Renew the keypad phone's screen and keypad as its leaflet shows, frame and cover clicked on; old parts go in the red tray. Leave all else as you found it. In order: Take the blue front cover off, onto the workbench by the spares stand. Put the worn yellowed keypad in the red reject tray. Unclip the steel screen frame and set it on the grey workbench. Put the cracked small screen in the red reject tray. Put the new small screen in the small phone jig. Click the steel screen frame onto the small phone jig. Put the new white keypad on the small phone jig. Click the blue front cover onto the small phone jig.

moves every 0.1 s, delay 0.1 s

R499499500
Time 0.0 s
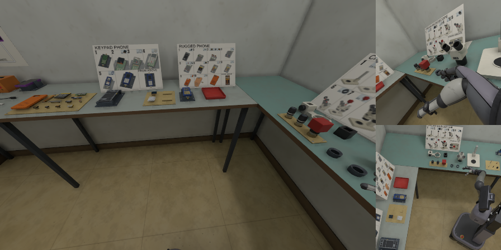C539 R605569284459531586591512539080t513490603i518589604m503590605r489590602e539517250

R499498500
R499493500e500494500
R499486500e500487500
R499478500e500479500
R499472500e499475499
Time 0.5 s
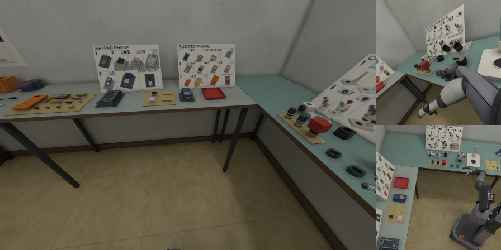C539 R605568284459531586591512539080t513490603i518589604m503590605r489590602e539517250

R499468501e497473499
R499469501e498473499
R499471501e499473500
R499472500e499473500
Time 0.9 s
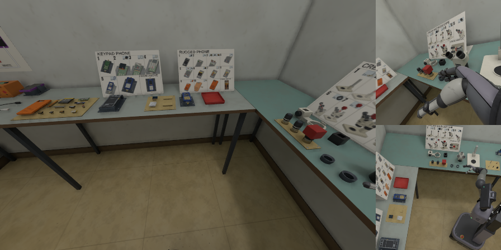C539 R605567284459531586591512539080t513490603i518589604m503590605r489590602e538516250

R499473500e500473500
R499473500e500473500
R499473500e501473500
R499473500e501473500
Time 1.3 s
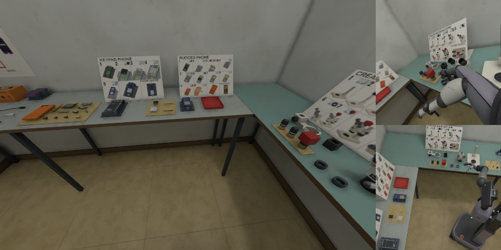C539 R605567284459531586591512539080t513490603i518589604m503590605r489590602e538516250

R499472500e500473500
R499472500e500473500
R499473500e500473500
R499474501e501473500
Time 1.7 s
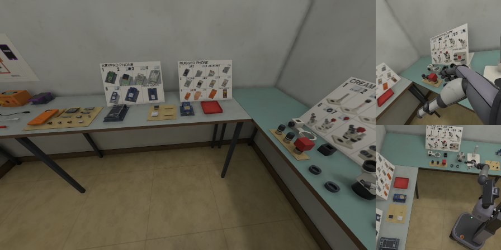C539 R605567284459531586591512539080t513490603i518589604m503590605r489590602e538516250

R499474501e501473500
R499477501e502473501
R499482500e504477502
R499489500
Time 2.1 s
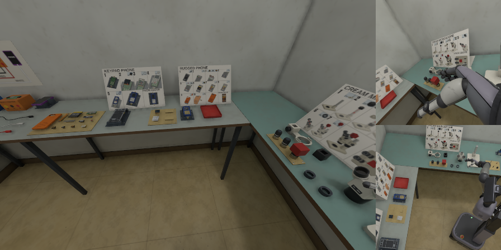C539 R605567284459531586591512539080t513490603i518589604m503590605r489590602e538516250

R499495500
hold
hold
R499499500
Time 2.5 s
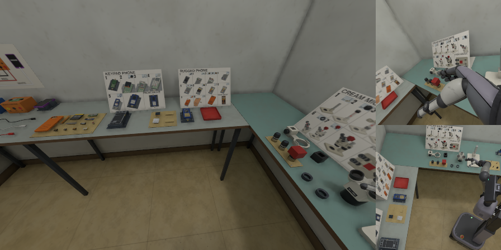C539 R605569284459531586591512539080t513490603i518589604m503590605r489590602e539517250

R497504501498499500500
R494514504495496500500e506499499
R489528507490491501500e511499498
R482542510485486501500e517498496
R473555510480479500500e522499496
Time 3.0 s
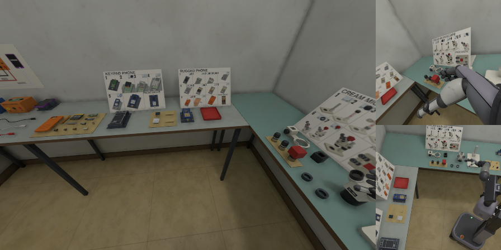C539 R603573285456535583590514542080t513490603i518589604m503590605r489590602e541517250

R463564509478472499500e526500495
R452569507477464496500e531502494
R443569503479456493500e534503493
R436565499483447490500e537504492
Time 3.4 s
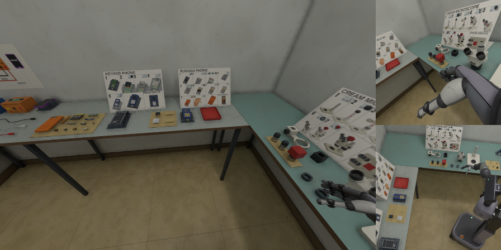C539 R591594287436552556575526561080t513490603i518589604m503590605r489590602e549517248

R433558495490439486500e540507490
R434549494498433482500e541509488
R439539497509428478500e541511486
R448530503519426475500e541513485
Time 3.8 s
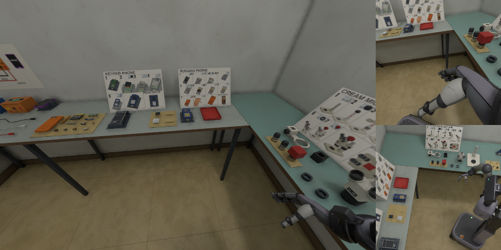C539 R569616284426567499526531592080t513490603i518589604m503590605r489590602e562519245

R460524511527428472500e541516485
R472517521534432469500e539519486
R481508535542438468500e537520486
R489502544543448468500e533521488
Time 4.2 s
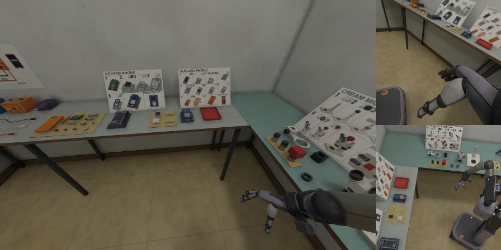C539 R556627286467590471452510587080t513490603i518589604m503590605r489590602e576524240

R497499547541461470500e529521492
R501496546538472474500e525521495
R502490546536479478500e522519496
R500484544535484481500e519518496
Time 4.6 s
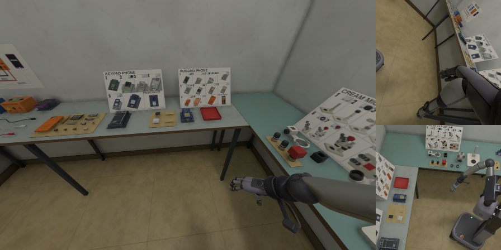C539 R555628302508599512415501552080t513490603i518589604m503590605r489590602e586530237

R498480541532488485500
R496478535529490488500
R496478528525492491500
R496481521520494494500
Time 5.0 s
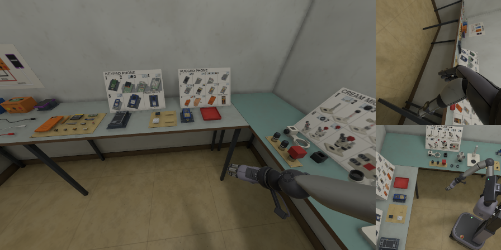C539 R555621317521584550407501537080t513490603i518589604m503590605r489590602e592536237

R497485515514496496500
R497491509508498498500
hold
hold
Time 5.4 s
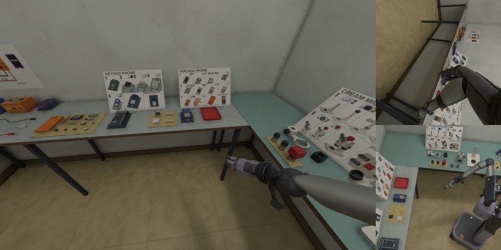C539 R555616324522572566405500532080t513490603i518589604m503590605r489590602e595539236

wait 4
R499499499
hold
hold
hold
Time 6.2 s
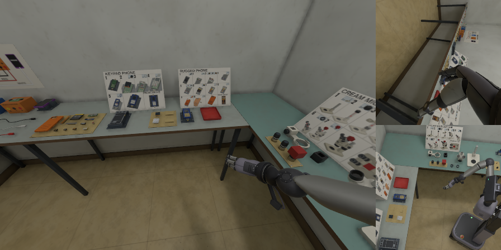C539 R554615324522571567405500532080t513490603i518589604m503590605r489590602e595539236

hold
B504501503
B512502508
R499500502 B522503514
R499501504500500500500 B532505521
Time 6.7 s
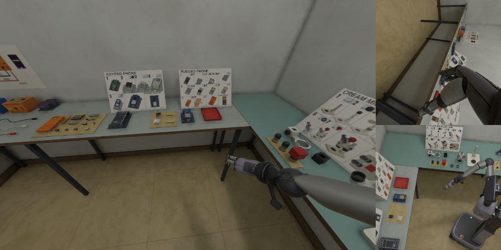C539 R554615325522571567405500532080t513490603i518589604m503590605r489590602e595540237

B542507528
B550509533
B557511538
B563512541
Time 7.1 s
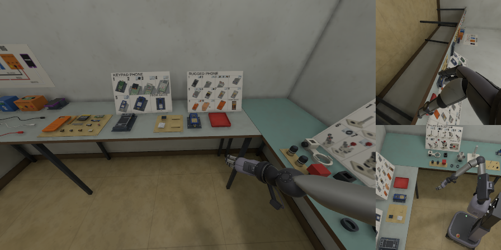C539 R554615325522571567405500532080t513490603i518589604m503590605r489590602e595540236

R499500501 B567512544
B569513546
B570514547
B570514547
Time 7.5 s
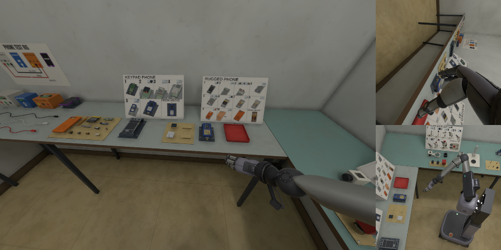C539 R554615324522571567405500532080t513490603i518589604m503590605r489590602e594539236

B568513546
B564512543
B559511539
B553509535
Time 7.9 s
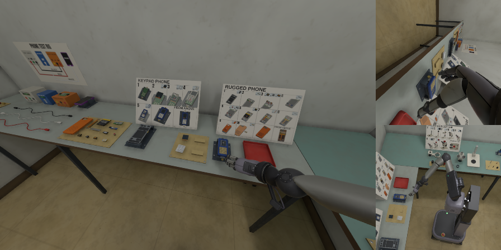C539 R554615324522571567405500532080t513490603i518589604m503590605r489590602e594539235

B545508530
B536506524
B527504518
B517502511
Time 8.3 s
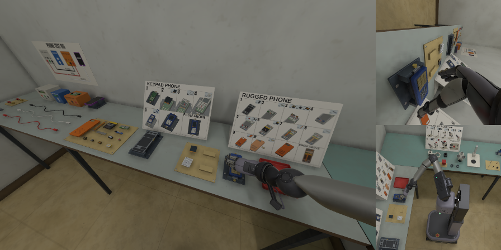C539 R554615324522571567405500532080t513490603i518589604m503590605r489590602e594539235

hold
hold
hold
hold
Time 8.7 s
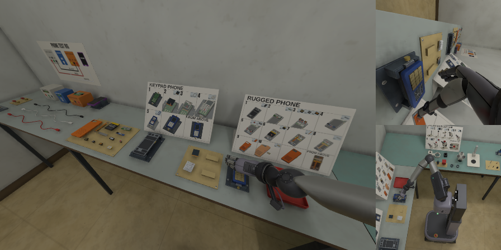C539 R554615324522571567405500532080t513490603i518589604m503590605r489590602e595539235

hold
hold
hold
hold
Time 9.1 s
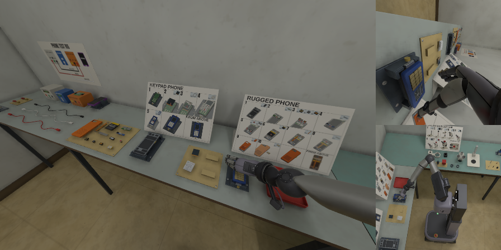C539 R554615324522571567405500532080t513490603i518589604m503590605r489590602e595540235

Rm500498500
Ri498500500m500484499r500491501
Ri497500500m500463488r500464495
Ri496500500m501453468r502446473
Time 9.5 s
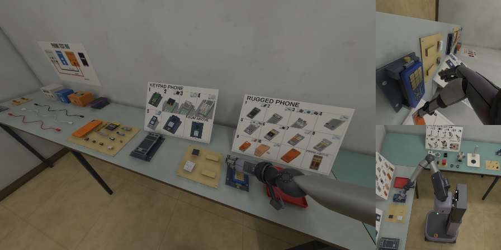C539 R554615324522571567405500532080t513490603i517589604m503580605r489585603e595540236

Ri497500500m502464463r502456456
Ri498500500m502483472
Rr501496480
Rm500498494r500498494
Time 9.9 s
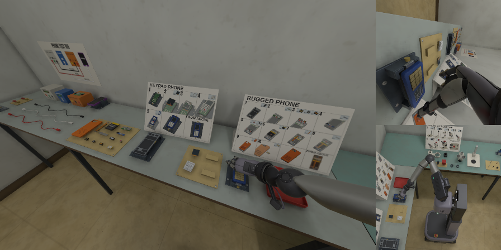C539 R554615324522571567405500532061t513489603i513589604m505537567r491534561e595540236

Rt500501500i500499500m500500496r500500495
R501506499t500509501i500491501
R505515499500501500500t500506502i500494502
R506522498t500515503i500486503m500500498r500501498
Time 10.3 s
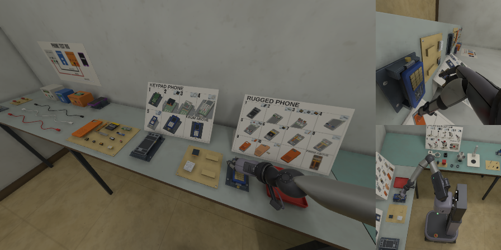C539 R555616324522571567405500532053t513494604i513583605m505537563r491533556e595540236

R505524499t500505500i500496500m500500499r500501500
R502519499t500510501i500489501m500500499r500500499
R500513500t500516500i500484500m500500497r500500498
R499507500500500499500t501523498i501477498
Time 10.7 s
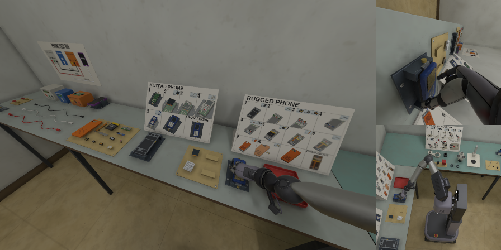C539 R556623324523571567406500533038t513504606i513574607m505537561r491534555e598545237

Rt500493499i500508499m500500501r500500501
Rt500499500i500500499m500500502r500500501
Rt501510499i501489499m500500499r500500499
R499500500t501521498i501478497
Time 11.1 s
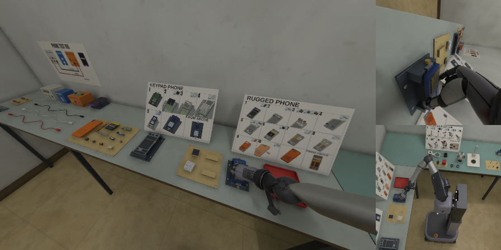C539 R556625324523571567406500533034t513507606i513570606m505537561r491534554e598546238

Rt501520497i502481497r500500498
Rt501524494i502476494m500500497r500500498
Rt502525493i503475493r500500498
Rt502525494m500500497r500500498
Rm500500498r500500498
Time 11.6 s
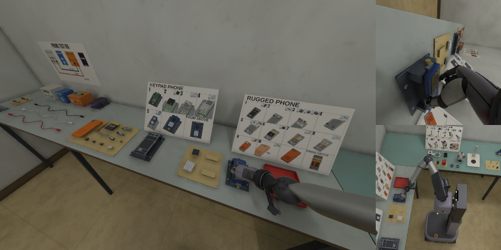C539 R556625324523571567406500533029t513510605i513567606m505537557r491534551e598546238

Ri502476494m500500498r500501498
hold
Rm500501498r500501498
R499499499
hold
R499498499
R499497499
R499496499
R499494499
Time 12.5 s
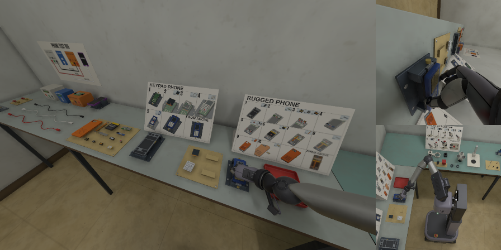C539 R556625324523571567406500533029t513510605i512567605m505538553r491535547e598546238

R499492499
R499493499
R499493499
R499493499
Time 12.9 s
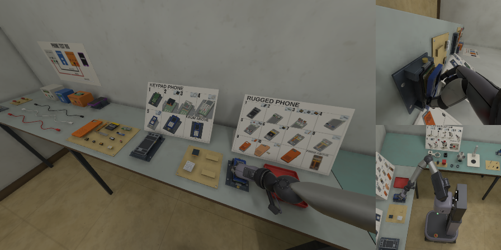C539 R557623324523571567406500533029t512510605i512567605m505538553r491535547e598545238

hold
hold
hold
hold
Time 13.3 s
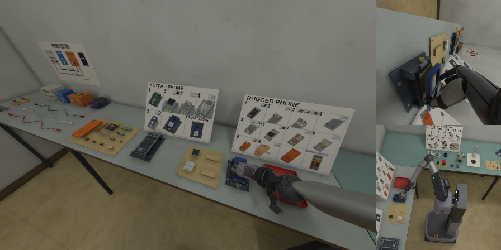C539 R557621324523571567406500533029t513510605i512567605m505538553r491535547e597544237

R484496505t500523496i503477495r500501499
R469493511t500521496i503479495
R452493517499500500500t500520496i502481496
R444496521t501519497i502482496
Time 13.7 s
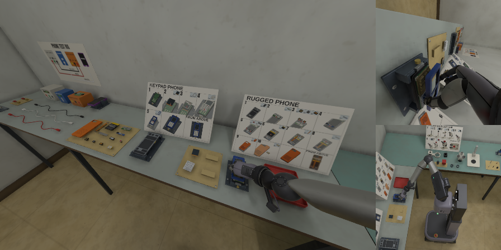C539 R553621325523571567406500533029t512510605i513567605m505538553r491536547e594542241

R442503521499500501500t502518497i502483497
R446510519i502483497e462497545
R458519513i501484497e474509539
R472524508t502517498e485516531
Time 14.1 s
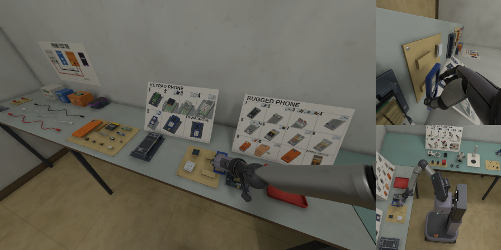C539 R535621332523572566406500533030t512510604i514567605m505538553r491536546e581536256

R486523504t501517498e496517521
R495518502500500500500e500515513
R499510500
hold
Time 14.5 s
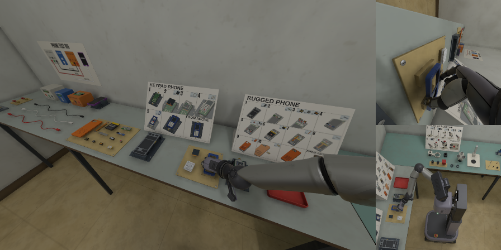C539 R528628334523572566406500533030t512510605i513567605m505538553r491536546e577541265

R499501499
hold
hold
hold
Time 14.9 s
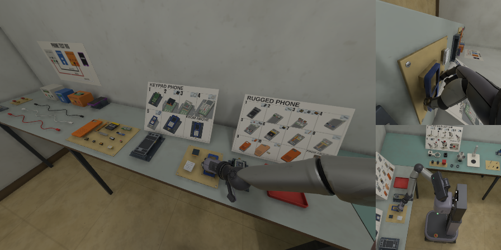C539 R528630334523572566406500533030t512509605i513567605m505538553r491536546e578542265

Rt501517498i501485498
Rt501513499i501490500
Rt501502502i501502502m500499502r500499502
Rt501491501i501515500m500500505r500499504
Rt501485499i501519498m500501506r500498506
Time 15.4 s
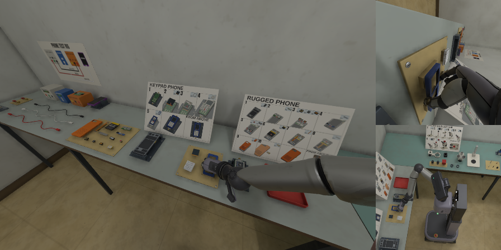C539 R528630334523572566406500533031t512509605i513569606m505537554r491536547e578542265

Rt500482498m500500505r500499507
Rt500486497m500500504r500499505
Rt500492498i500504499m500499503
Rm500499503
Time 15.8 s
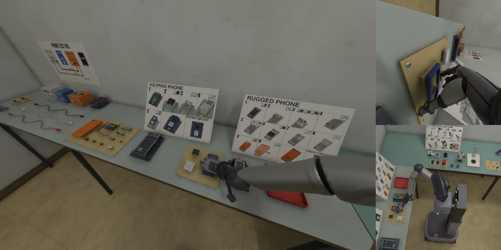C539 R528630334523572565406500533059t513491604i513587604m505537560r491534555e578542265

hold
Rm500500501
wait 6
R501486499497500501500t500508500i499491499
R504474498493500503500t500514497i499483490
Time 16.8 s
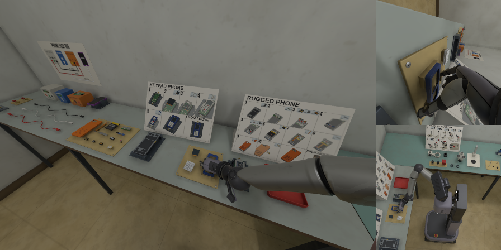C539 R528630334523572565406500533061t513489603i513589604m505537563r491534555e578542265

R511468495488500505500t500517490i500484488
R519472490483500507500t500513490i500492492
R525481487480499508500t500505498i501498501m500500499
R528488486479499508500t500500497i500499498
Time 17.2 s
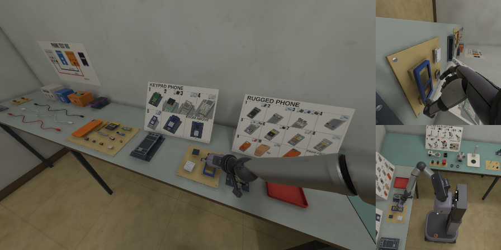C539 R531622333519580557406499533034t513507596i513571594m505537563r491534555e578535258

R528494486478499508500t500501497i500500499
R528497486478500508500t500505497i500496498m500500499r500500499
R528499486478500509500t500500498i500500498m500500501r500500501
R528499485478500509500t500500499i500500499m500500501
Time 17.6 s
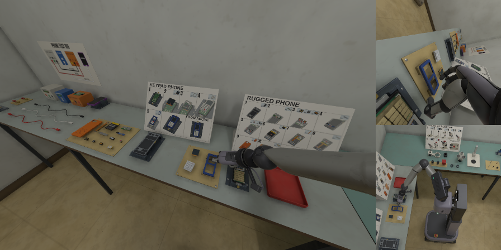C539 R540619327510593535405498532031t513509593i513570594m505537562r491534555e582534252

R529501484479500508500t500504499i500497499m500500499r500500499
R529502484480500507500t500500498i500501499m499500500r501500500
R524504487484500506500m500500501r501500500
R518505490489499504500m500500501r500500501e503505504
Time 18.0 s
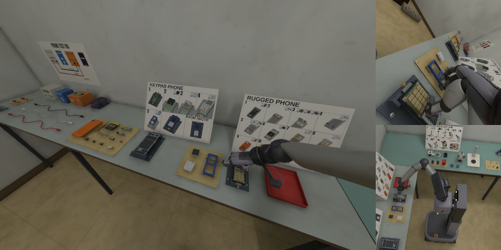C539 R550619321501599511406497533028t513512592i513567592m505537562r492534555e585536251

hold
R504502497
R500500499499500500500
R499500500
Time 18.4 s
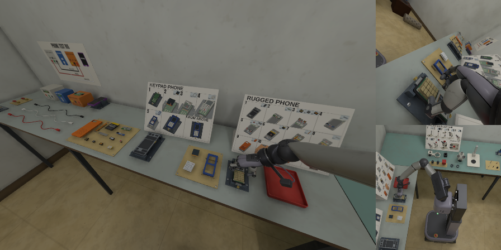C539 R554621318497600502406496533031t513510591i513570591m505537563r492534556e586538251

hold
hold
hold
hold
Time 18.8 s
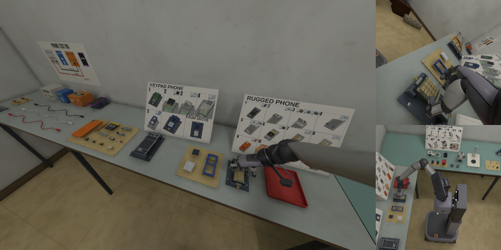C539 R554621318497600501406496533031t513510591i513570591m505537563r492534556e586538252

R498505500
R498511501
R498514501
R499512501
R499509500
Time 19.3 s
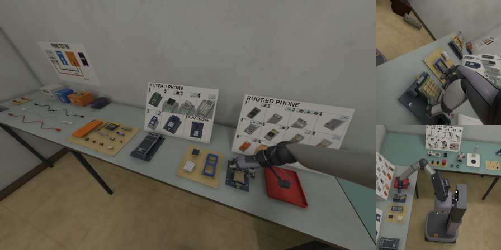C539 R554624319497600501406497533031t513510591i513570591m505537563r492534556e586539253

R499506499
hold
hold
hold
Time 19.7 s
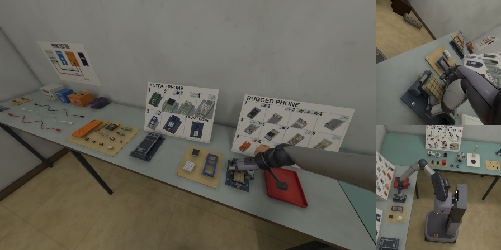C539 R554627319497600501406497533031t513510591i513570591m505537563r492534556e587541254

R499500500t501508500i501492500
Rt500504500i500498500
Rt500504499i500496499m500500498r500500498
Rt500506499i501496499m500500497
Rt500506499i501495499r500500497
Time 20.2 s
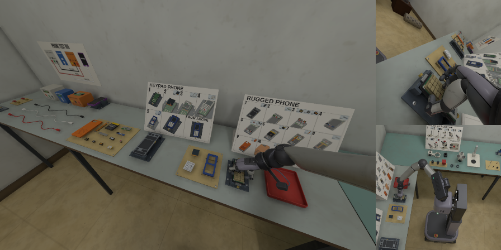C539 R554627319497600501406497533026t514512591i513566591m505537562r492534555e587541254

Rt500508499i501495499m500500497
Rt500509498i500496499m500500497r500500498
Rr500500498
Rt500509498m500500497r500500498
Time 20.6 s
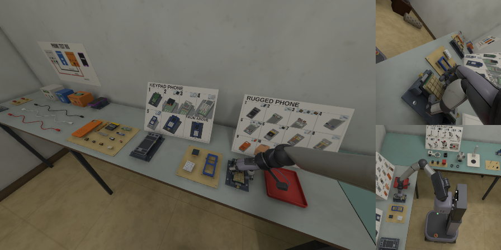C539 R554627319497600501406497533024t514513591i514563591m505537558r492534552e587541254

Rr500500498
Rt500508498i501495499m500500498r500500498
Rm500500498r500500498
Rm500500498r500501498
hold
Rm500501498r500501499
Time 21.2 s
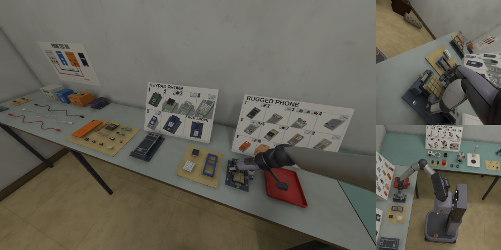C539 R554627319497600501406497533024t514513591i514563591m505537554r492534548e587541254

Rr500501499
hold
Rr500501499
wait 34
R497498501
R497496501
R497493501
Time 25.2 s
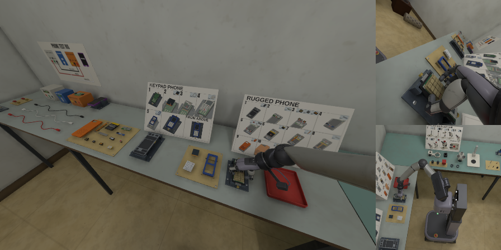C539 R554627319497600501406497533024t514513591i514563591m505538552r492536547e587541254

R497490500
R497490500t500508498i500497499
Ri500496499
Rt500505500i500497500
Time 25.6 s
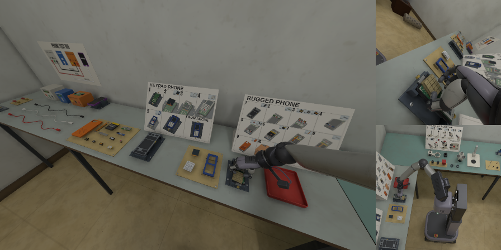C539 R554624319497600501406497533015t514521589i514558590m505538552r492536547e587540253

Rt500504500i500497500
Rt500496501i500501501m500499510r500498509
Rt500496501i499503502m500499507r500498506
hold
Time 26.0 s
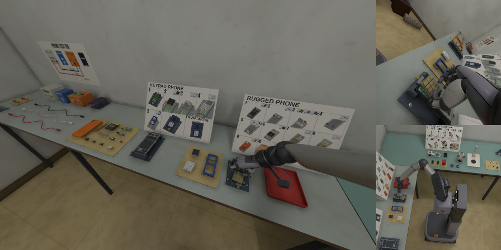C539 R554624319497600501406497533011t514523590i514557590m505537557r492534551e586539253

Rt500496501i499504501m500500504r500500503
R499499500500502500500t499489501i499511500m500500503
R498499499500504500500
R497499499500506500500t499492500
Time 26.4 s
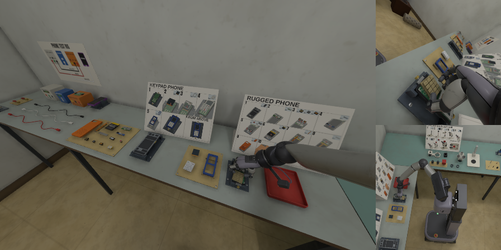C539 R554624319497600501406496534023t513515591i513565592m505537562r492534555e586539253

R497499499501507501500
R497499498501508501500
R497499498501509501500
R497499498500508500500
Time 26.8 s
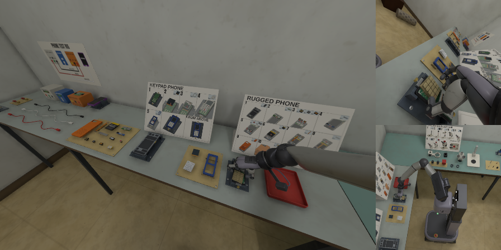C539 R553624318496600502409495542031t513509591i513569592m505537562r492534555e587538251

R497499499500507500500
R498500499500505500500
hold
hold
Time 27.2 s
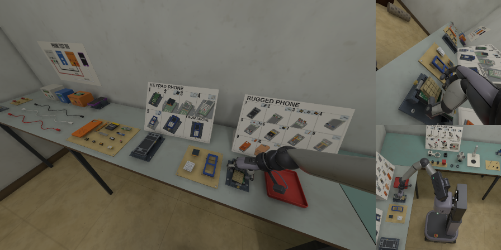C539 R553624318496600503413495549031t513509591i513569592m505537562r492534555e587537250

hold
R499503500
R499507499
R499509499
R499507499
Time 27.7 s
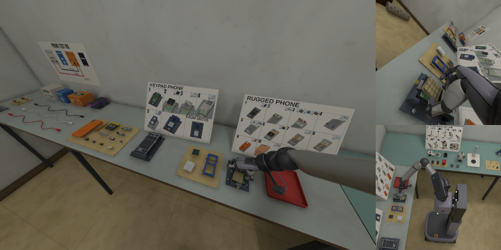C539 R553625318496600503413495549031t513509591i513569592m505537562r492534555e587538250

R499504500
hold
hold
Rt500503500i500496500
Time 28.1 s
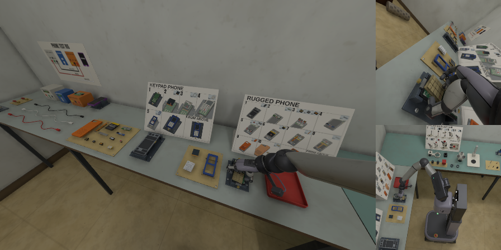C539 R553627318496600503413495549031t513509591i513569592m505537562r492534555e588539251

Rt501511500i501489500
Rt500503500i500497500
R499500500t501506499i501496499m500500498r500500498
Ri500498499m500500497
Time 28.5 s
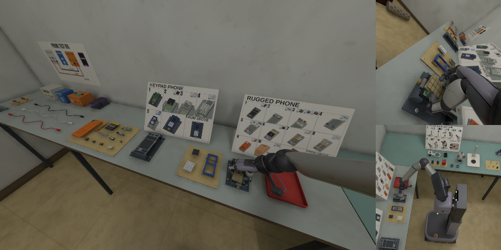C539 R553627318496600503413495549023t513514591i513564592m505537562r492534555e588539251

Rr500500497
Rm500500497
Rt500504499i500496499m500500497r500500498
Rt500505499i501495499r500500498
R499497500t500506499i501494499m500500497r500500498
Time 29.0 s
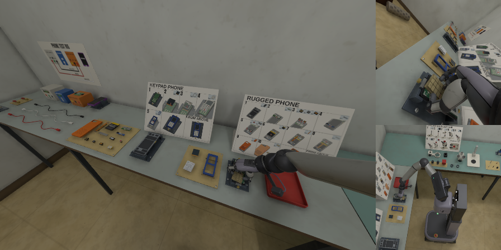C539 R553627318496600503413495549022t513516590i513563591m505537558r492534552e588539251

R499495500t500507498i501493498r500500498
R499491500m500500498r500500498
R499490500m500500498r500500498
R499492500
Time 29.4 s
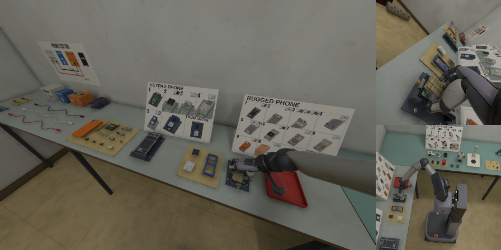C539 R553625318496600503413495549022t513516591i514563591m505537555r492534549e587538250

hold
R499498500m500501499r500501499
hold
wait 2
R515498500499499500500r500501499
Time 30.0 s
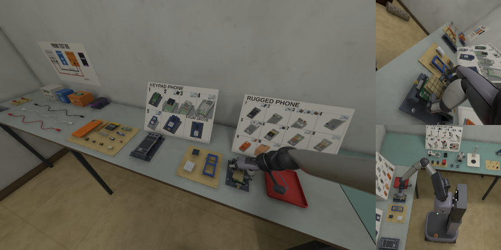C539 R553624318496600503413495549022t513516590i514563591m505538553r492535548e587537249

R532496501499498500500
R550496502498496500500
R558497503498494500500
R562499503498493500500
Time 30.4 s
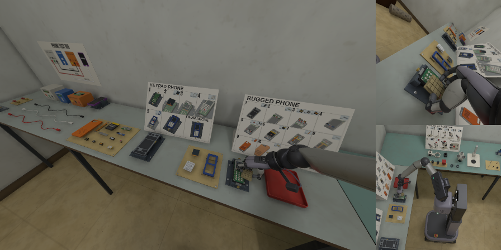C539 R564623318495600501412495546022t513516590i514563591m505538553r492536547e589539248

R563499503497493500500
R563500503497493500500
R562501503497493500500
R557508502498493499500
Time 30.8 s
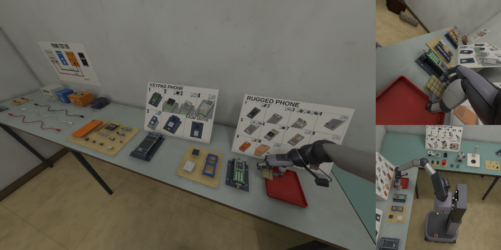C539 R586623320495600498408496539022t513516590i514563591m505538553r492536547e594546250

R550516502498494499500
R534524501
R518529501
R506525500500499499500
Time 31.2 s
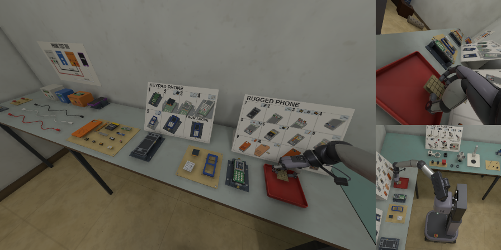C539 R601629320495600495406497533022t513516590i514563591m505538553r492536547e595557256

R501518500t501505499i501494499
R499509500t500502500i500498500
R499503500500500500500t500499500i500501500
Rt500498500i500502500
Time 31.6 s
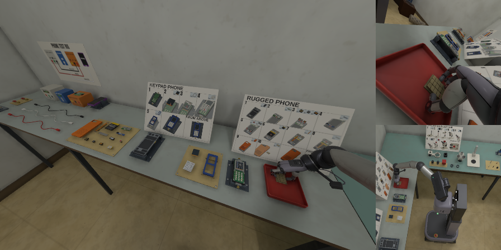C539 R603635320496600495405497532022t513516591i514563592m505538553r492536547e596562258

Rt498496500i499504500
Rt498495500i499505500
hold
Rt499496501
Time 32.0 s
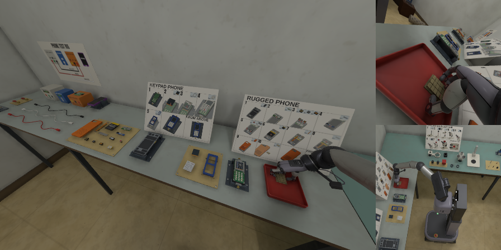C539 R603635320495600495405497532028t512512590i513567592m505538553r492536547e596562258

Rt500497500
Rt501497500
Rt500497500
Rt501497500
hold
Rt501498499
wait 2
R499487499i500501500m500499504r500499504
R497474500t501498500m500500505r500498505
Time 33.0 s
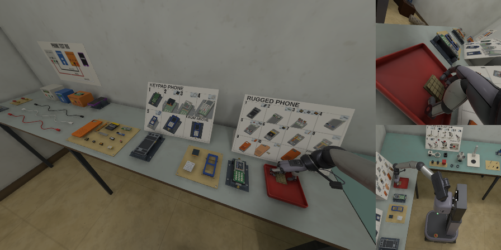C539 R603634320496600495405497532031t512509591i513569591m505538553r492536547e596562258

R488464502501500500500t501499500m500500505r500498506
R477464504501500499500t500501500m500500505r500499505
R462473508t500501500m500499504e489471496
R451483511501500498500m500499503r500500502
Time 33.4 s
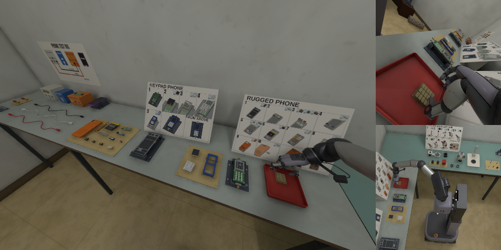C539 R598624321496600496405498533032t513509591i513569591m505537560r492534554e595556256

R443492513502500498500
R441496513m500500501
R440498513502501499500
R441499513502501499500
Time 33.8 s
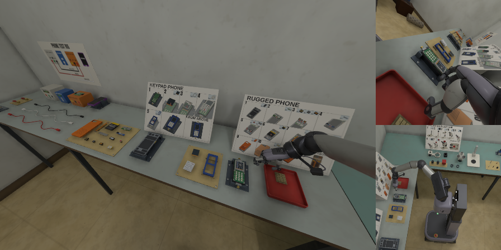C539 R580621326498600497405499532031t513509591i513570591m505536562r492534555e590547256

R446499512502501499500
R454499510502500499500
R466499507
R477500504
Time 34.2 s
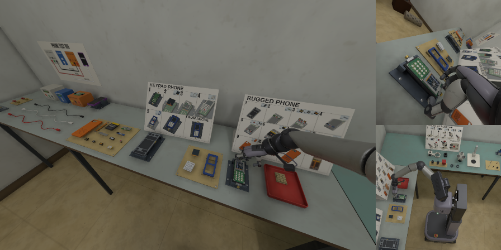C539 R563621330500600499406500533031t513509591i513570591m505537562r492534555e584543259

R487499502
hold
hold
hold
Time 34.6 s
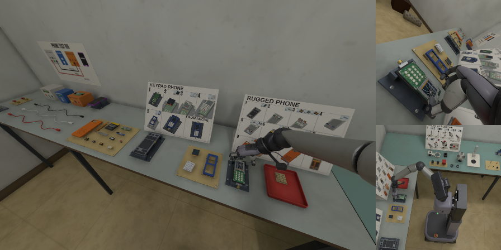C539 R559621331500600500406500533031t513509591i513570591m505537562r492534555e582542261

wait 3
R499506500
R499511500
R499514500
R499511500
R499508500
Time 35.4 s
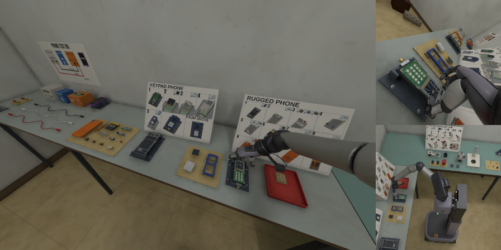C539 R559624331499600500406500533031t513509591i513570591m505537562r492534555e583544262

R499506500
hold
hold
hold
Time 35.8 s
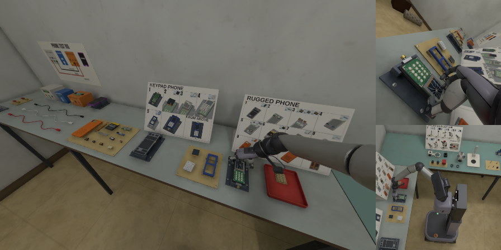C539 R559627331499600500406500533031t513509591i513570591m505537562r492534555e583545263

Rt500503500i500496500
Rt500505499i500495500
Ri501495500
Rt501505500i501495500
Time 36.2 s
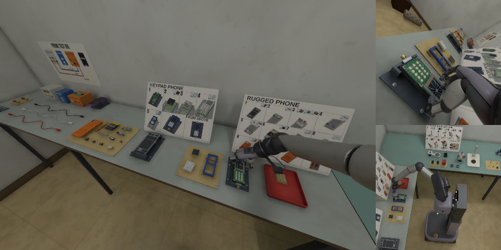C539 R559627331500600500406500533026t513512591i513566592m505537562r492534555e583545263

Rt501504500i501496500
Rt500500501i500499500
Rt500502500i500497499m500500499
Rt500502499m500500498r500500499
Rt500504499i500496499r500500498
Ri501496499m500500498
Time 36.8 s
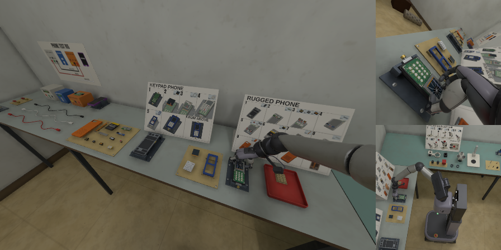C539 R559627331500600500406500533022t513514591i514562591m505537561r492534554e583545263

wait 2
Rt500504499
R499498499
R498497499
R498495499
R498494499
R498492499t501506498i501494498m500500499r500501499
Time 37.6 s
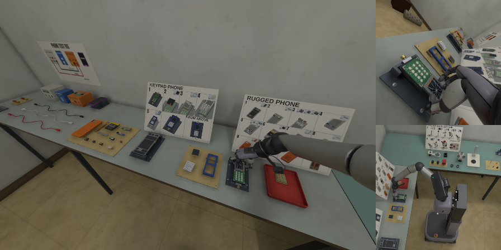C539 R559626331499600500406500533022t513515591i514562591m505537559r492534553e583545262

R499492499t501507498i501494499
R498492500t501503500i499502501m500500503r500500503
R499494500500500499500r500499503
Rt500498501
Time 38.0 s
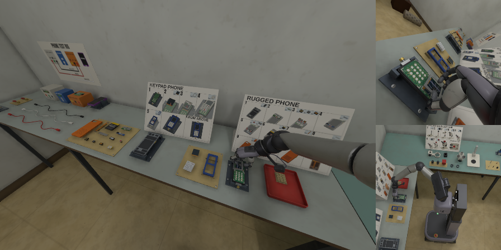C539 R559624331500600500406500533013t514520589i515556590m505537559r492535553e583544262

hold
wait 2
R498499500499500498500t499494500i499507500
R496499501499499496500t498491500i499509500
R495499501498499494500
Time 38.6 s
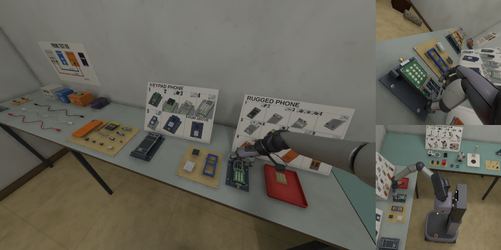C539 R559623331500600500406501533019t514517591i514562591m505537562r492534555e582543262

R495498501498498494500t500495500
R495498501498498494500
hold
R497499500499499497500
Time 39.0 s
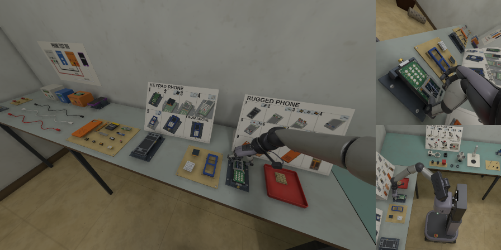C539 R558623331507600497405507531031t513509591i513569591m505537562r492534555e579541263

R498499500
R498499500500500499500
hold
hold
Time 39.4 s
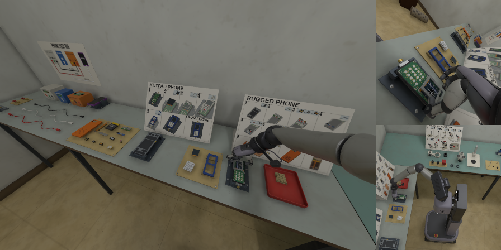C539 R557623331510599497405510530031t513509591i513569591m505537562r492534555e577541264

hold
R499504500
R498508500
R498510500
R499508500
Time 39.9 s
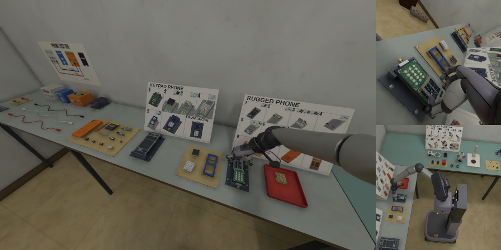C539 R557624331510599497405510531031t513509591i513569591m505537562r492534555e577541265

hold
hold
hold
Rt500503500i500496500
Rt500505499i500495500
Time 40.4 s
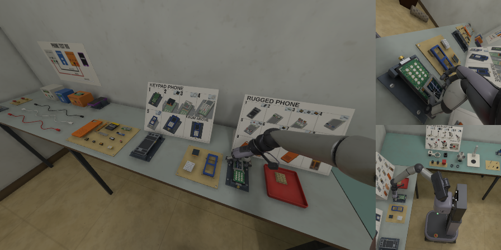C539 R557626331510599497405510531031t513509591i513569591m505537562r492534555e578542265

R499500499
Rt501505500i501495500
Ri501496500
hold
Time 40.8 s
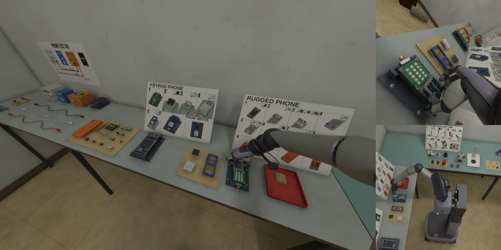C539 R557626331510599497405510531024t513514590i513564591m505537562r492534555e578542265

Rt500499500i500499500
Rt500502499i500496499m500500499r500500499
Rm500500497r500500498
Rt500504499i500496499r500500497
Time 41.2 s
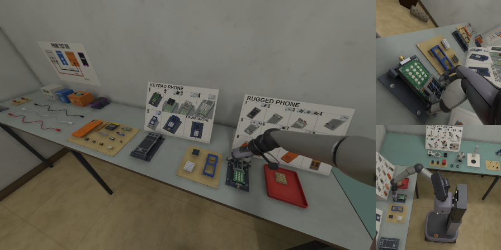C539 R557626331510599497405510531023t513514590i514562591m505537562r492534555e578542265

R499499500i501495499m500500497
R499497500t500505499m500500497r500500498
R498495500i501494499r500500498
R498491500t500506499i501493498m500500497r500500498
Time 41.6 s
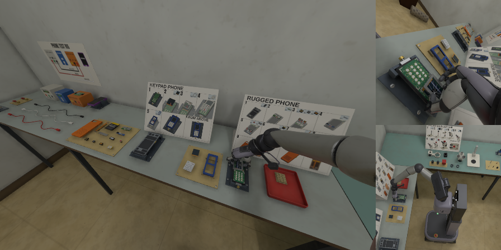C539 R557626331510599497405510531022t513515591i514563592m505537558r492534552e578542265

R499490500
R499491500t501507498i501492497m500500498r500500498
hold
Ri501492498m500500498r500501498
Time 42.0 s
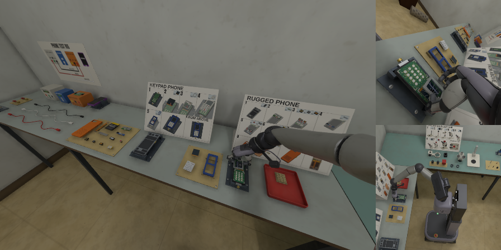C539 R557623331510599497405510531022t514515591i514562592m505537555r492534550e577541264

hold
hold
R502492489500501501500t500507498m500501499r500501499
R505486478500501502500
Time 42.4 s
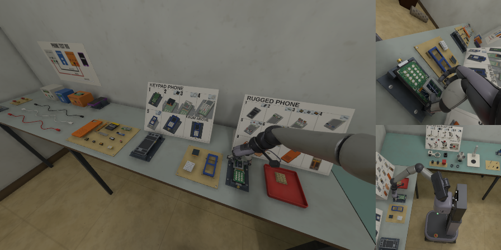C539 R557623331510599497405510531022t514515591i514563592m505537553r492535548e577541264

R510486462499501503500
R513491451499501504500
R515496444498501505500
R516498443498501505500
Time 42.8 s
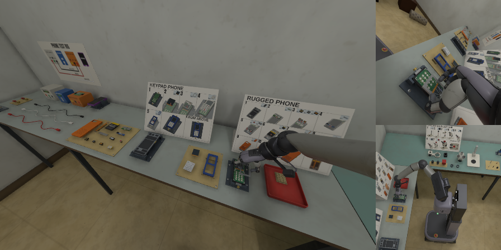C539 R561619319506600496406507532023t514515591i514563592m505538553r492535548e582536255

R516502443498501505500
R514508446498501505500
R510519458498501504500
R507530472498500503500e513512490
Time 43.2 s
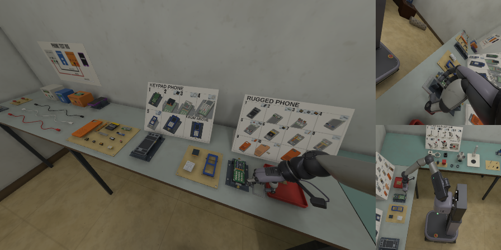C539 R566621300500600495406502533023t514515591i514563592m505538553r492535548e590535239

R503535486
R501534494
R500526498
R500518500t499505499i501494498r500501499
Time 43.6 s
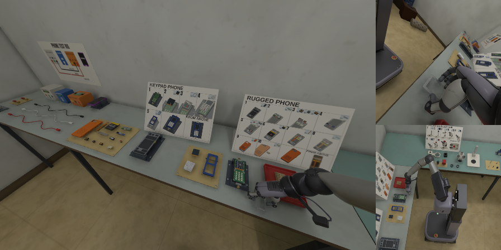C539 R567632295498600493406500533023t514515591i514563592m505538553r492535548e594539237

Rt500502500i500498500r500501500
Rt500499500i500501500r500499500
Rt500498500i499503500r500499501
Rt500496500i500504500
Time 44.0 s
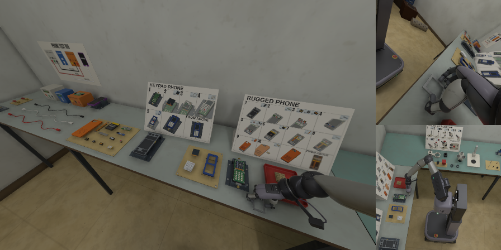C539 R567635295498600493406500533023t514514591i514563592m505538553r492536547e595542239

R499500500t498495500i499505500
Ri500505500m500499504r500499503
Rt500498500m500500505r500499505
Rm500500505
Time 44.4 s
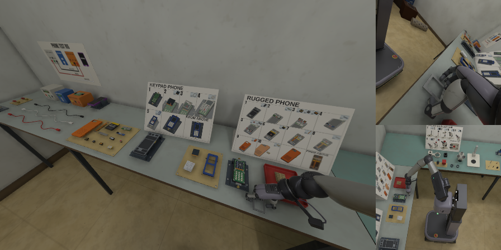C539 R567635295498600493406500533031t512509591i513568592m505537555r492535549e595542239

Rt501500500m500500505r500500504
Rm500500504r500500503
Rm500499504
hold
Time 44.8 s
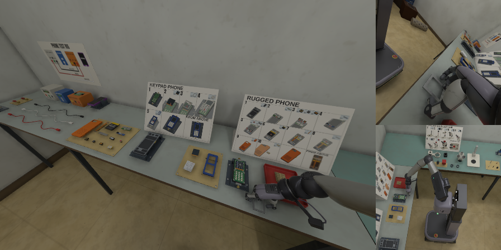C539 R567635295498600493406500533031t513509591i513570592m505537561r492534554e595542239

Rr500500501
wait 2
R499484500t500501500i500499500
R499470501t500504500i500496499m500500499r500500499
R497461508501500500500t500501500i500499500m500501500r500499500
R494464517t500503499i500497499m500500499r500500499
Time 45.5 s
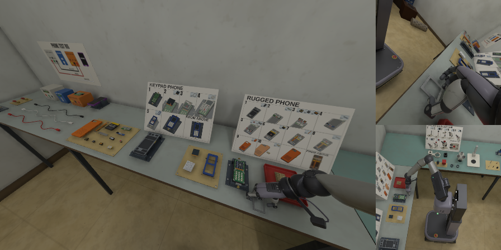C539 R567631295498600493406500533029t513510591i513568592m505536562r492534555e594540237

R490474534502500500500t500500499i499500500m500500501r500500501
R487485549503500500500
R485494559504500500500t500499500i500501500
R484498562504500500500
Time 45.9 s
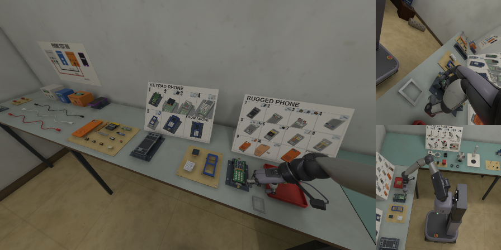C539 R565621305498600495406500533027t513512590i513567591m505536562r492534556e591537241

R485499558504500500500
R486500550504500501500
R489500537
R492500525
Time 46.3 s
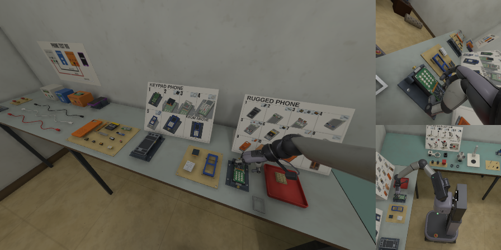C539 R560621324498600499406498533028t513511590i513567591m505536563r492534556e586541255

R495499513
hold
R499499501
hold
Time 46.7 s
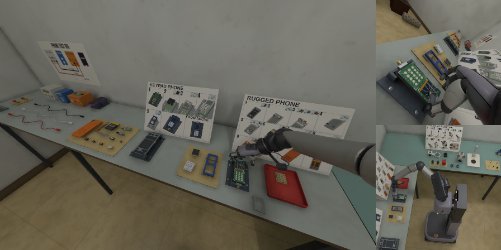C539 R558621331497600500406497533028t513511590i513567591m505536563r492534556e584544260

hold
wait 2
R499505499
R500511499
R500514499500501499500
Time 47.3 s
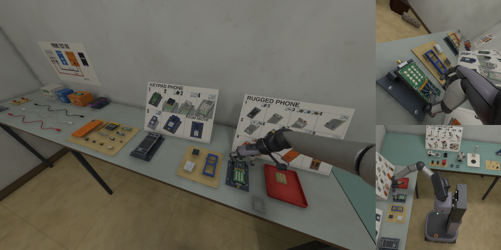C539 R559622331497600501406497533028t513511590i513567591m505536563r492534556e584544260

R500512500
R499509500
R499506500
hold
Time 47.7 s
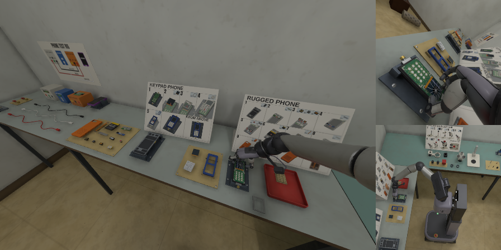C539 R559626331498600501406498534028t513511590i513567591m505536563r492534556e585546261

hold
hold
Rt501505500i501495500
hold
R499500499
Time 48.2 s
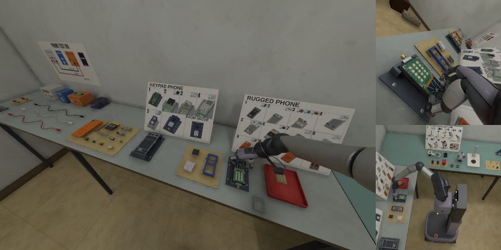C539 R559627331498600501406498534025t513513590i514565591m505536563r492534556e585546262

Ri500495500
Rt500502500i500495500
Rt499500500
Rt499496500i500496500
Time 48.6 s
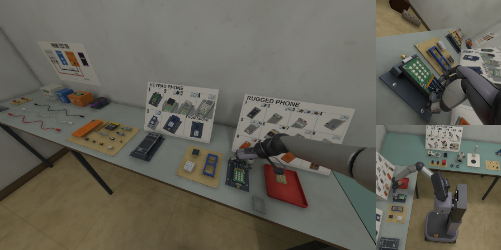C539 R559627331498600501406498534018t514517590i514559591m505536563r492534556e585546262

Rt500499500i500499500m500500499r500500499
Rt500503499i500497499m500500498r500500498
Rt501507499i501495498m500500497r500500497
Ri501494498m500500497
Rt500506499i501492498m500500497r500500498
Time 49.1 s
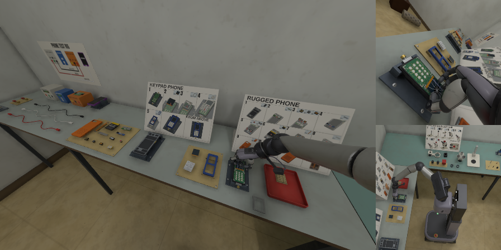C539 R559627331498600501406498534018t513517590i514559591m505536560r492534554e585546262

Rm500500497r500500498
Ri501492497r500500498
R499499500m500500497r500500498
R499496500
R499493500t501506498m500500497r500500498
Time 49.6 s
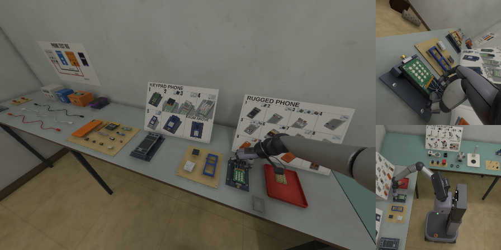C539 R559627331498600501406498534018t513517591i514559592m505536557r492534551e585546262

R499490500
R499490500
Rm500501499r500501498
hold
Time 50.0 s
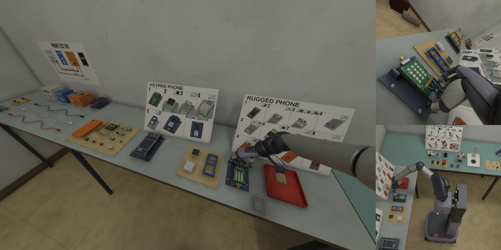C539 R559624331498600501406498534018t514517591i514559592m505537554r492534549e585545261

hold
hold
R511498492500499500500t499506497m500500499r500501499
R525496483e510497486
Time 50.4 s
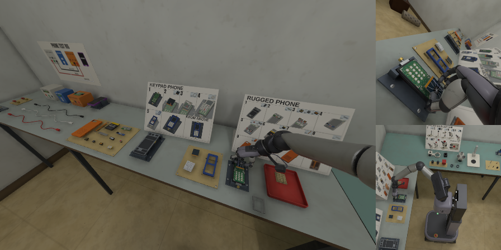C539 R559624331498600501406498534018t514517591i514559592m505537553r492535548e584545261

R539496475499499501500
R546496471498499501500
R550498470498498501500
R551499470498498500500
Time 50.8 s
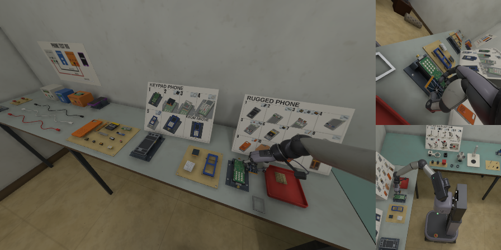C539 R572623323497600500405497533018t514517591i514559592m505537552r492536547e589544255

R551500469498498500500
R549502470497499500500
R544510472498499501500
R536518477498499501500
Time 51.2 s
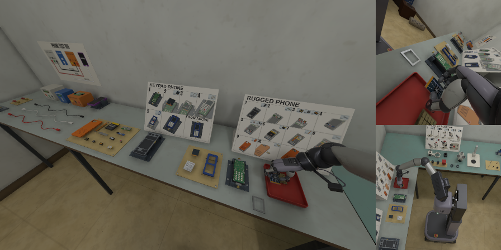C539 R589623313496600497405497531018t514517591i514559592m505537552r492536547e595547247

R524526485
R512527493
R503524497
R500517499t500505498i501494498
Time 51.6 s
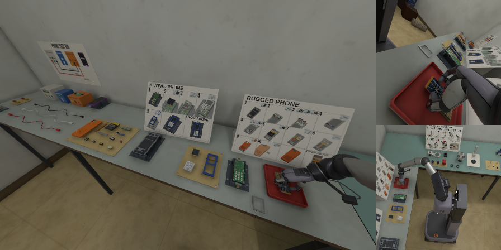C539 R597631308495600496405496530018t514517591i514559592m505537552r492536547e599552245

R499509500t500502499i500498499
Rt500499500i500501500
R499501500t500497500i500502500
Rt499496500i499503500
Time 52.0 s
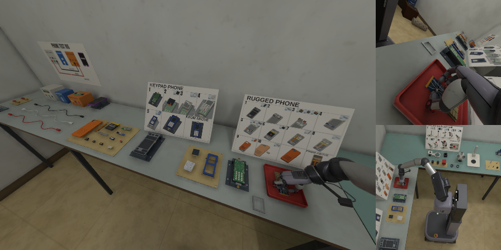C539 R597634308495600496405497530018t514517591i514560592m505537552r492536547e600554246

Rt499495500i499505500
Rt497495501i499505500m500499504r500499504
Rt498495501m500498506r500498505
Rt499496500m500498506r500498507
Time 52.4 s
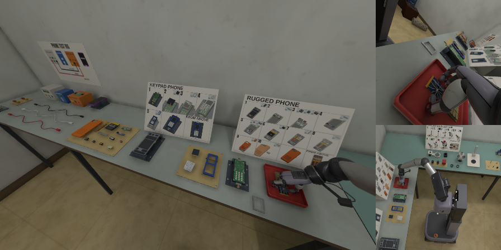C539 R597635308495600496405497530025t512513591i513565592m505537554r492535549e600555246

Rm500500505
Rm500501504r500500503
Rt501498500m500501503r500500502
hold
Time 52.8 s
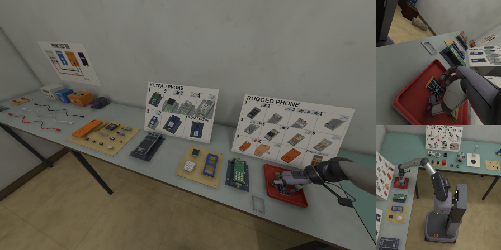C539 R597634308495600496405497530027t512512591i513566592m505536561r492534554e600554246

hold
R499486500t501497500i500501500
R496472501t501496500
R484464507t501499500
R469467515t500502500
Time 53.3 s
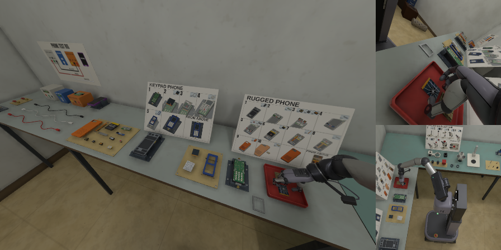C539 R597629308495600496405497530030t513509591i513567592m505536562r492534555e599553245

R455479522500499499500
R446489528
R442496530501500500500
R440498530502500500500
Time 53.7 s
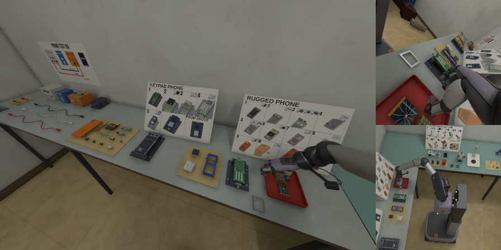C539 R583623316496600496404498529028t513511591i513567592m505536562r492534555e595547248

R439499530e477493528
R439499530
R439499531
R440500530502500500500
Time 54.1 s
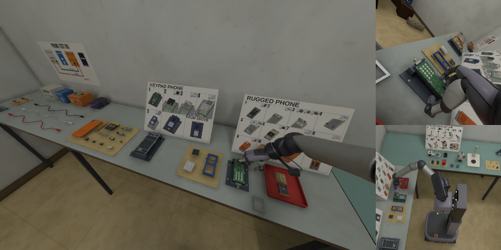C539 R563623326497600497404498529028t513511591i513567592m505536562r492534555e587544257

R440500530
R440500530502499500500
R439500531
R440501531502499500500
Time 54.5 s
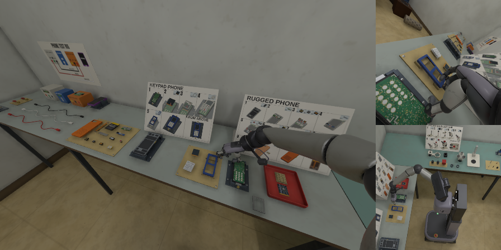C539 R543623336497600499404497529028t513511591i513567592m505536562r492534555e577545267

R440502530
R441502530
R445504527
R451505524501500499500
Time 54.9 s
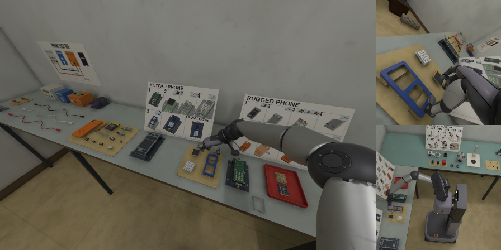C539 R523624347497600500404497528028t513511591i513567592m505536562r492534555e565548277

R464507517
R477506511
R489505505
hold
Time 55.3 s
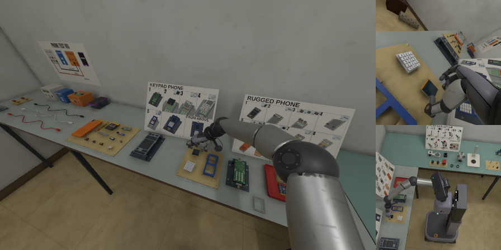C539 R512626353498600500404498528028t513511591i513567592m505536562r492534555e555554283

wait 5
R499499499
R499500499
R499505500
R499510500
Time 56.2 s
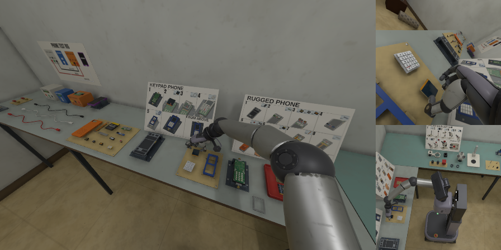C539 R511626353498600500404498528028t513511591i513567592m505536562r492534555e554555284

R499513501
R499512500
R499509500
R499506499
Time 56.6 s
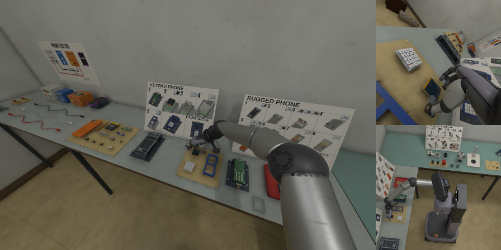C539 R511630353498600500404498528028t513511591i513567592m505536562r492534555e554557285

hold
R500501499
hold
Rt501506500i501495500
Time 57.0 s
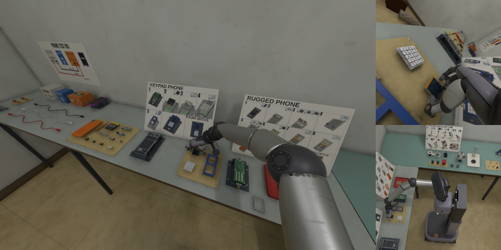C539 R511632353498600500404498528028t513511591i513567592m505536562r492534555e554558285

R499500500
Ri501495500
R499500499i500495500
Ri500495500
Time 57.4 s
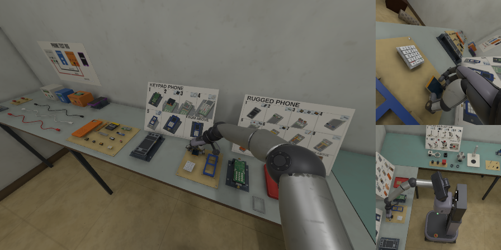C539 R511632354498600500404498528020t514517591i514562592m505536562r492534555e554558285

Rt500499500i501495500
Rt499498499i500499499
Rt500502499i501497498m500500499r500500498
Ri500498499m500500497
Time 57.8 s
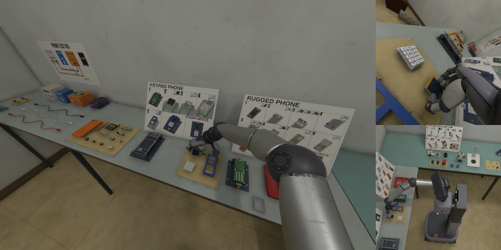C539 R511632353498600500404498528019t513515590i514558592m505536562r492534555e554558285

Rt500504499i500496499r500500497
R500498500t500504499i501494499m500500497
R499496500t500505499i501493498m500500497r500500498
R499493500i501492497r500500498
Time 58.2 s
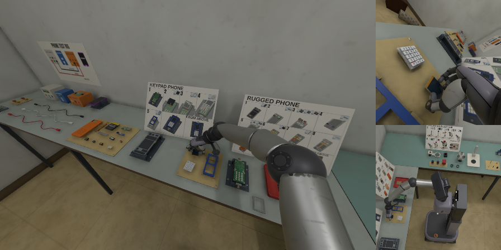C539 R511632353498600500404498528018t514517591i514559592m505536558r492534552e554558285

R499490499t500506498i501491497m500500497r500500498
R499491499
R500493499m500500498r500500498
hold
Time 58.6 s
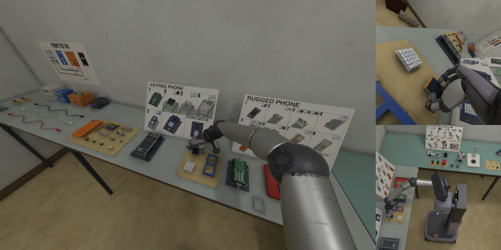C539 R511629353498600500404498528018t514517591i514558592m505536555r492534550e554557284

Rm500501498r500501498
hold
hold
R500491499
R503483498r500501499
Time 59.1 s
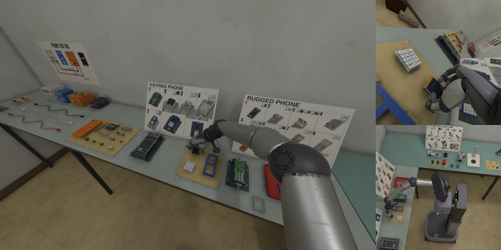C539 R511629353498600500404498528018t514517591i514559592m505537553r492535548e554556284

R513475493500501501500
R525475487499501501500e516477486
R538481481498501501500
R547489477497501500500
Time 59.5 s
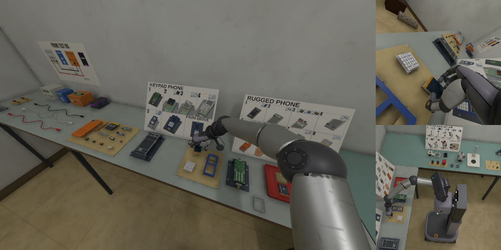C539 R515623352497600500404497529018t514517591i514559592m505537553r492536547e557551281

R553495475497501500500
R555498474496501500500
R555499474496501500500
R554500474496502500500
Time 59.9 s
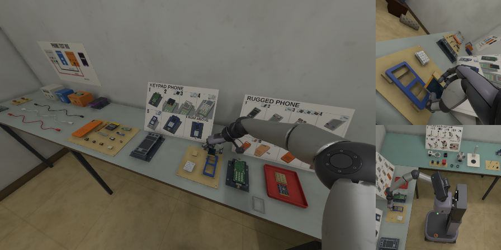C539 R531620344497600497405498530018t514517591i514559592m505537553r492536547e567546275

R554500474
R552502475497501500500
R544506478
R533510484498501500500
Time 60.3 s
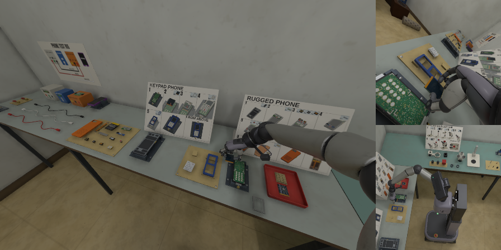C539 R550620335496600494405498532018t514517591i514559592m505537553r492536547e578545267

R519512490
R509511495
R502507498
hold
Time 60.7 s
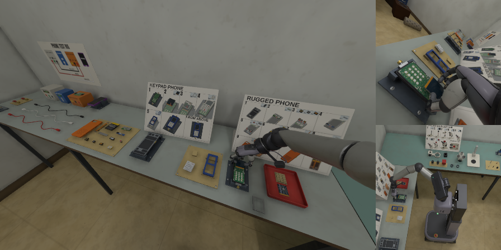C539 R559624331496600492406498533018t514517591i514559592m505537553r492536547e582547264

hold
Rt499506498r499501500
hold
hold
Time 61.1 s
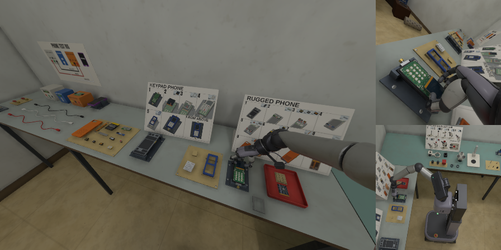C539 R559625331496600492406499533018t514517591i514558592m505537553r492536547e583547264

hold
hold
hold
R499501500
R498502500
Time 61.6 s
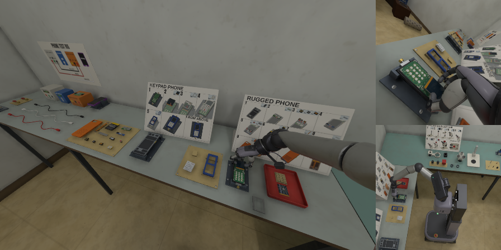C539 R559625331496600492406499533018t513517592i514558592m505537553r491536547e583547264

R498502500499501500500
R498502499
R499502499
R499502499500500500500
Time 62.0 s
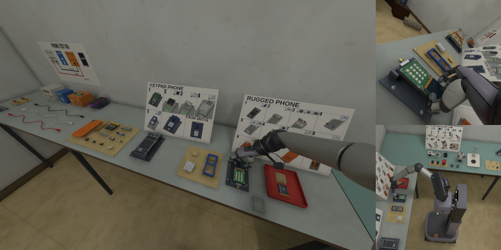C539 R559626331496600491406499534018t513517592i514558592m505537553r491536547e582547265

R499502500
R499502500
hold
hold
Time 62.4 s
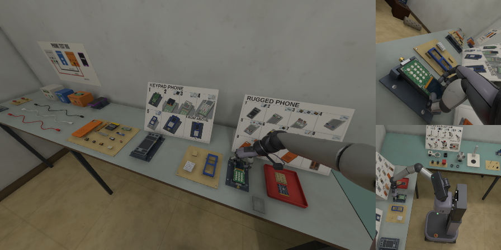C539 R559627331496600491406499533018t513517592i514558592m505537553r491536547e583548265

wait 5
Rt500503499i501496499
Rt501500500i500499500
Rt500498500i500502500
Rt499497500i499503500
Rt499495500i499505500
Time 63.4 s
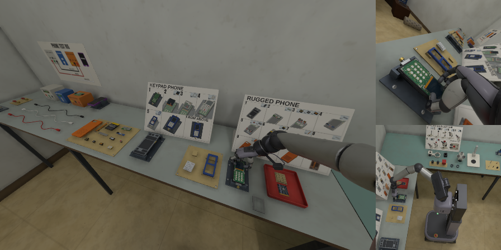C539 R559627331496600491406499533019t514516591i514559592m505537553r491536547e583548265

Rt499495500i499507500m500499502r500499502
Rt500497499m500500505r500499504
Rt499498499i500503499m500499506r500499504
Rt500500499m500500505r500499505
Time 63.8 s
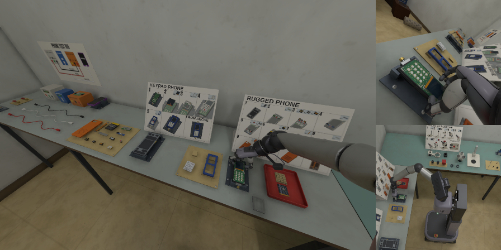C539 R559627331496600491406499533027t513511591i513566592m505537556r491535550e583548265

R499498499t500501500m500500504
Rm500500503r501499503
Rr501499502
R499495498
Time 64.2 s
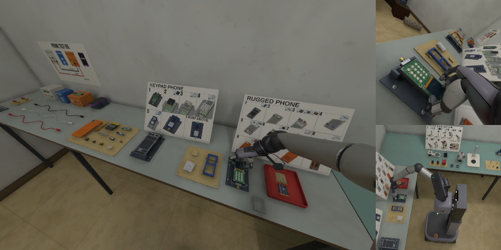C539 R559627331496600491406499533027t513512591i513566591m505536561r491534554e583548265

R500486496m500500501
R503481485501500499500t500497500i499503500
R507482468502500499500
R510487452503500498500
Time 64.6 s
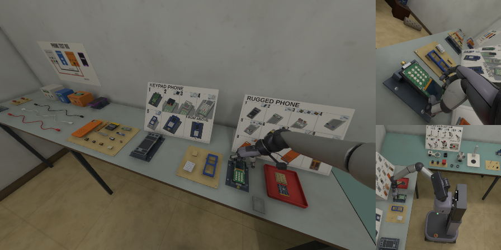C539 R560623328496600492406499533028t513511591i513568591m505536562r492534555e583546263

R513493442504500498500i500501500e518477447
R513499439504500498500e517482445
R513505439504499498500e516488446
R510512446503499499500
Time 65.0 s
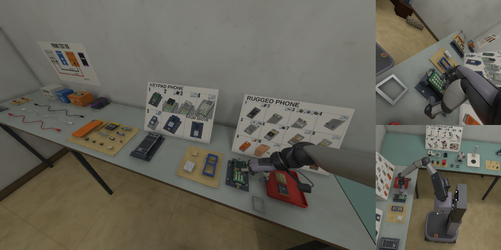C539 R564621310498600497406499534031t513509591i513569591m505536562r492534555e589538247

R508519457502499499500
R505522471501500499500
R502520484
R500514493
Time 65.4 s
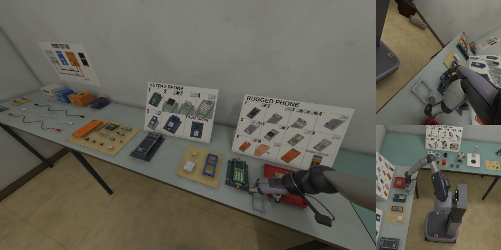C539 R567627296499600500406499533031t513509591i513569591m505536562r492534555e594538234

R500508497
hold
hold
hold
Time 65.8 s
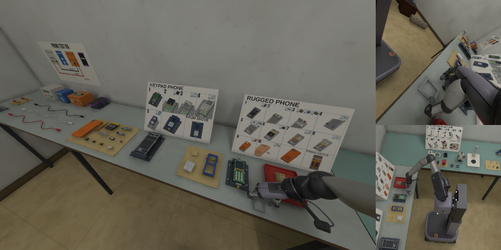C539 R567630295500600500406500533031t513509591i513569591m505536562r492534555e595539233

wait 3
R499507501501499500500
R499514501
R499516501
R499512500
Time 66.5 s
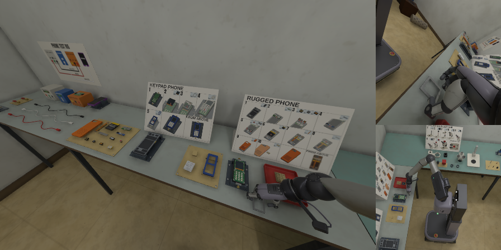C539 R567633295500600500405499533031t513509591i513569591m505536562r492534555e596540234

R499506500
hold
R499501500
Rt500503500i500496500
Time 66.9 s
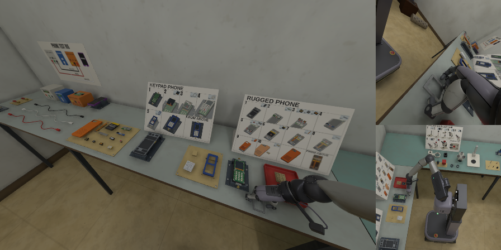C539 R567635295500600501405499533031t513509591i513569591m505536562r492534555e597542235

Rt501505500i501495500
hold
Rt501505500i501495500
Ri500496500
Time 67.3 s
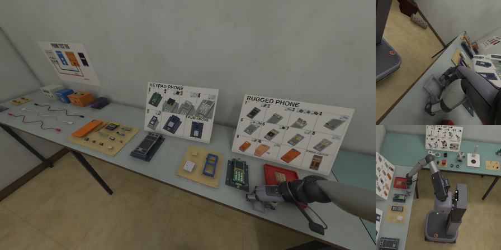C539 R567635295500600501405499533024t513514591i514565591m505536562r492534555e597542236

hold
Rt500500499
Rt500502499i501496499m500500498r500500499
Rm500500497r500500498
Rt500504499i501496499
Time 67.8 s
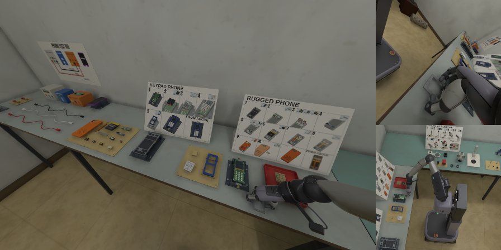C539 R567635295500600501405499533022t514514591i514562591m505536562r492534555e597542235

Rt500505499i501495499m500500497r500500498
R499498500i501494498m500500497r500500498
R499495500t500506499i501493498r500500498
R499492500t500507499m500500497r500500498
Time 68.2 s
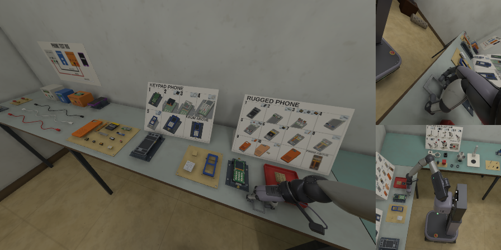C539 R567635295500600501405499533022t514515591i514563592m505537558r492534552e597542235

R499490500
R499492500t500507498i500492498m500500497r500500498
hold
Ri501492498m500501498r500500498
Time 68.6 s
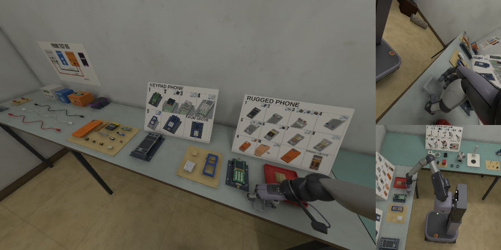C539 R567632295500600501405499533022t514515591i514562592m505537555r492534550e596541234

R499499500
hold
Rr500501499
R499495500
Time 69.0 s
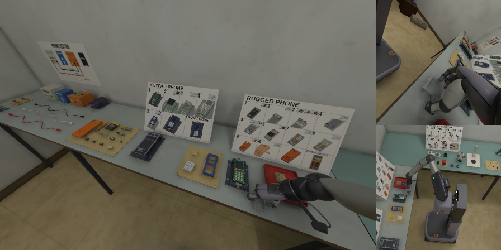C539 R567632295500600501405499533023t514515591i514562592m505538553r492534548e596541234

R499487500
R498477502
R497468507m500500499r499501499
R495467518499500500500
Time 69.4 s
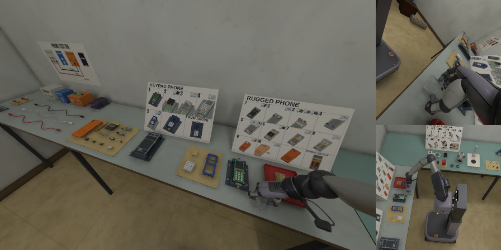C539 R567628295500600501405499533023t514515591i514562592m505538553r492535548e595539233

R492474533498500500500
R488485547497500500500
R486494555
R485498558498500500500
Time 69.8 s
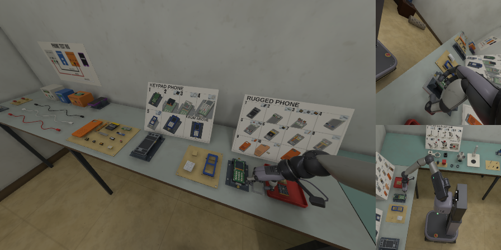C539 R565619307500600498405500533023t514515591i514562592m505538552r491536547e591536238

R485501558498500500500
R486504552
R488509542
R492512528
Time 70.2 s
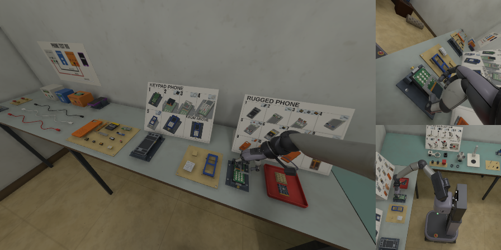C539 R560620325500600495405501532023t513515591i514562592m505538552r491536547e585540256

R495512515500500500500
R498509506
hold
hold
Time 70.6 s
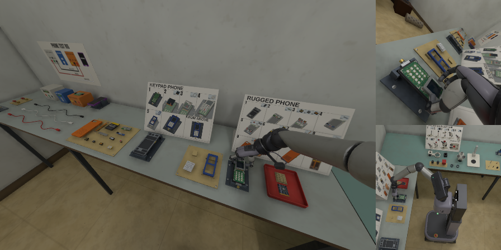C539 R559624331500600495405501532023t513515591i514562592m505538552r491536547e582545263

hold
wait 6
R499501500500501500500
R499502500500502501500
hold
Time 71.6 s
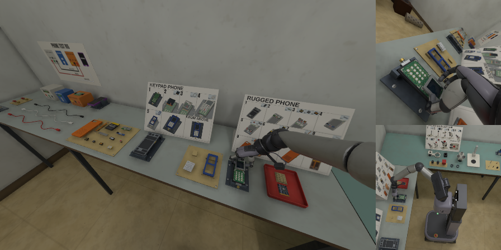C539 R559624331500600495406501533023t513515591i514562592m505538552r491536547e583545263

R499502500
R499502500
R499503500
hold
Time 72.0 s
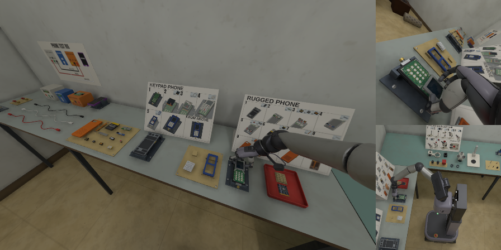C539 R559625331498600495406500534023t513515591i514562592m505538552r491536547e583546263

R499502499
hold
hold
hold
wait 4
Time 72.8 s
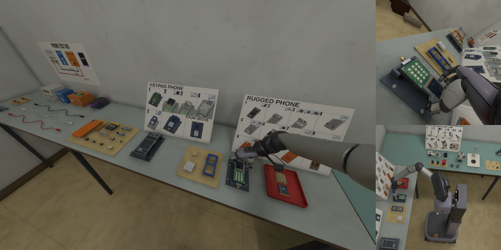C539 R559626331498600495406500534023t514515591i514562592m505538552r491536547e583546263

R499502500t501512497i501488495m500500501
R499504500501500501500t502516495i503484493
R499506500t502517495
R499508500t502518494i503483492
R499510499r500501500
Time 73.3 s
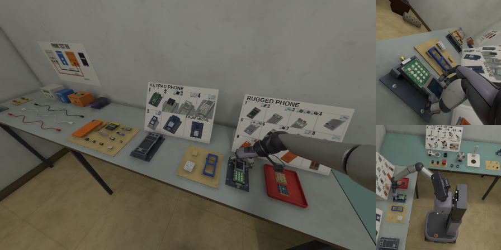C539 R559626331498600496406499534023t514515591i515562592m505538553r491536547e584547264

R499511499t501518495m500500499
R499511500
R499510500
R499507500
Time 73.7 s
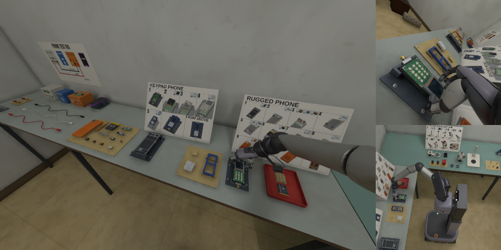C539 R559627331498600497406499534023t514515590i514563591m505538553r491537547e584547264

R499503500
R499500500
R499498500
R499497500e497496500
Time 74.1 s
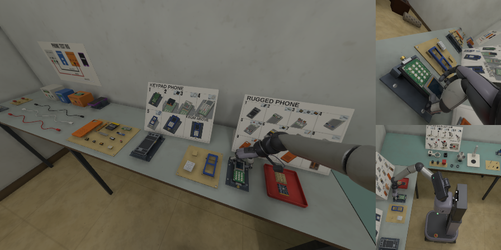C539 R559627331498600496406499534023t514514590i514562591m505538552r491537547e584547264

R499496500
hold
hold
hold
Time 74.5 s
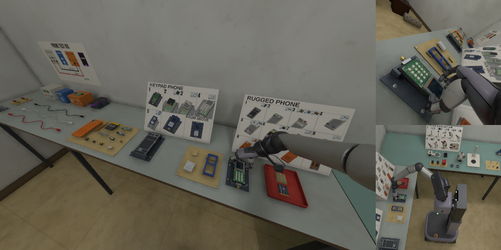C539 R559626330498600496406499534022t514515591i514562592m505538552r491537547e583546263

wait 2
Rt500509498i501491497
Rt500500499i500500499
Rt500498500i500502500
Rt498497500i499503500
Rt499496500i499505500
Rt499496500i499506500m500499504r500499504
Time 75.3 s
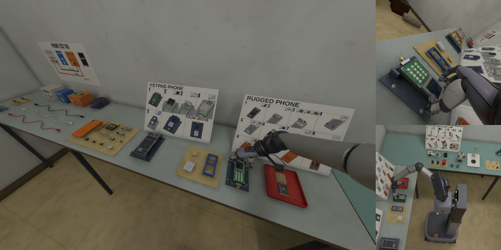C539 R559626331498600496406499534024t513513591i514564592m505538552r491537547e583546263

R499500499t499497500m500499505r501497505
Rt500499500m500500505r501498505
Rm500500505r500499505
Rm500500505
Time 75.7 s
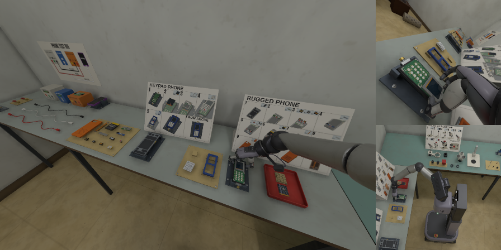C539 R559626331497600496406499534030t512510591i513569592m505537557r492534551e583546263

Rm500500504
Rr500500501
Rm500500501
hold
R497494500t500499500
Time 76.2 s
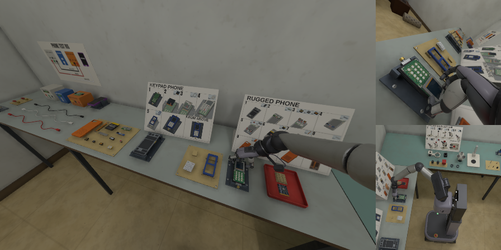C539 R559626331497600496406499534030t513510591i513569592m505537562r491534555e583546263

R493485500
R480479500
R461481501501501500500
R444488502501503500500
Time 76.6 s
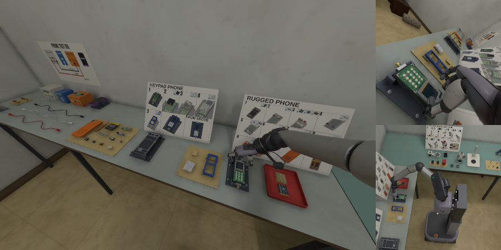C539 R555621331497600496406499534031t513509591i513569592m505537562r491534555e582544262

R434494503502504500500
R431498503502504500500
R431499502502504500500
R431501502502504501500
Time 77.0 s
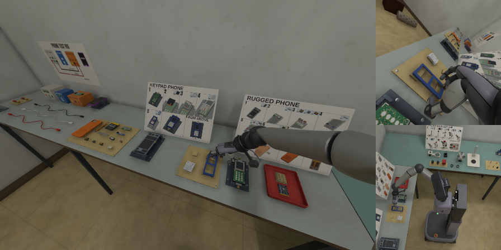C539 R534619332498600498407498538031t513509591i513569592m505537562r491534555e574539265

R431504502502504501500
R435508502502503501500
R442513501502502500500
R455515501502502500500
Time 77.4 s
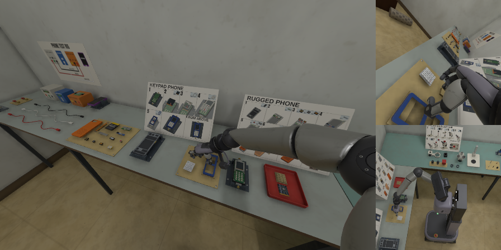C539 R512621333497600500409497542031t513509591i513569592m505537562r491534555e564537270

R471515501
R485512500
hold
hold
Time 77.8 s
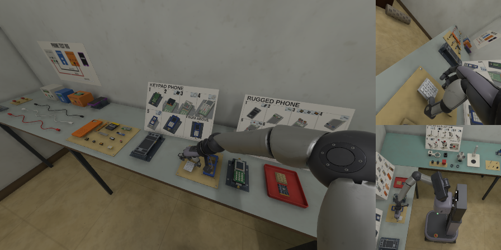C539 R502626333497600501410497543031t513509591i513569592m505537562r491534555e557539274

hold
R500500500
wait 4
R500505500
R500510501
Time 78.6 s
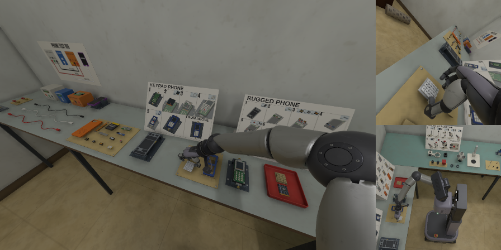C539 R502627333497600502410497543031t513509591i513569592m505537562r491534555e557540275

R500513501
R499512501
R499509500
R499506499
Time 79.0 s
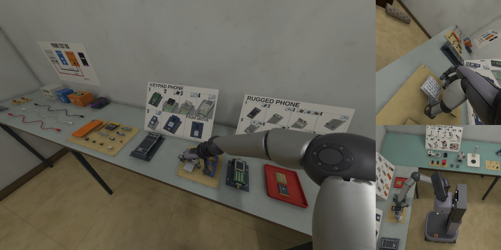C539 R502630334497600502410497543031t513509591i513569592m505537562r491534555e557542276

hold
hold
hold
R499500500t501507499i501492499
Rt500506500i500499500
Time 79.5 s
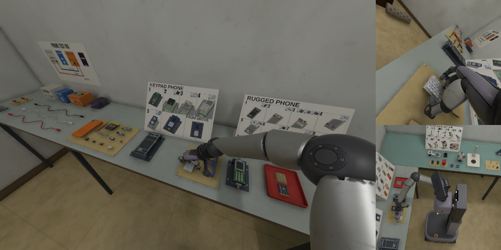C539 R502632334497600502410497543031t513509591i513569592m505537562r491534555e557543277

Rt500503499i500497499m500500499r500500499
R500500499t501503500i501495500m500500501r500500501
Ri501495500
Ri501495500m500500501
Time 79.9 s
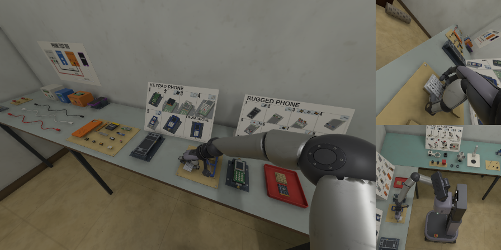C539 R502632334497600502410497543024t513514591i513565591m505537562r491534555e557543277

Rt499499500i500499500
R499500500t499501499i500497499m500500499r500500499
Rt499503499i500496499m500500497r500500497
Rt500504499i500495499
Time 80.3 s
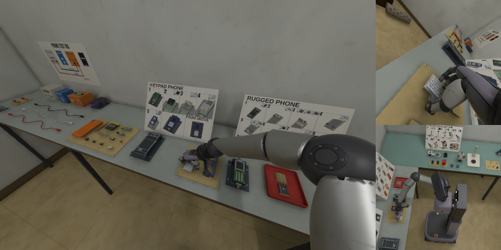C539 R502632334497600502410497543022t513514591i514562592m505537563r491534556e558543277

Rt501504499i501495499m500500497
Rt501505499i501494498m500500497r500500498
R500499500t500506499i501493498r500500498
R500496499t500507499i501492498m500500497r500500498
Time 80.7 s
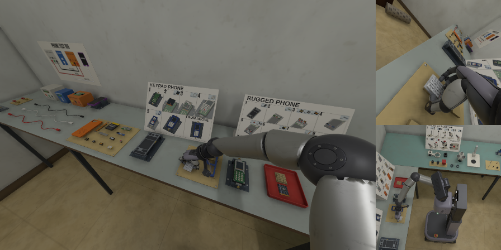C539 R502632334497600502410497543022t514515591i514562592m505537559r491534553e557543277

R500493499
R499490499t500507498m500500497r500500498
R499491500
R499493500
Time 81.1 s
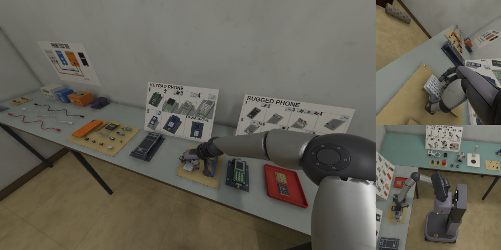C539 R502630334497600502410497543022t514515591i514562592m505537556r491534551e557542276

Ri501492497m500501498r500501498
hold
hold
R500492499
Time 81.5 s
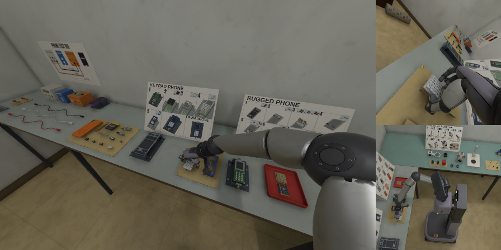C539 R502629334497600502410497543022t514515591i514562592m505537553r491535548e557541276

R503483498500499500500r500501499e498489492
R515476495
R528475491499498500500
R543481487499497500500
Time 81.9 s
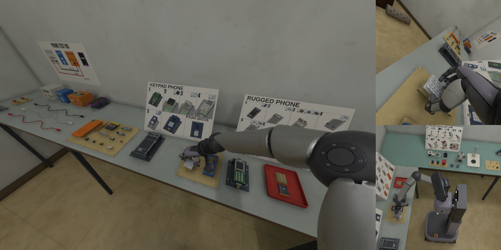C539 R504625333497600502409497542022t514515591i514562592m505538553r491536547e557538273

R552489484498496500500
R557496483498496500500
R558498483498496500500
R558499483498496500500
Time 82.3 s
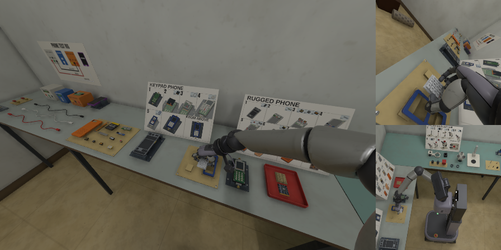C539 R520620329497600500408497539022t514515591i514562592m505538553r491536547e568535266

R559500482498496499500
R558501482498496499500e526502479
R556502483498497499500
R548506486498497500500
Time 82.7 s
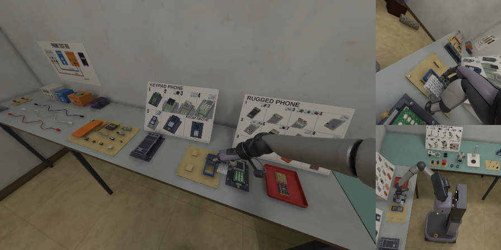C539 R540620323497600498406498535022t514515591i514562592m505538553r491536547e579537258

R537510489
R522512493
R510511497
R502508499
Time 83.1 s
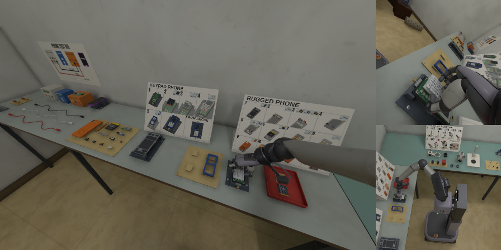C539 R554623319496600497405498532022t514515591i514562592m505538553r491536547e585539254

R499504499500500499500
hold
hold
R499499500
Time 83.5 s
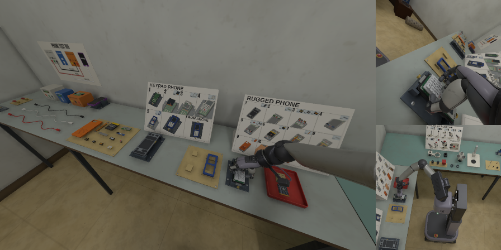C539 R555625318497600496405498532022t514515591i514562592m505538553r491536547e586540255

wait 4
R499500500
R498501500
R498502500
R498503500
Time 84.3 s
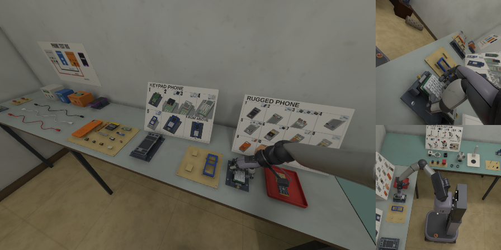C539 R555625318497600496405498532022t514515591i514562592m505538553r491536547e586541255

R499503500
R499503500
R499502500
R499502500
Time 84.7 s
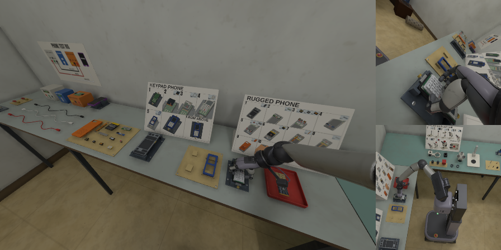C539 R554627319497600496405498532022t514515591i514562592m505538553r491536547e586541255

hold
hold
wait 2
R499500499499500500500
hold
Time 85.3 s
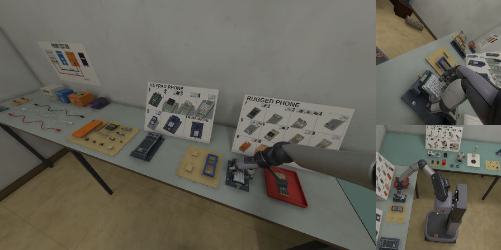C539 R555627319497600496405498532022t514515591i514562592m505538553r491536547e586541256

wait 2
R499500500t500504499i501496499
Rt501500500i500499500
Rt500498500i500502500
Rt499497500i500503500
Rt499495500i499505500
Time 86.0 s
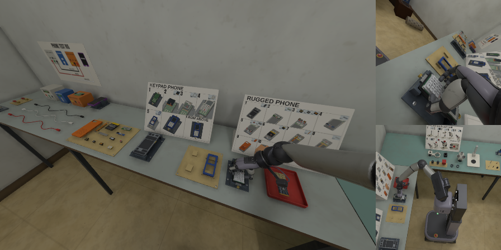C539 R555627318497600496405498532023t514514591i514563592m505538553r491536547e586542256

R499499500t499496500i499506500m500499502r500499502
Rt498497500m500500505r500499504
Rt500499500m500500505r500499504
Rm500500505r500499505
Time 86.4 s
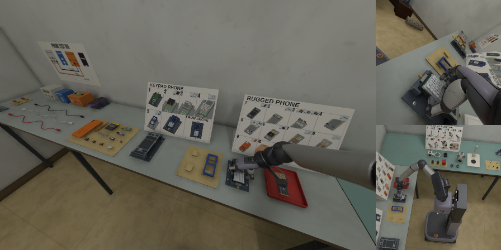C539 R555627318497600496405499532031t512509591i513569592m505537556r492535550e586542256

Rm500500504r500499504
Rm500499504r500499504
hold
hold
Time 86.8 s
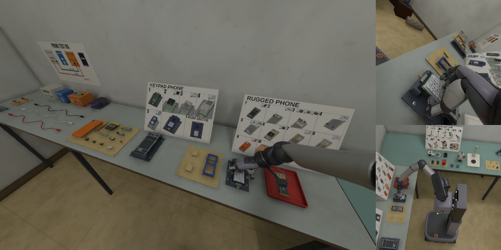C539 R555627319497600496405499532031t513509591i513569592m505536562r492534555e586542256

hold
R498494500502500499500
R495484501505500498500
R488478503510500496500t500495506i500506508
R480480506515500495500t500493508
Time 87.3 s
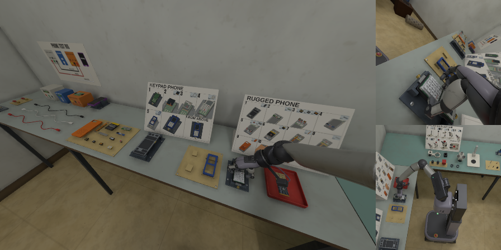C539 R554624319498600499405499532031t513509591i513569592m505536562r492534555e586540255

R474487508519500493500i500507507
R472493510521500493500
R472496510521500492500t500498502
R472498510522500492500
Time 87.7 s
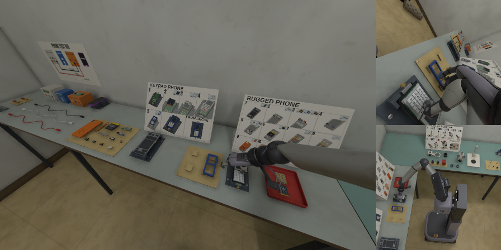C539 R546620323506598520405499532042t513502599i512578601m505536562r492534555e584535251

R473500509522501492500
R473501509522501492500
R473502509522501492500
R471503510522500492500
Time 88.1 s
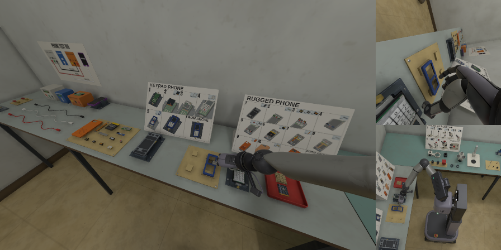C539 R538620327515589544405500533043t513501600i512578601m505536562r492534555e582533251

R471506510521500493500
R473510510519500494500
R479510508515500495500e490511522
R487507505
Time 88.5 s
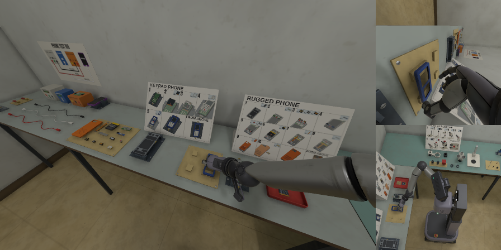C539 R529622331522575563406500533043t513501600i512578601m505536562r492534555e577534258

hold
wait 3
Rt500498500i500502501
Rt500495502i500505503
Rt500491503i500509503
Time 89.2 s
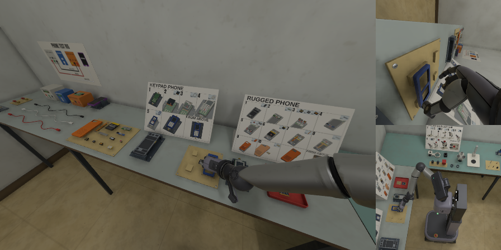C539 R527623332523571567406500533043t513501600i512578601m505536562r492534555e576536261

Rt500491503
Ri501505500
Rt500497500
hold
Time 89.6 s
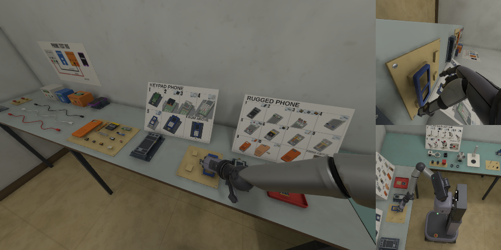C539 R527623332523571567406500533058t513491604i512588604m505536562r492534555e576536261

hold
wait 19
R500506505500501500500t500509501i500489502
R500511508
R500515509
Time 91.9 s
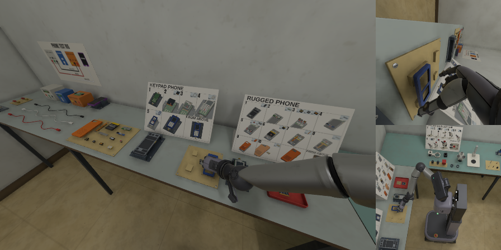C539 R527624333524571567406500533053t513494604i513583605m505536562r492534555e576536262

R500515505
R500512502t500507501i500493501m500500499r500500499
R500508500t499502500i499500500m500501500r500500501
Rr500500501
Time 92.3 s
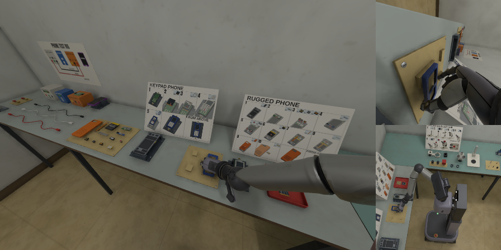C539 R527629334524571566406500534042t513501605i513575606m505536562r492534555e576540265

Rt500499500m500500501
Ri500501500
R499500500t500504500i500496500r500500499
Rt500511500i500488500
R499500500
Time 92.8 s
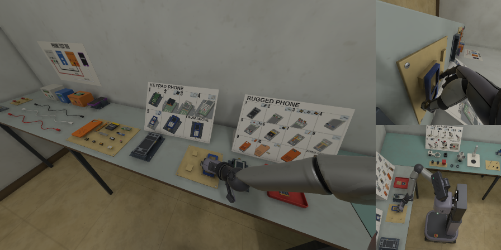C539 R527630334524571567406500534040t513503605i512575605m505536563r492534556e576541266

Rt500510500i500490500
R499500499t500501500i500498500
Rt501507499i501491499m500500498r500500498
Rt501514498i502485498m500500497
Rt501515498i502485498r500500497
Rt501519497i502482497m500500497
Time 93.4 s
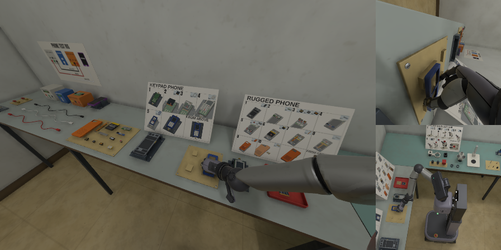C539 R527630334524571567406500534030t513510604i513567605m505537560r492534553e576541266

Ri502481497m500500497r500500498
Rr500500498
R499497500m500500497r500500498
R499495500
R499491500m500500497r500501498
R499490500
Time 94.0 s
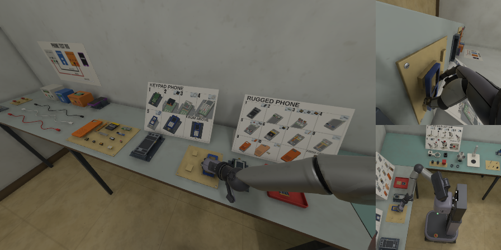C539 R527629334524571566406500534029t513510604i513567605m505537556r492534550e576541265

R499492500
Rm500501498r500501498
hold
hold
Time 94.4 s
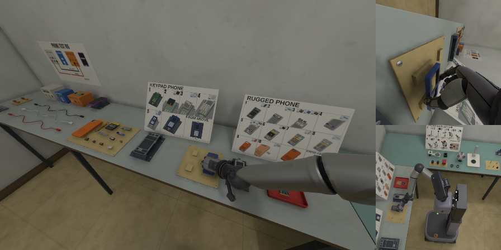C539 R527627334524571566406500534029t513510604i513567605m505537554r492535548e575539264

R500491499
R503483498
R512475495
R523474491
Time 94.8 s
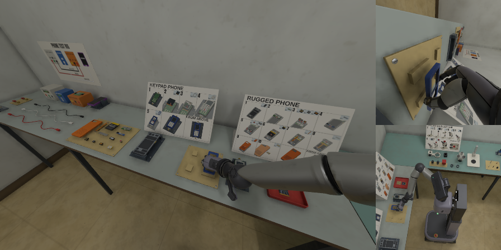C539 R528623334524571567406500534029t513510604i513567605m505538553r492535547e575537263

R537480486
R547488483
R553496481
R553501481501499500500
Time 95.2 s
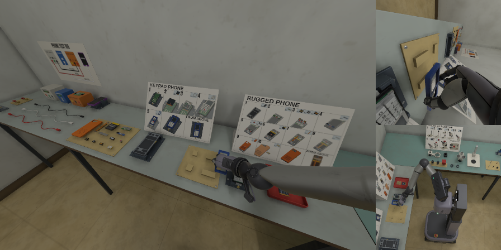C539 R541617330524571567406500534029t513510604i513567605m505538553r492535547e583535251

R544507483
R533511487
R519513493500500500500
R509511497
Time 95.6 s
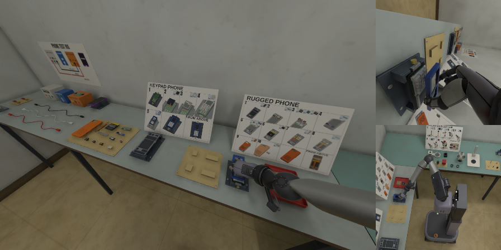C539 R555620324523570568405499533029t513510604i513567605m505538553r492535547e595542238

R502508499
hold
hold
R499499500t502518498r500501500
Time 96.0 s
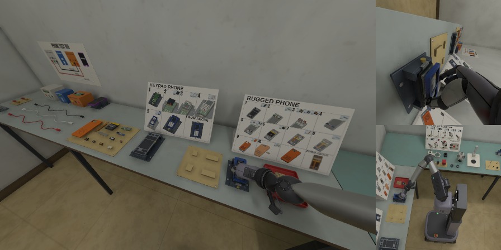C539 R556622324523570568406499533029t513510604i513567605m505538553r492535547e598545237

hold
hold
hold
hold
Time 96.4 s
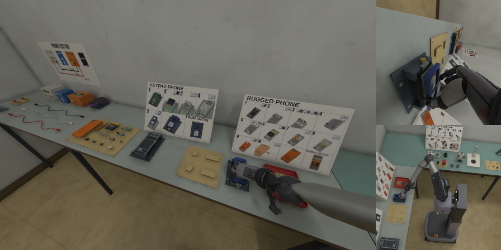C539 R557622324523570567406499533030t513510605i513567605m505538553r492536547e598545237

hold
R499501500
R499502501500500499500
R499503501
R499504501
R499504500
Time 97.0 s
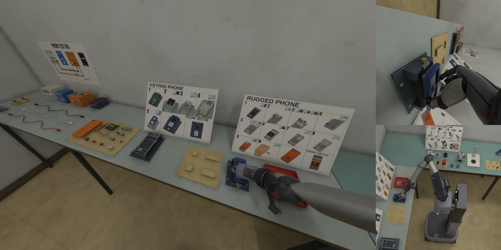C539 R557623324523570567406500533030t513510605i513567605m505538553r492536547e598545238

R499504500
R499503500
R499502500
hold
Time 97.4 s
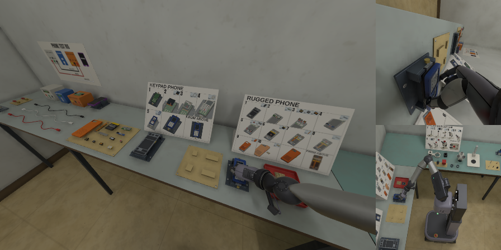C539 R556624324523570567406500533030t513510605i513567605m505538553r492536547e598546239

hold
hold
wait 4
R499499500499500500500
hold
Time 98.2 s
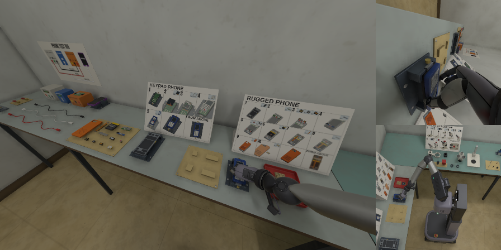C539 R557625324523570567406500533030t513510605i513567605m505538553r492536547e598546239

R499499500499499500500
R499499500499498500500
hold
R499500500500498500500
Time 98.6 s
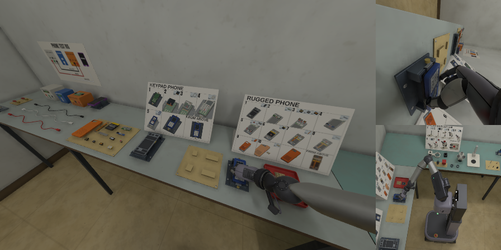C539 R556625324522571567405500532030t513510605i513567605m505538553r492536547e598546239

hold
R499500500500501500500
R499499500500502500500
R499500500500503499500
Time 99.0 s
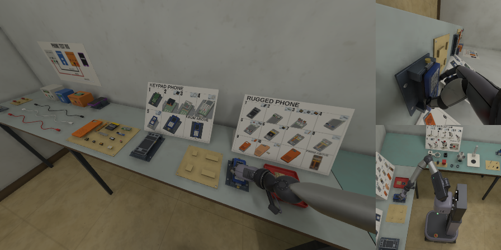C539 R556625324522571567405500531030t514510605i513567605m505538553r492536547e598547238

hold
R499500500500500500500
hold
hold
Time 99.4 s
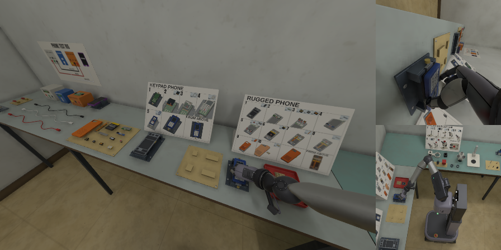C539 R556625324523571567406500533030t513510605i513567605m505538553r492536547e597545239

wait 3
Rt500510499i500491499
Rt500499500i500499500
Rt500498500i500501500
Rt500497500i500503500
Rt500497500i500504500
Rt500495500i500507500m500499502r500499502
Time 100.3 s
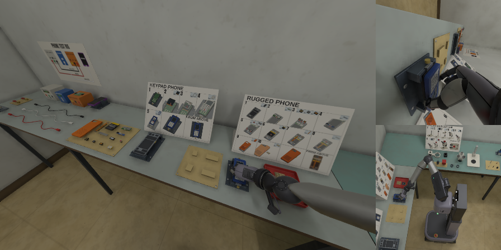C539 R556625324523571567405500532033t513507605i513569605m505538553r492536547e598546239

Rt500497500m500499506r500498505
Ri500503500m500499507r500498506
R499497500m500499506r500499505
R499494500m500500504r500499504
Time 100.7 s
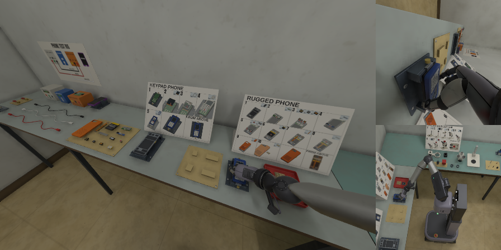C539 R556625324523571567405500532039t513503605i513575606m505536557r492534551e598546239

R499490499
R499488498500501500500m500501502
R499489498t500507500i500493500
R499492499t500511500i500489500
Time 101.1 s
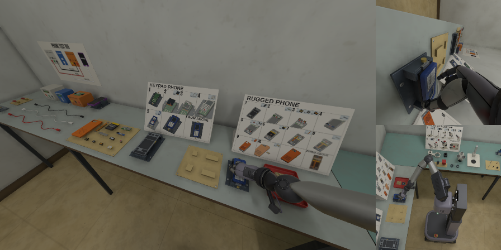C539 R556622324523571567405500533040t513503605i513575606m505536561r492533555e597544238

Ri500489500
Rt500509500i500490500
R499500500t500508500i500494500
Rt500499500
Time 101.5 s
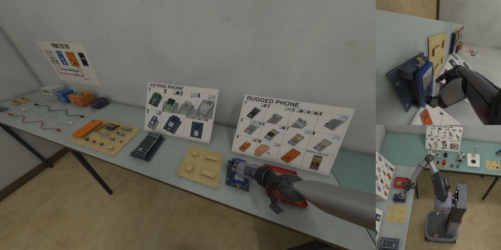C539 R556621324523571566406500533023t513514605i513563606m505537562r492533555e597542237

R499501500t500506499i501490498m500500499r500501499
Rt500501499i500497499m499500500r500501500
R499501500t500509498i501493498m500500499r500500499
Rt499501500i499504501m500500501r500500501
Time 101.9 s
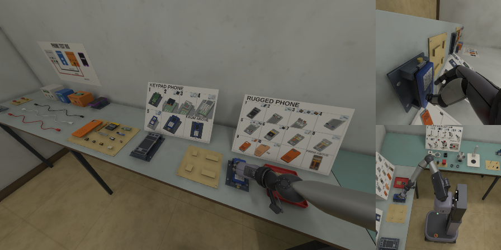C539 R556621324523571566406500533014t513519604i513555605m505537562r492534555e597543237

R499501500i499504501
Rr500500501
hold
hold
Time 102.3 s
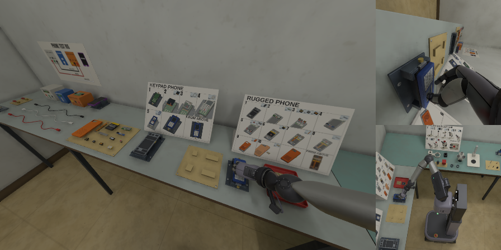C539 R556621324523571566406500533015t512520604i513558605m505537563r492534555e597543237

R499502500t500499500
R499504500
R499507500
R499507500
R499508500
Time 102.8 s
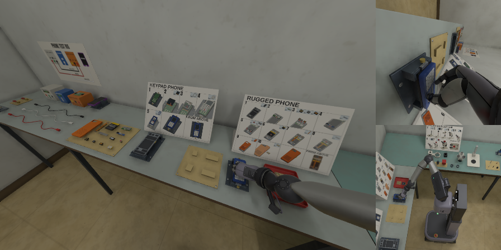C539 R556622324523571567406500533015t512520604i512558605m505537563r492534555e597544238

R500510500
R500511500t502500500i501501500
R500512500t503500501
Rt504500501
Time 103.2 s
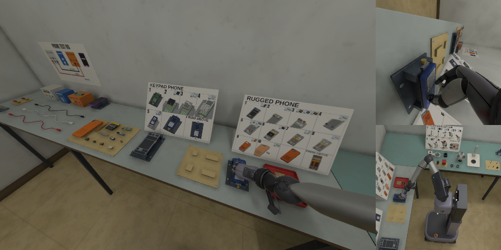C539 R557623324524570568406499534015t510520604i512559605m505537563r492534555e598545239

Rt504500501i501501501
Rt505500501i501501501
hold
Rt506500501
Rt506500500
Rt507499500i502502501
hold
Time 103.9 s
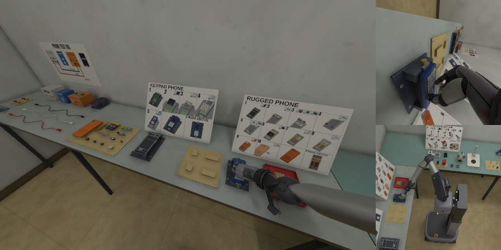C539 R557623325524569568406499534015t510520605i512558605m505537563r492534555e598545239

R500504500
R500490500t508500500i502503501
R500472500t508491500i503511500
R498453498t507480499i503522499
R496445493t499478499i500520499
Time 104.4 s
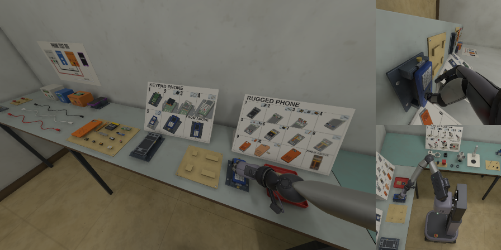C539 R556618323523571567406500533022t518516605i514565606m505537563r492534555e596542236

R495450487t495485500i498512500
R494465482t494494500
R493481479
R493492482
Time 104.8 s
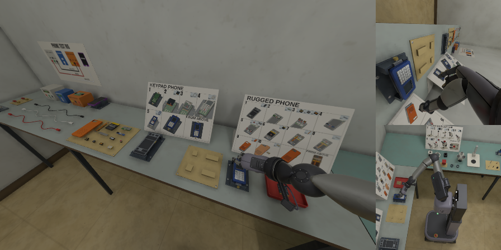C539 R555603319523571567406500533049t514498604i513581606m505537563r492534555e591533226

R495498489
hold
hold
R499500500
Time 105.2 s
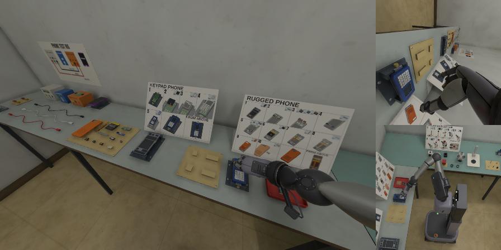C539 R554602316523571566406500533048t513498604i513581606m505537563r492534555e590531222

hold
hold
hold
hold
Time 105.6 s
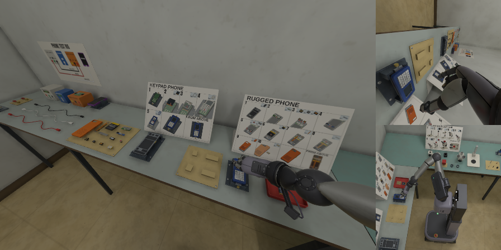C539 R554602316523571566406500533048t513498604i513581606m505537563r492534555e590531222

hold
hold
hold
hold
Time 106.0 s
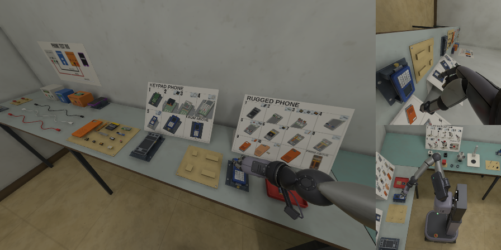C539 R554602316523571566406500533048t513498604i513581606m505537563r492534555e590531222

done
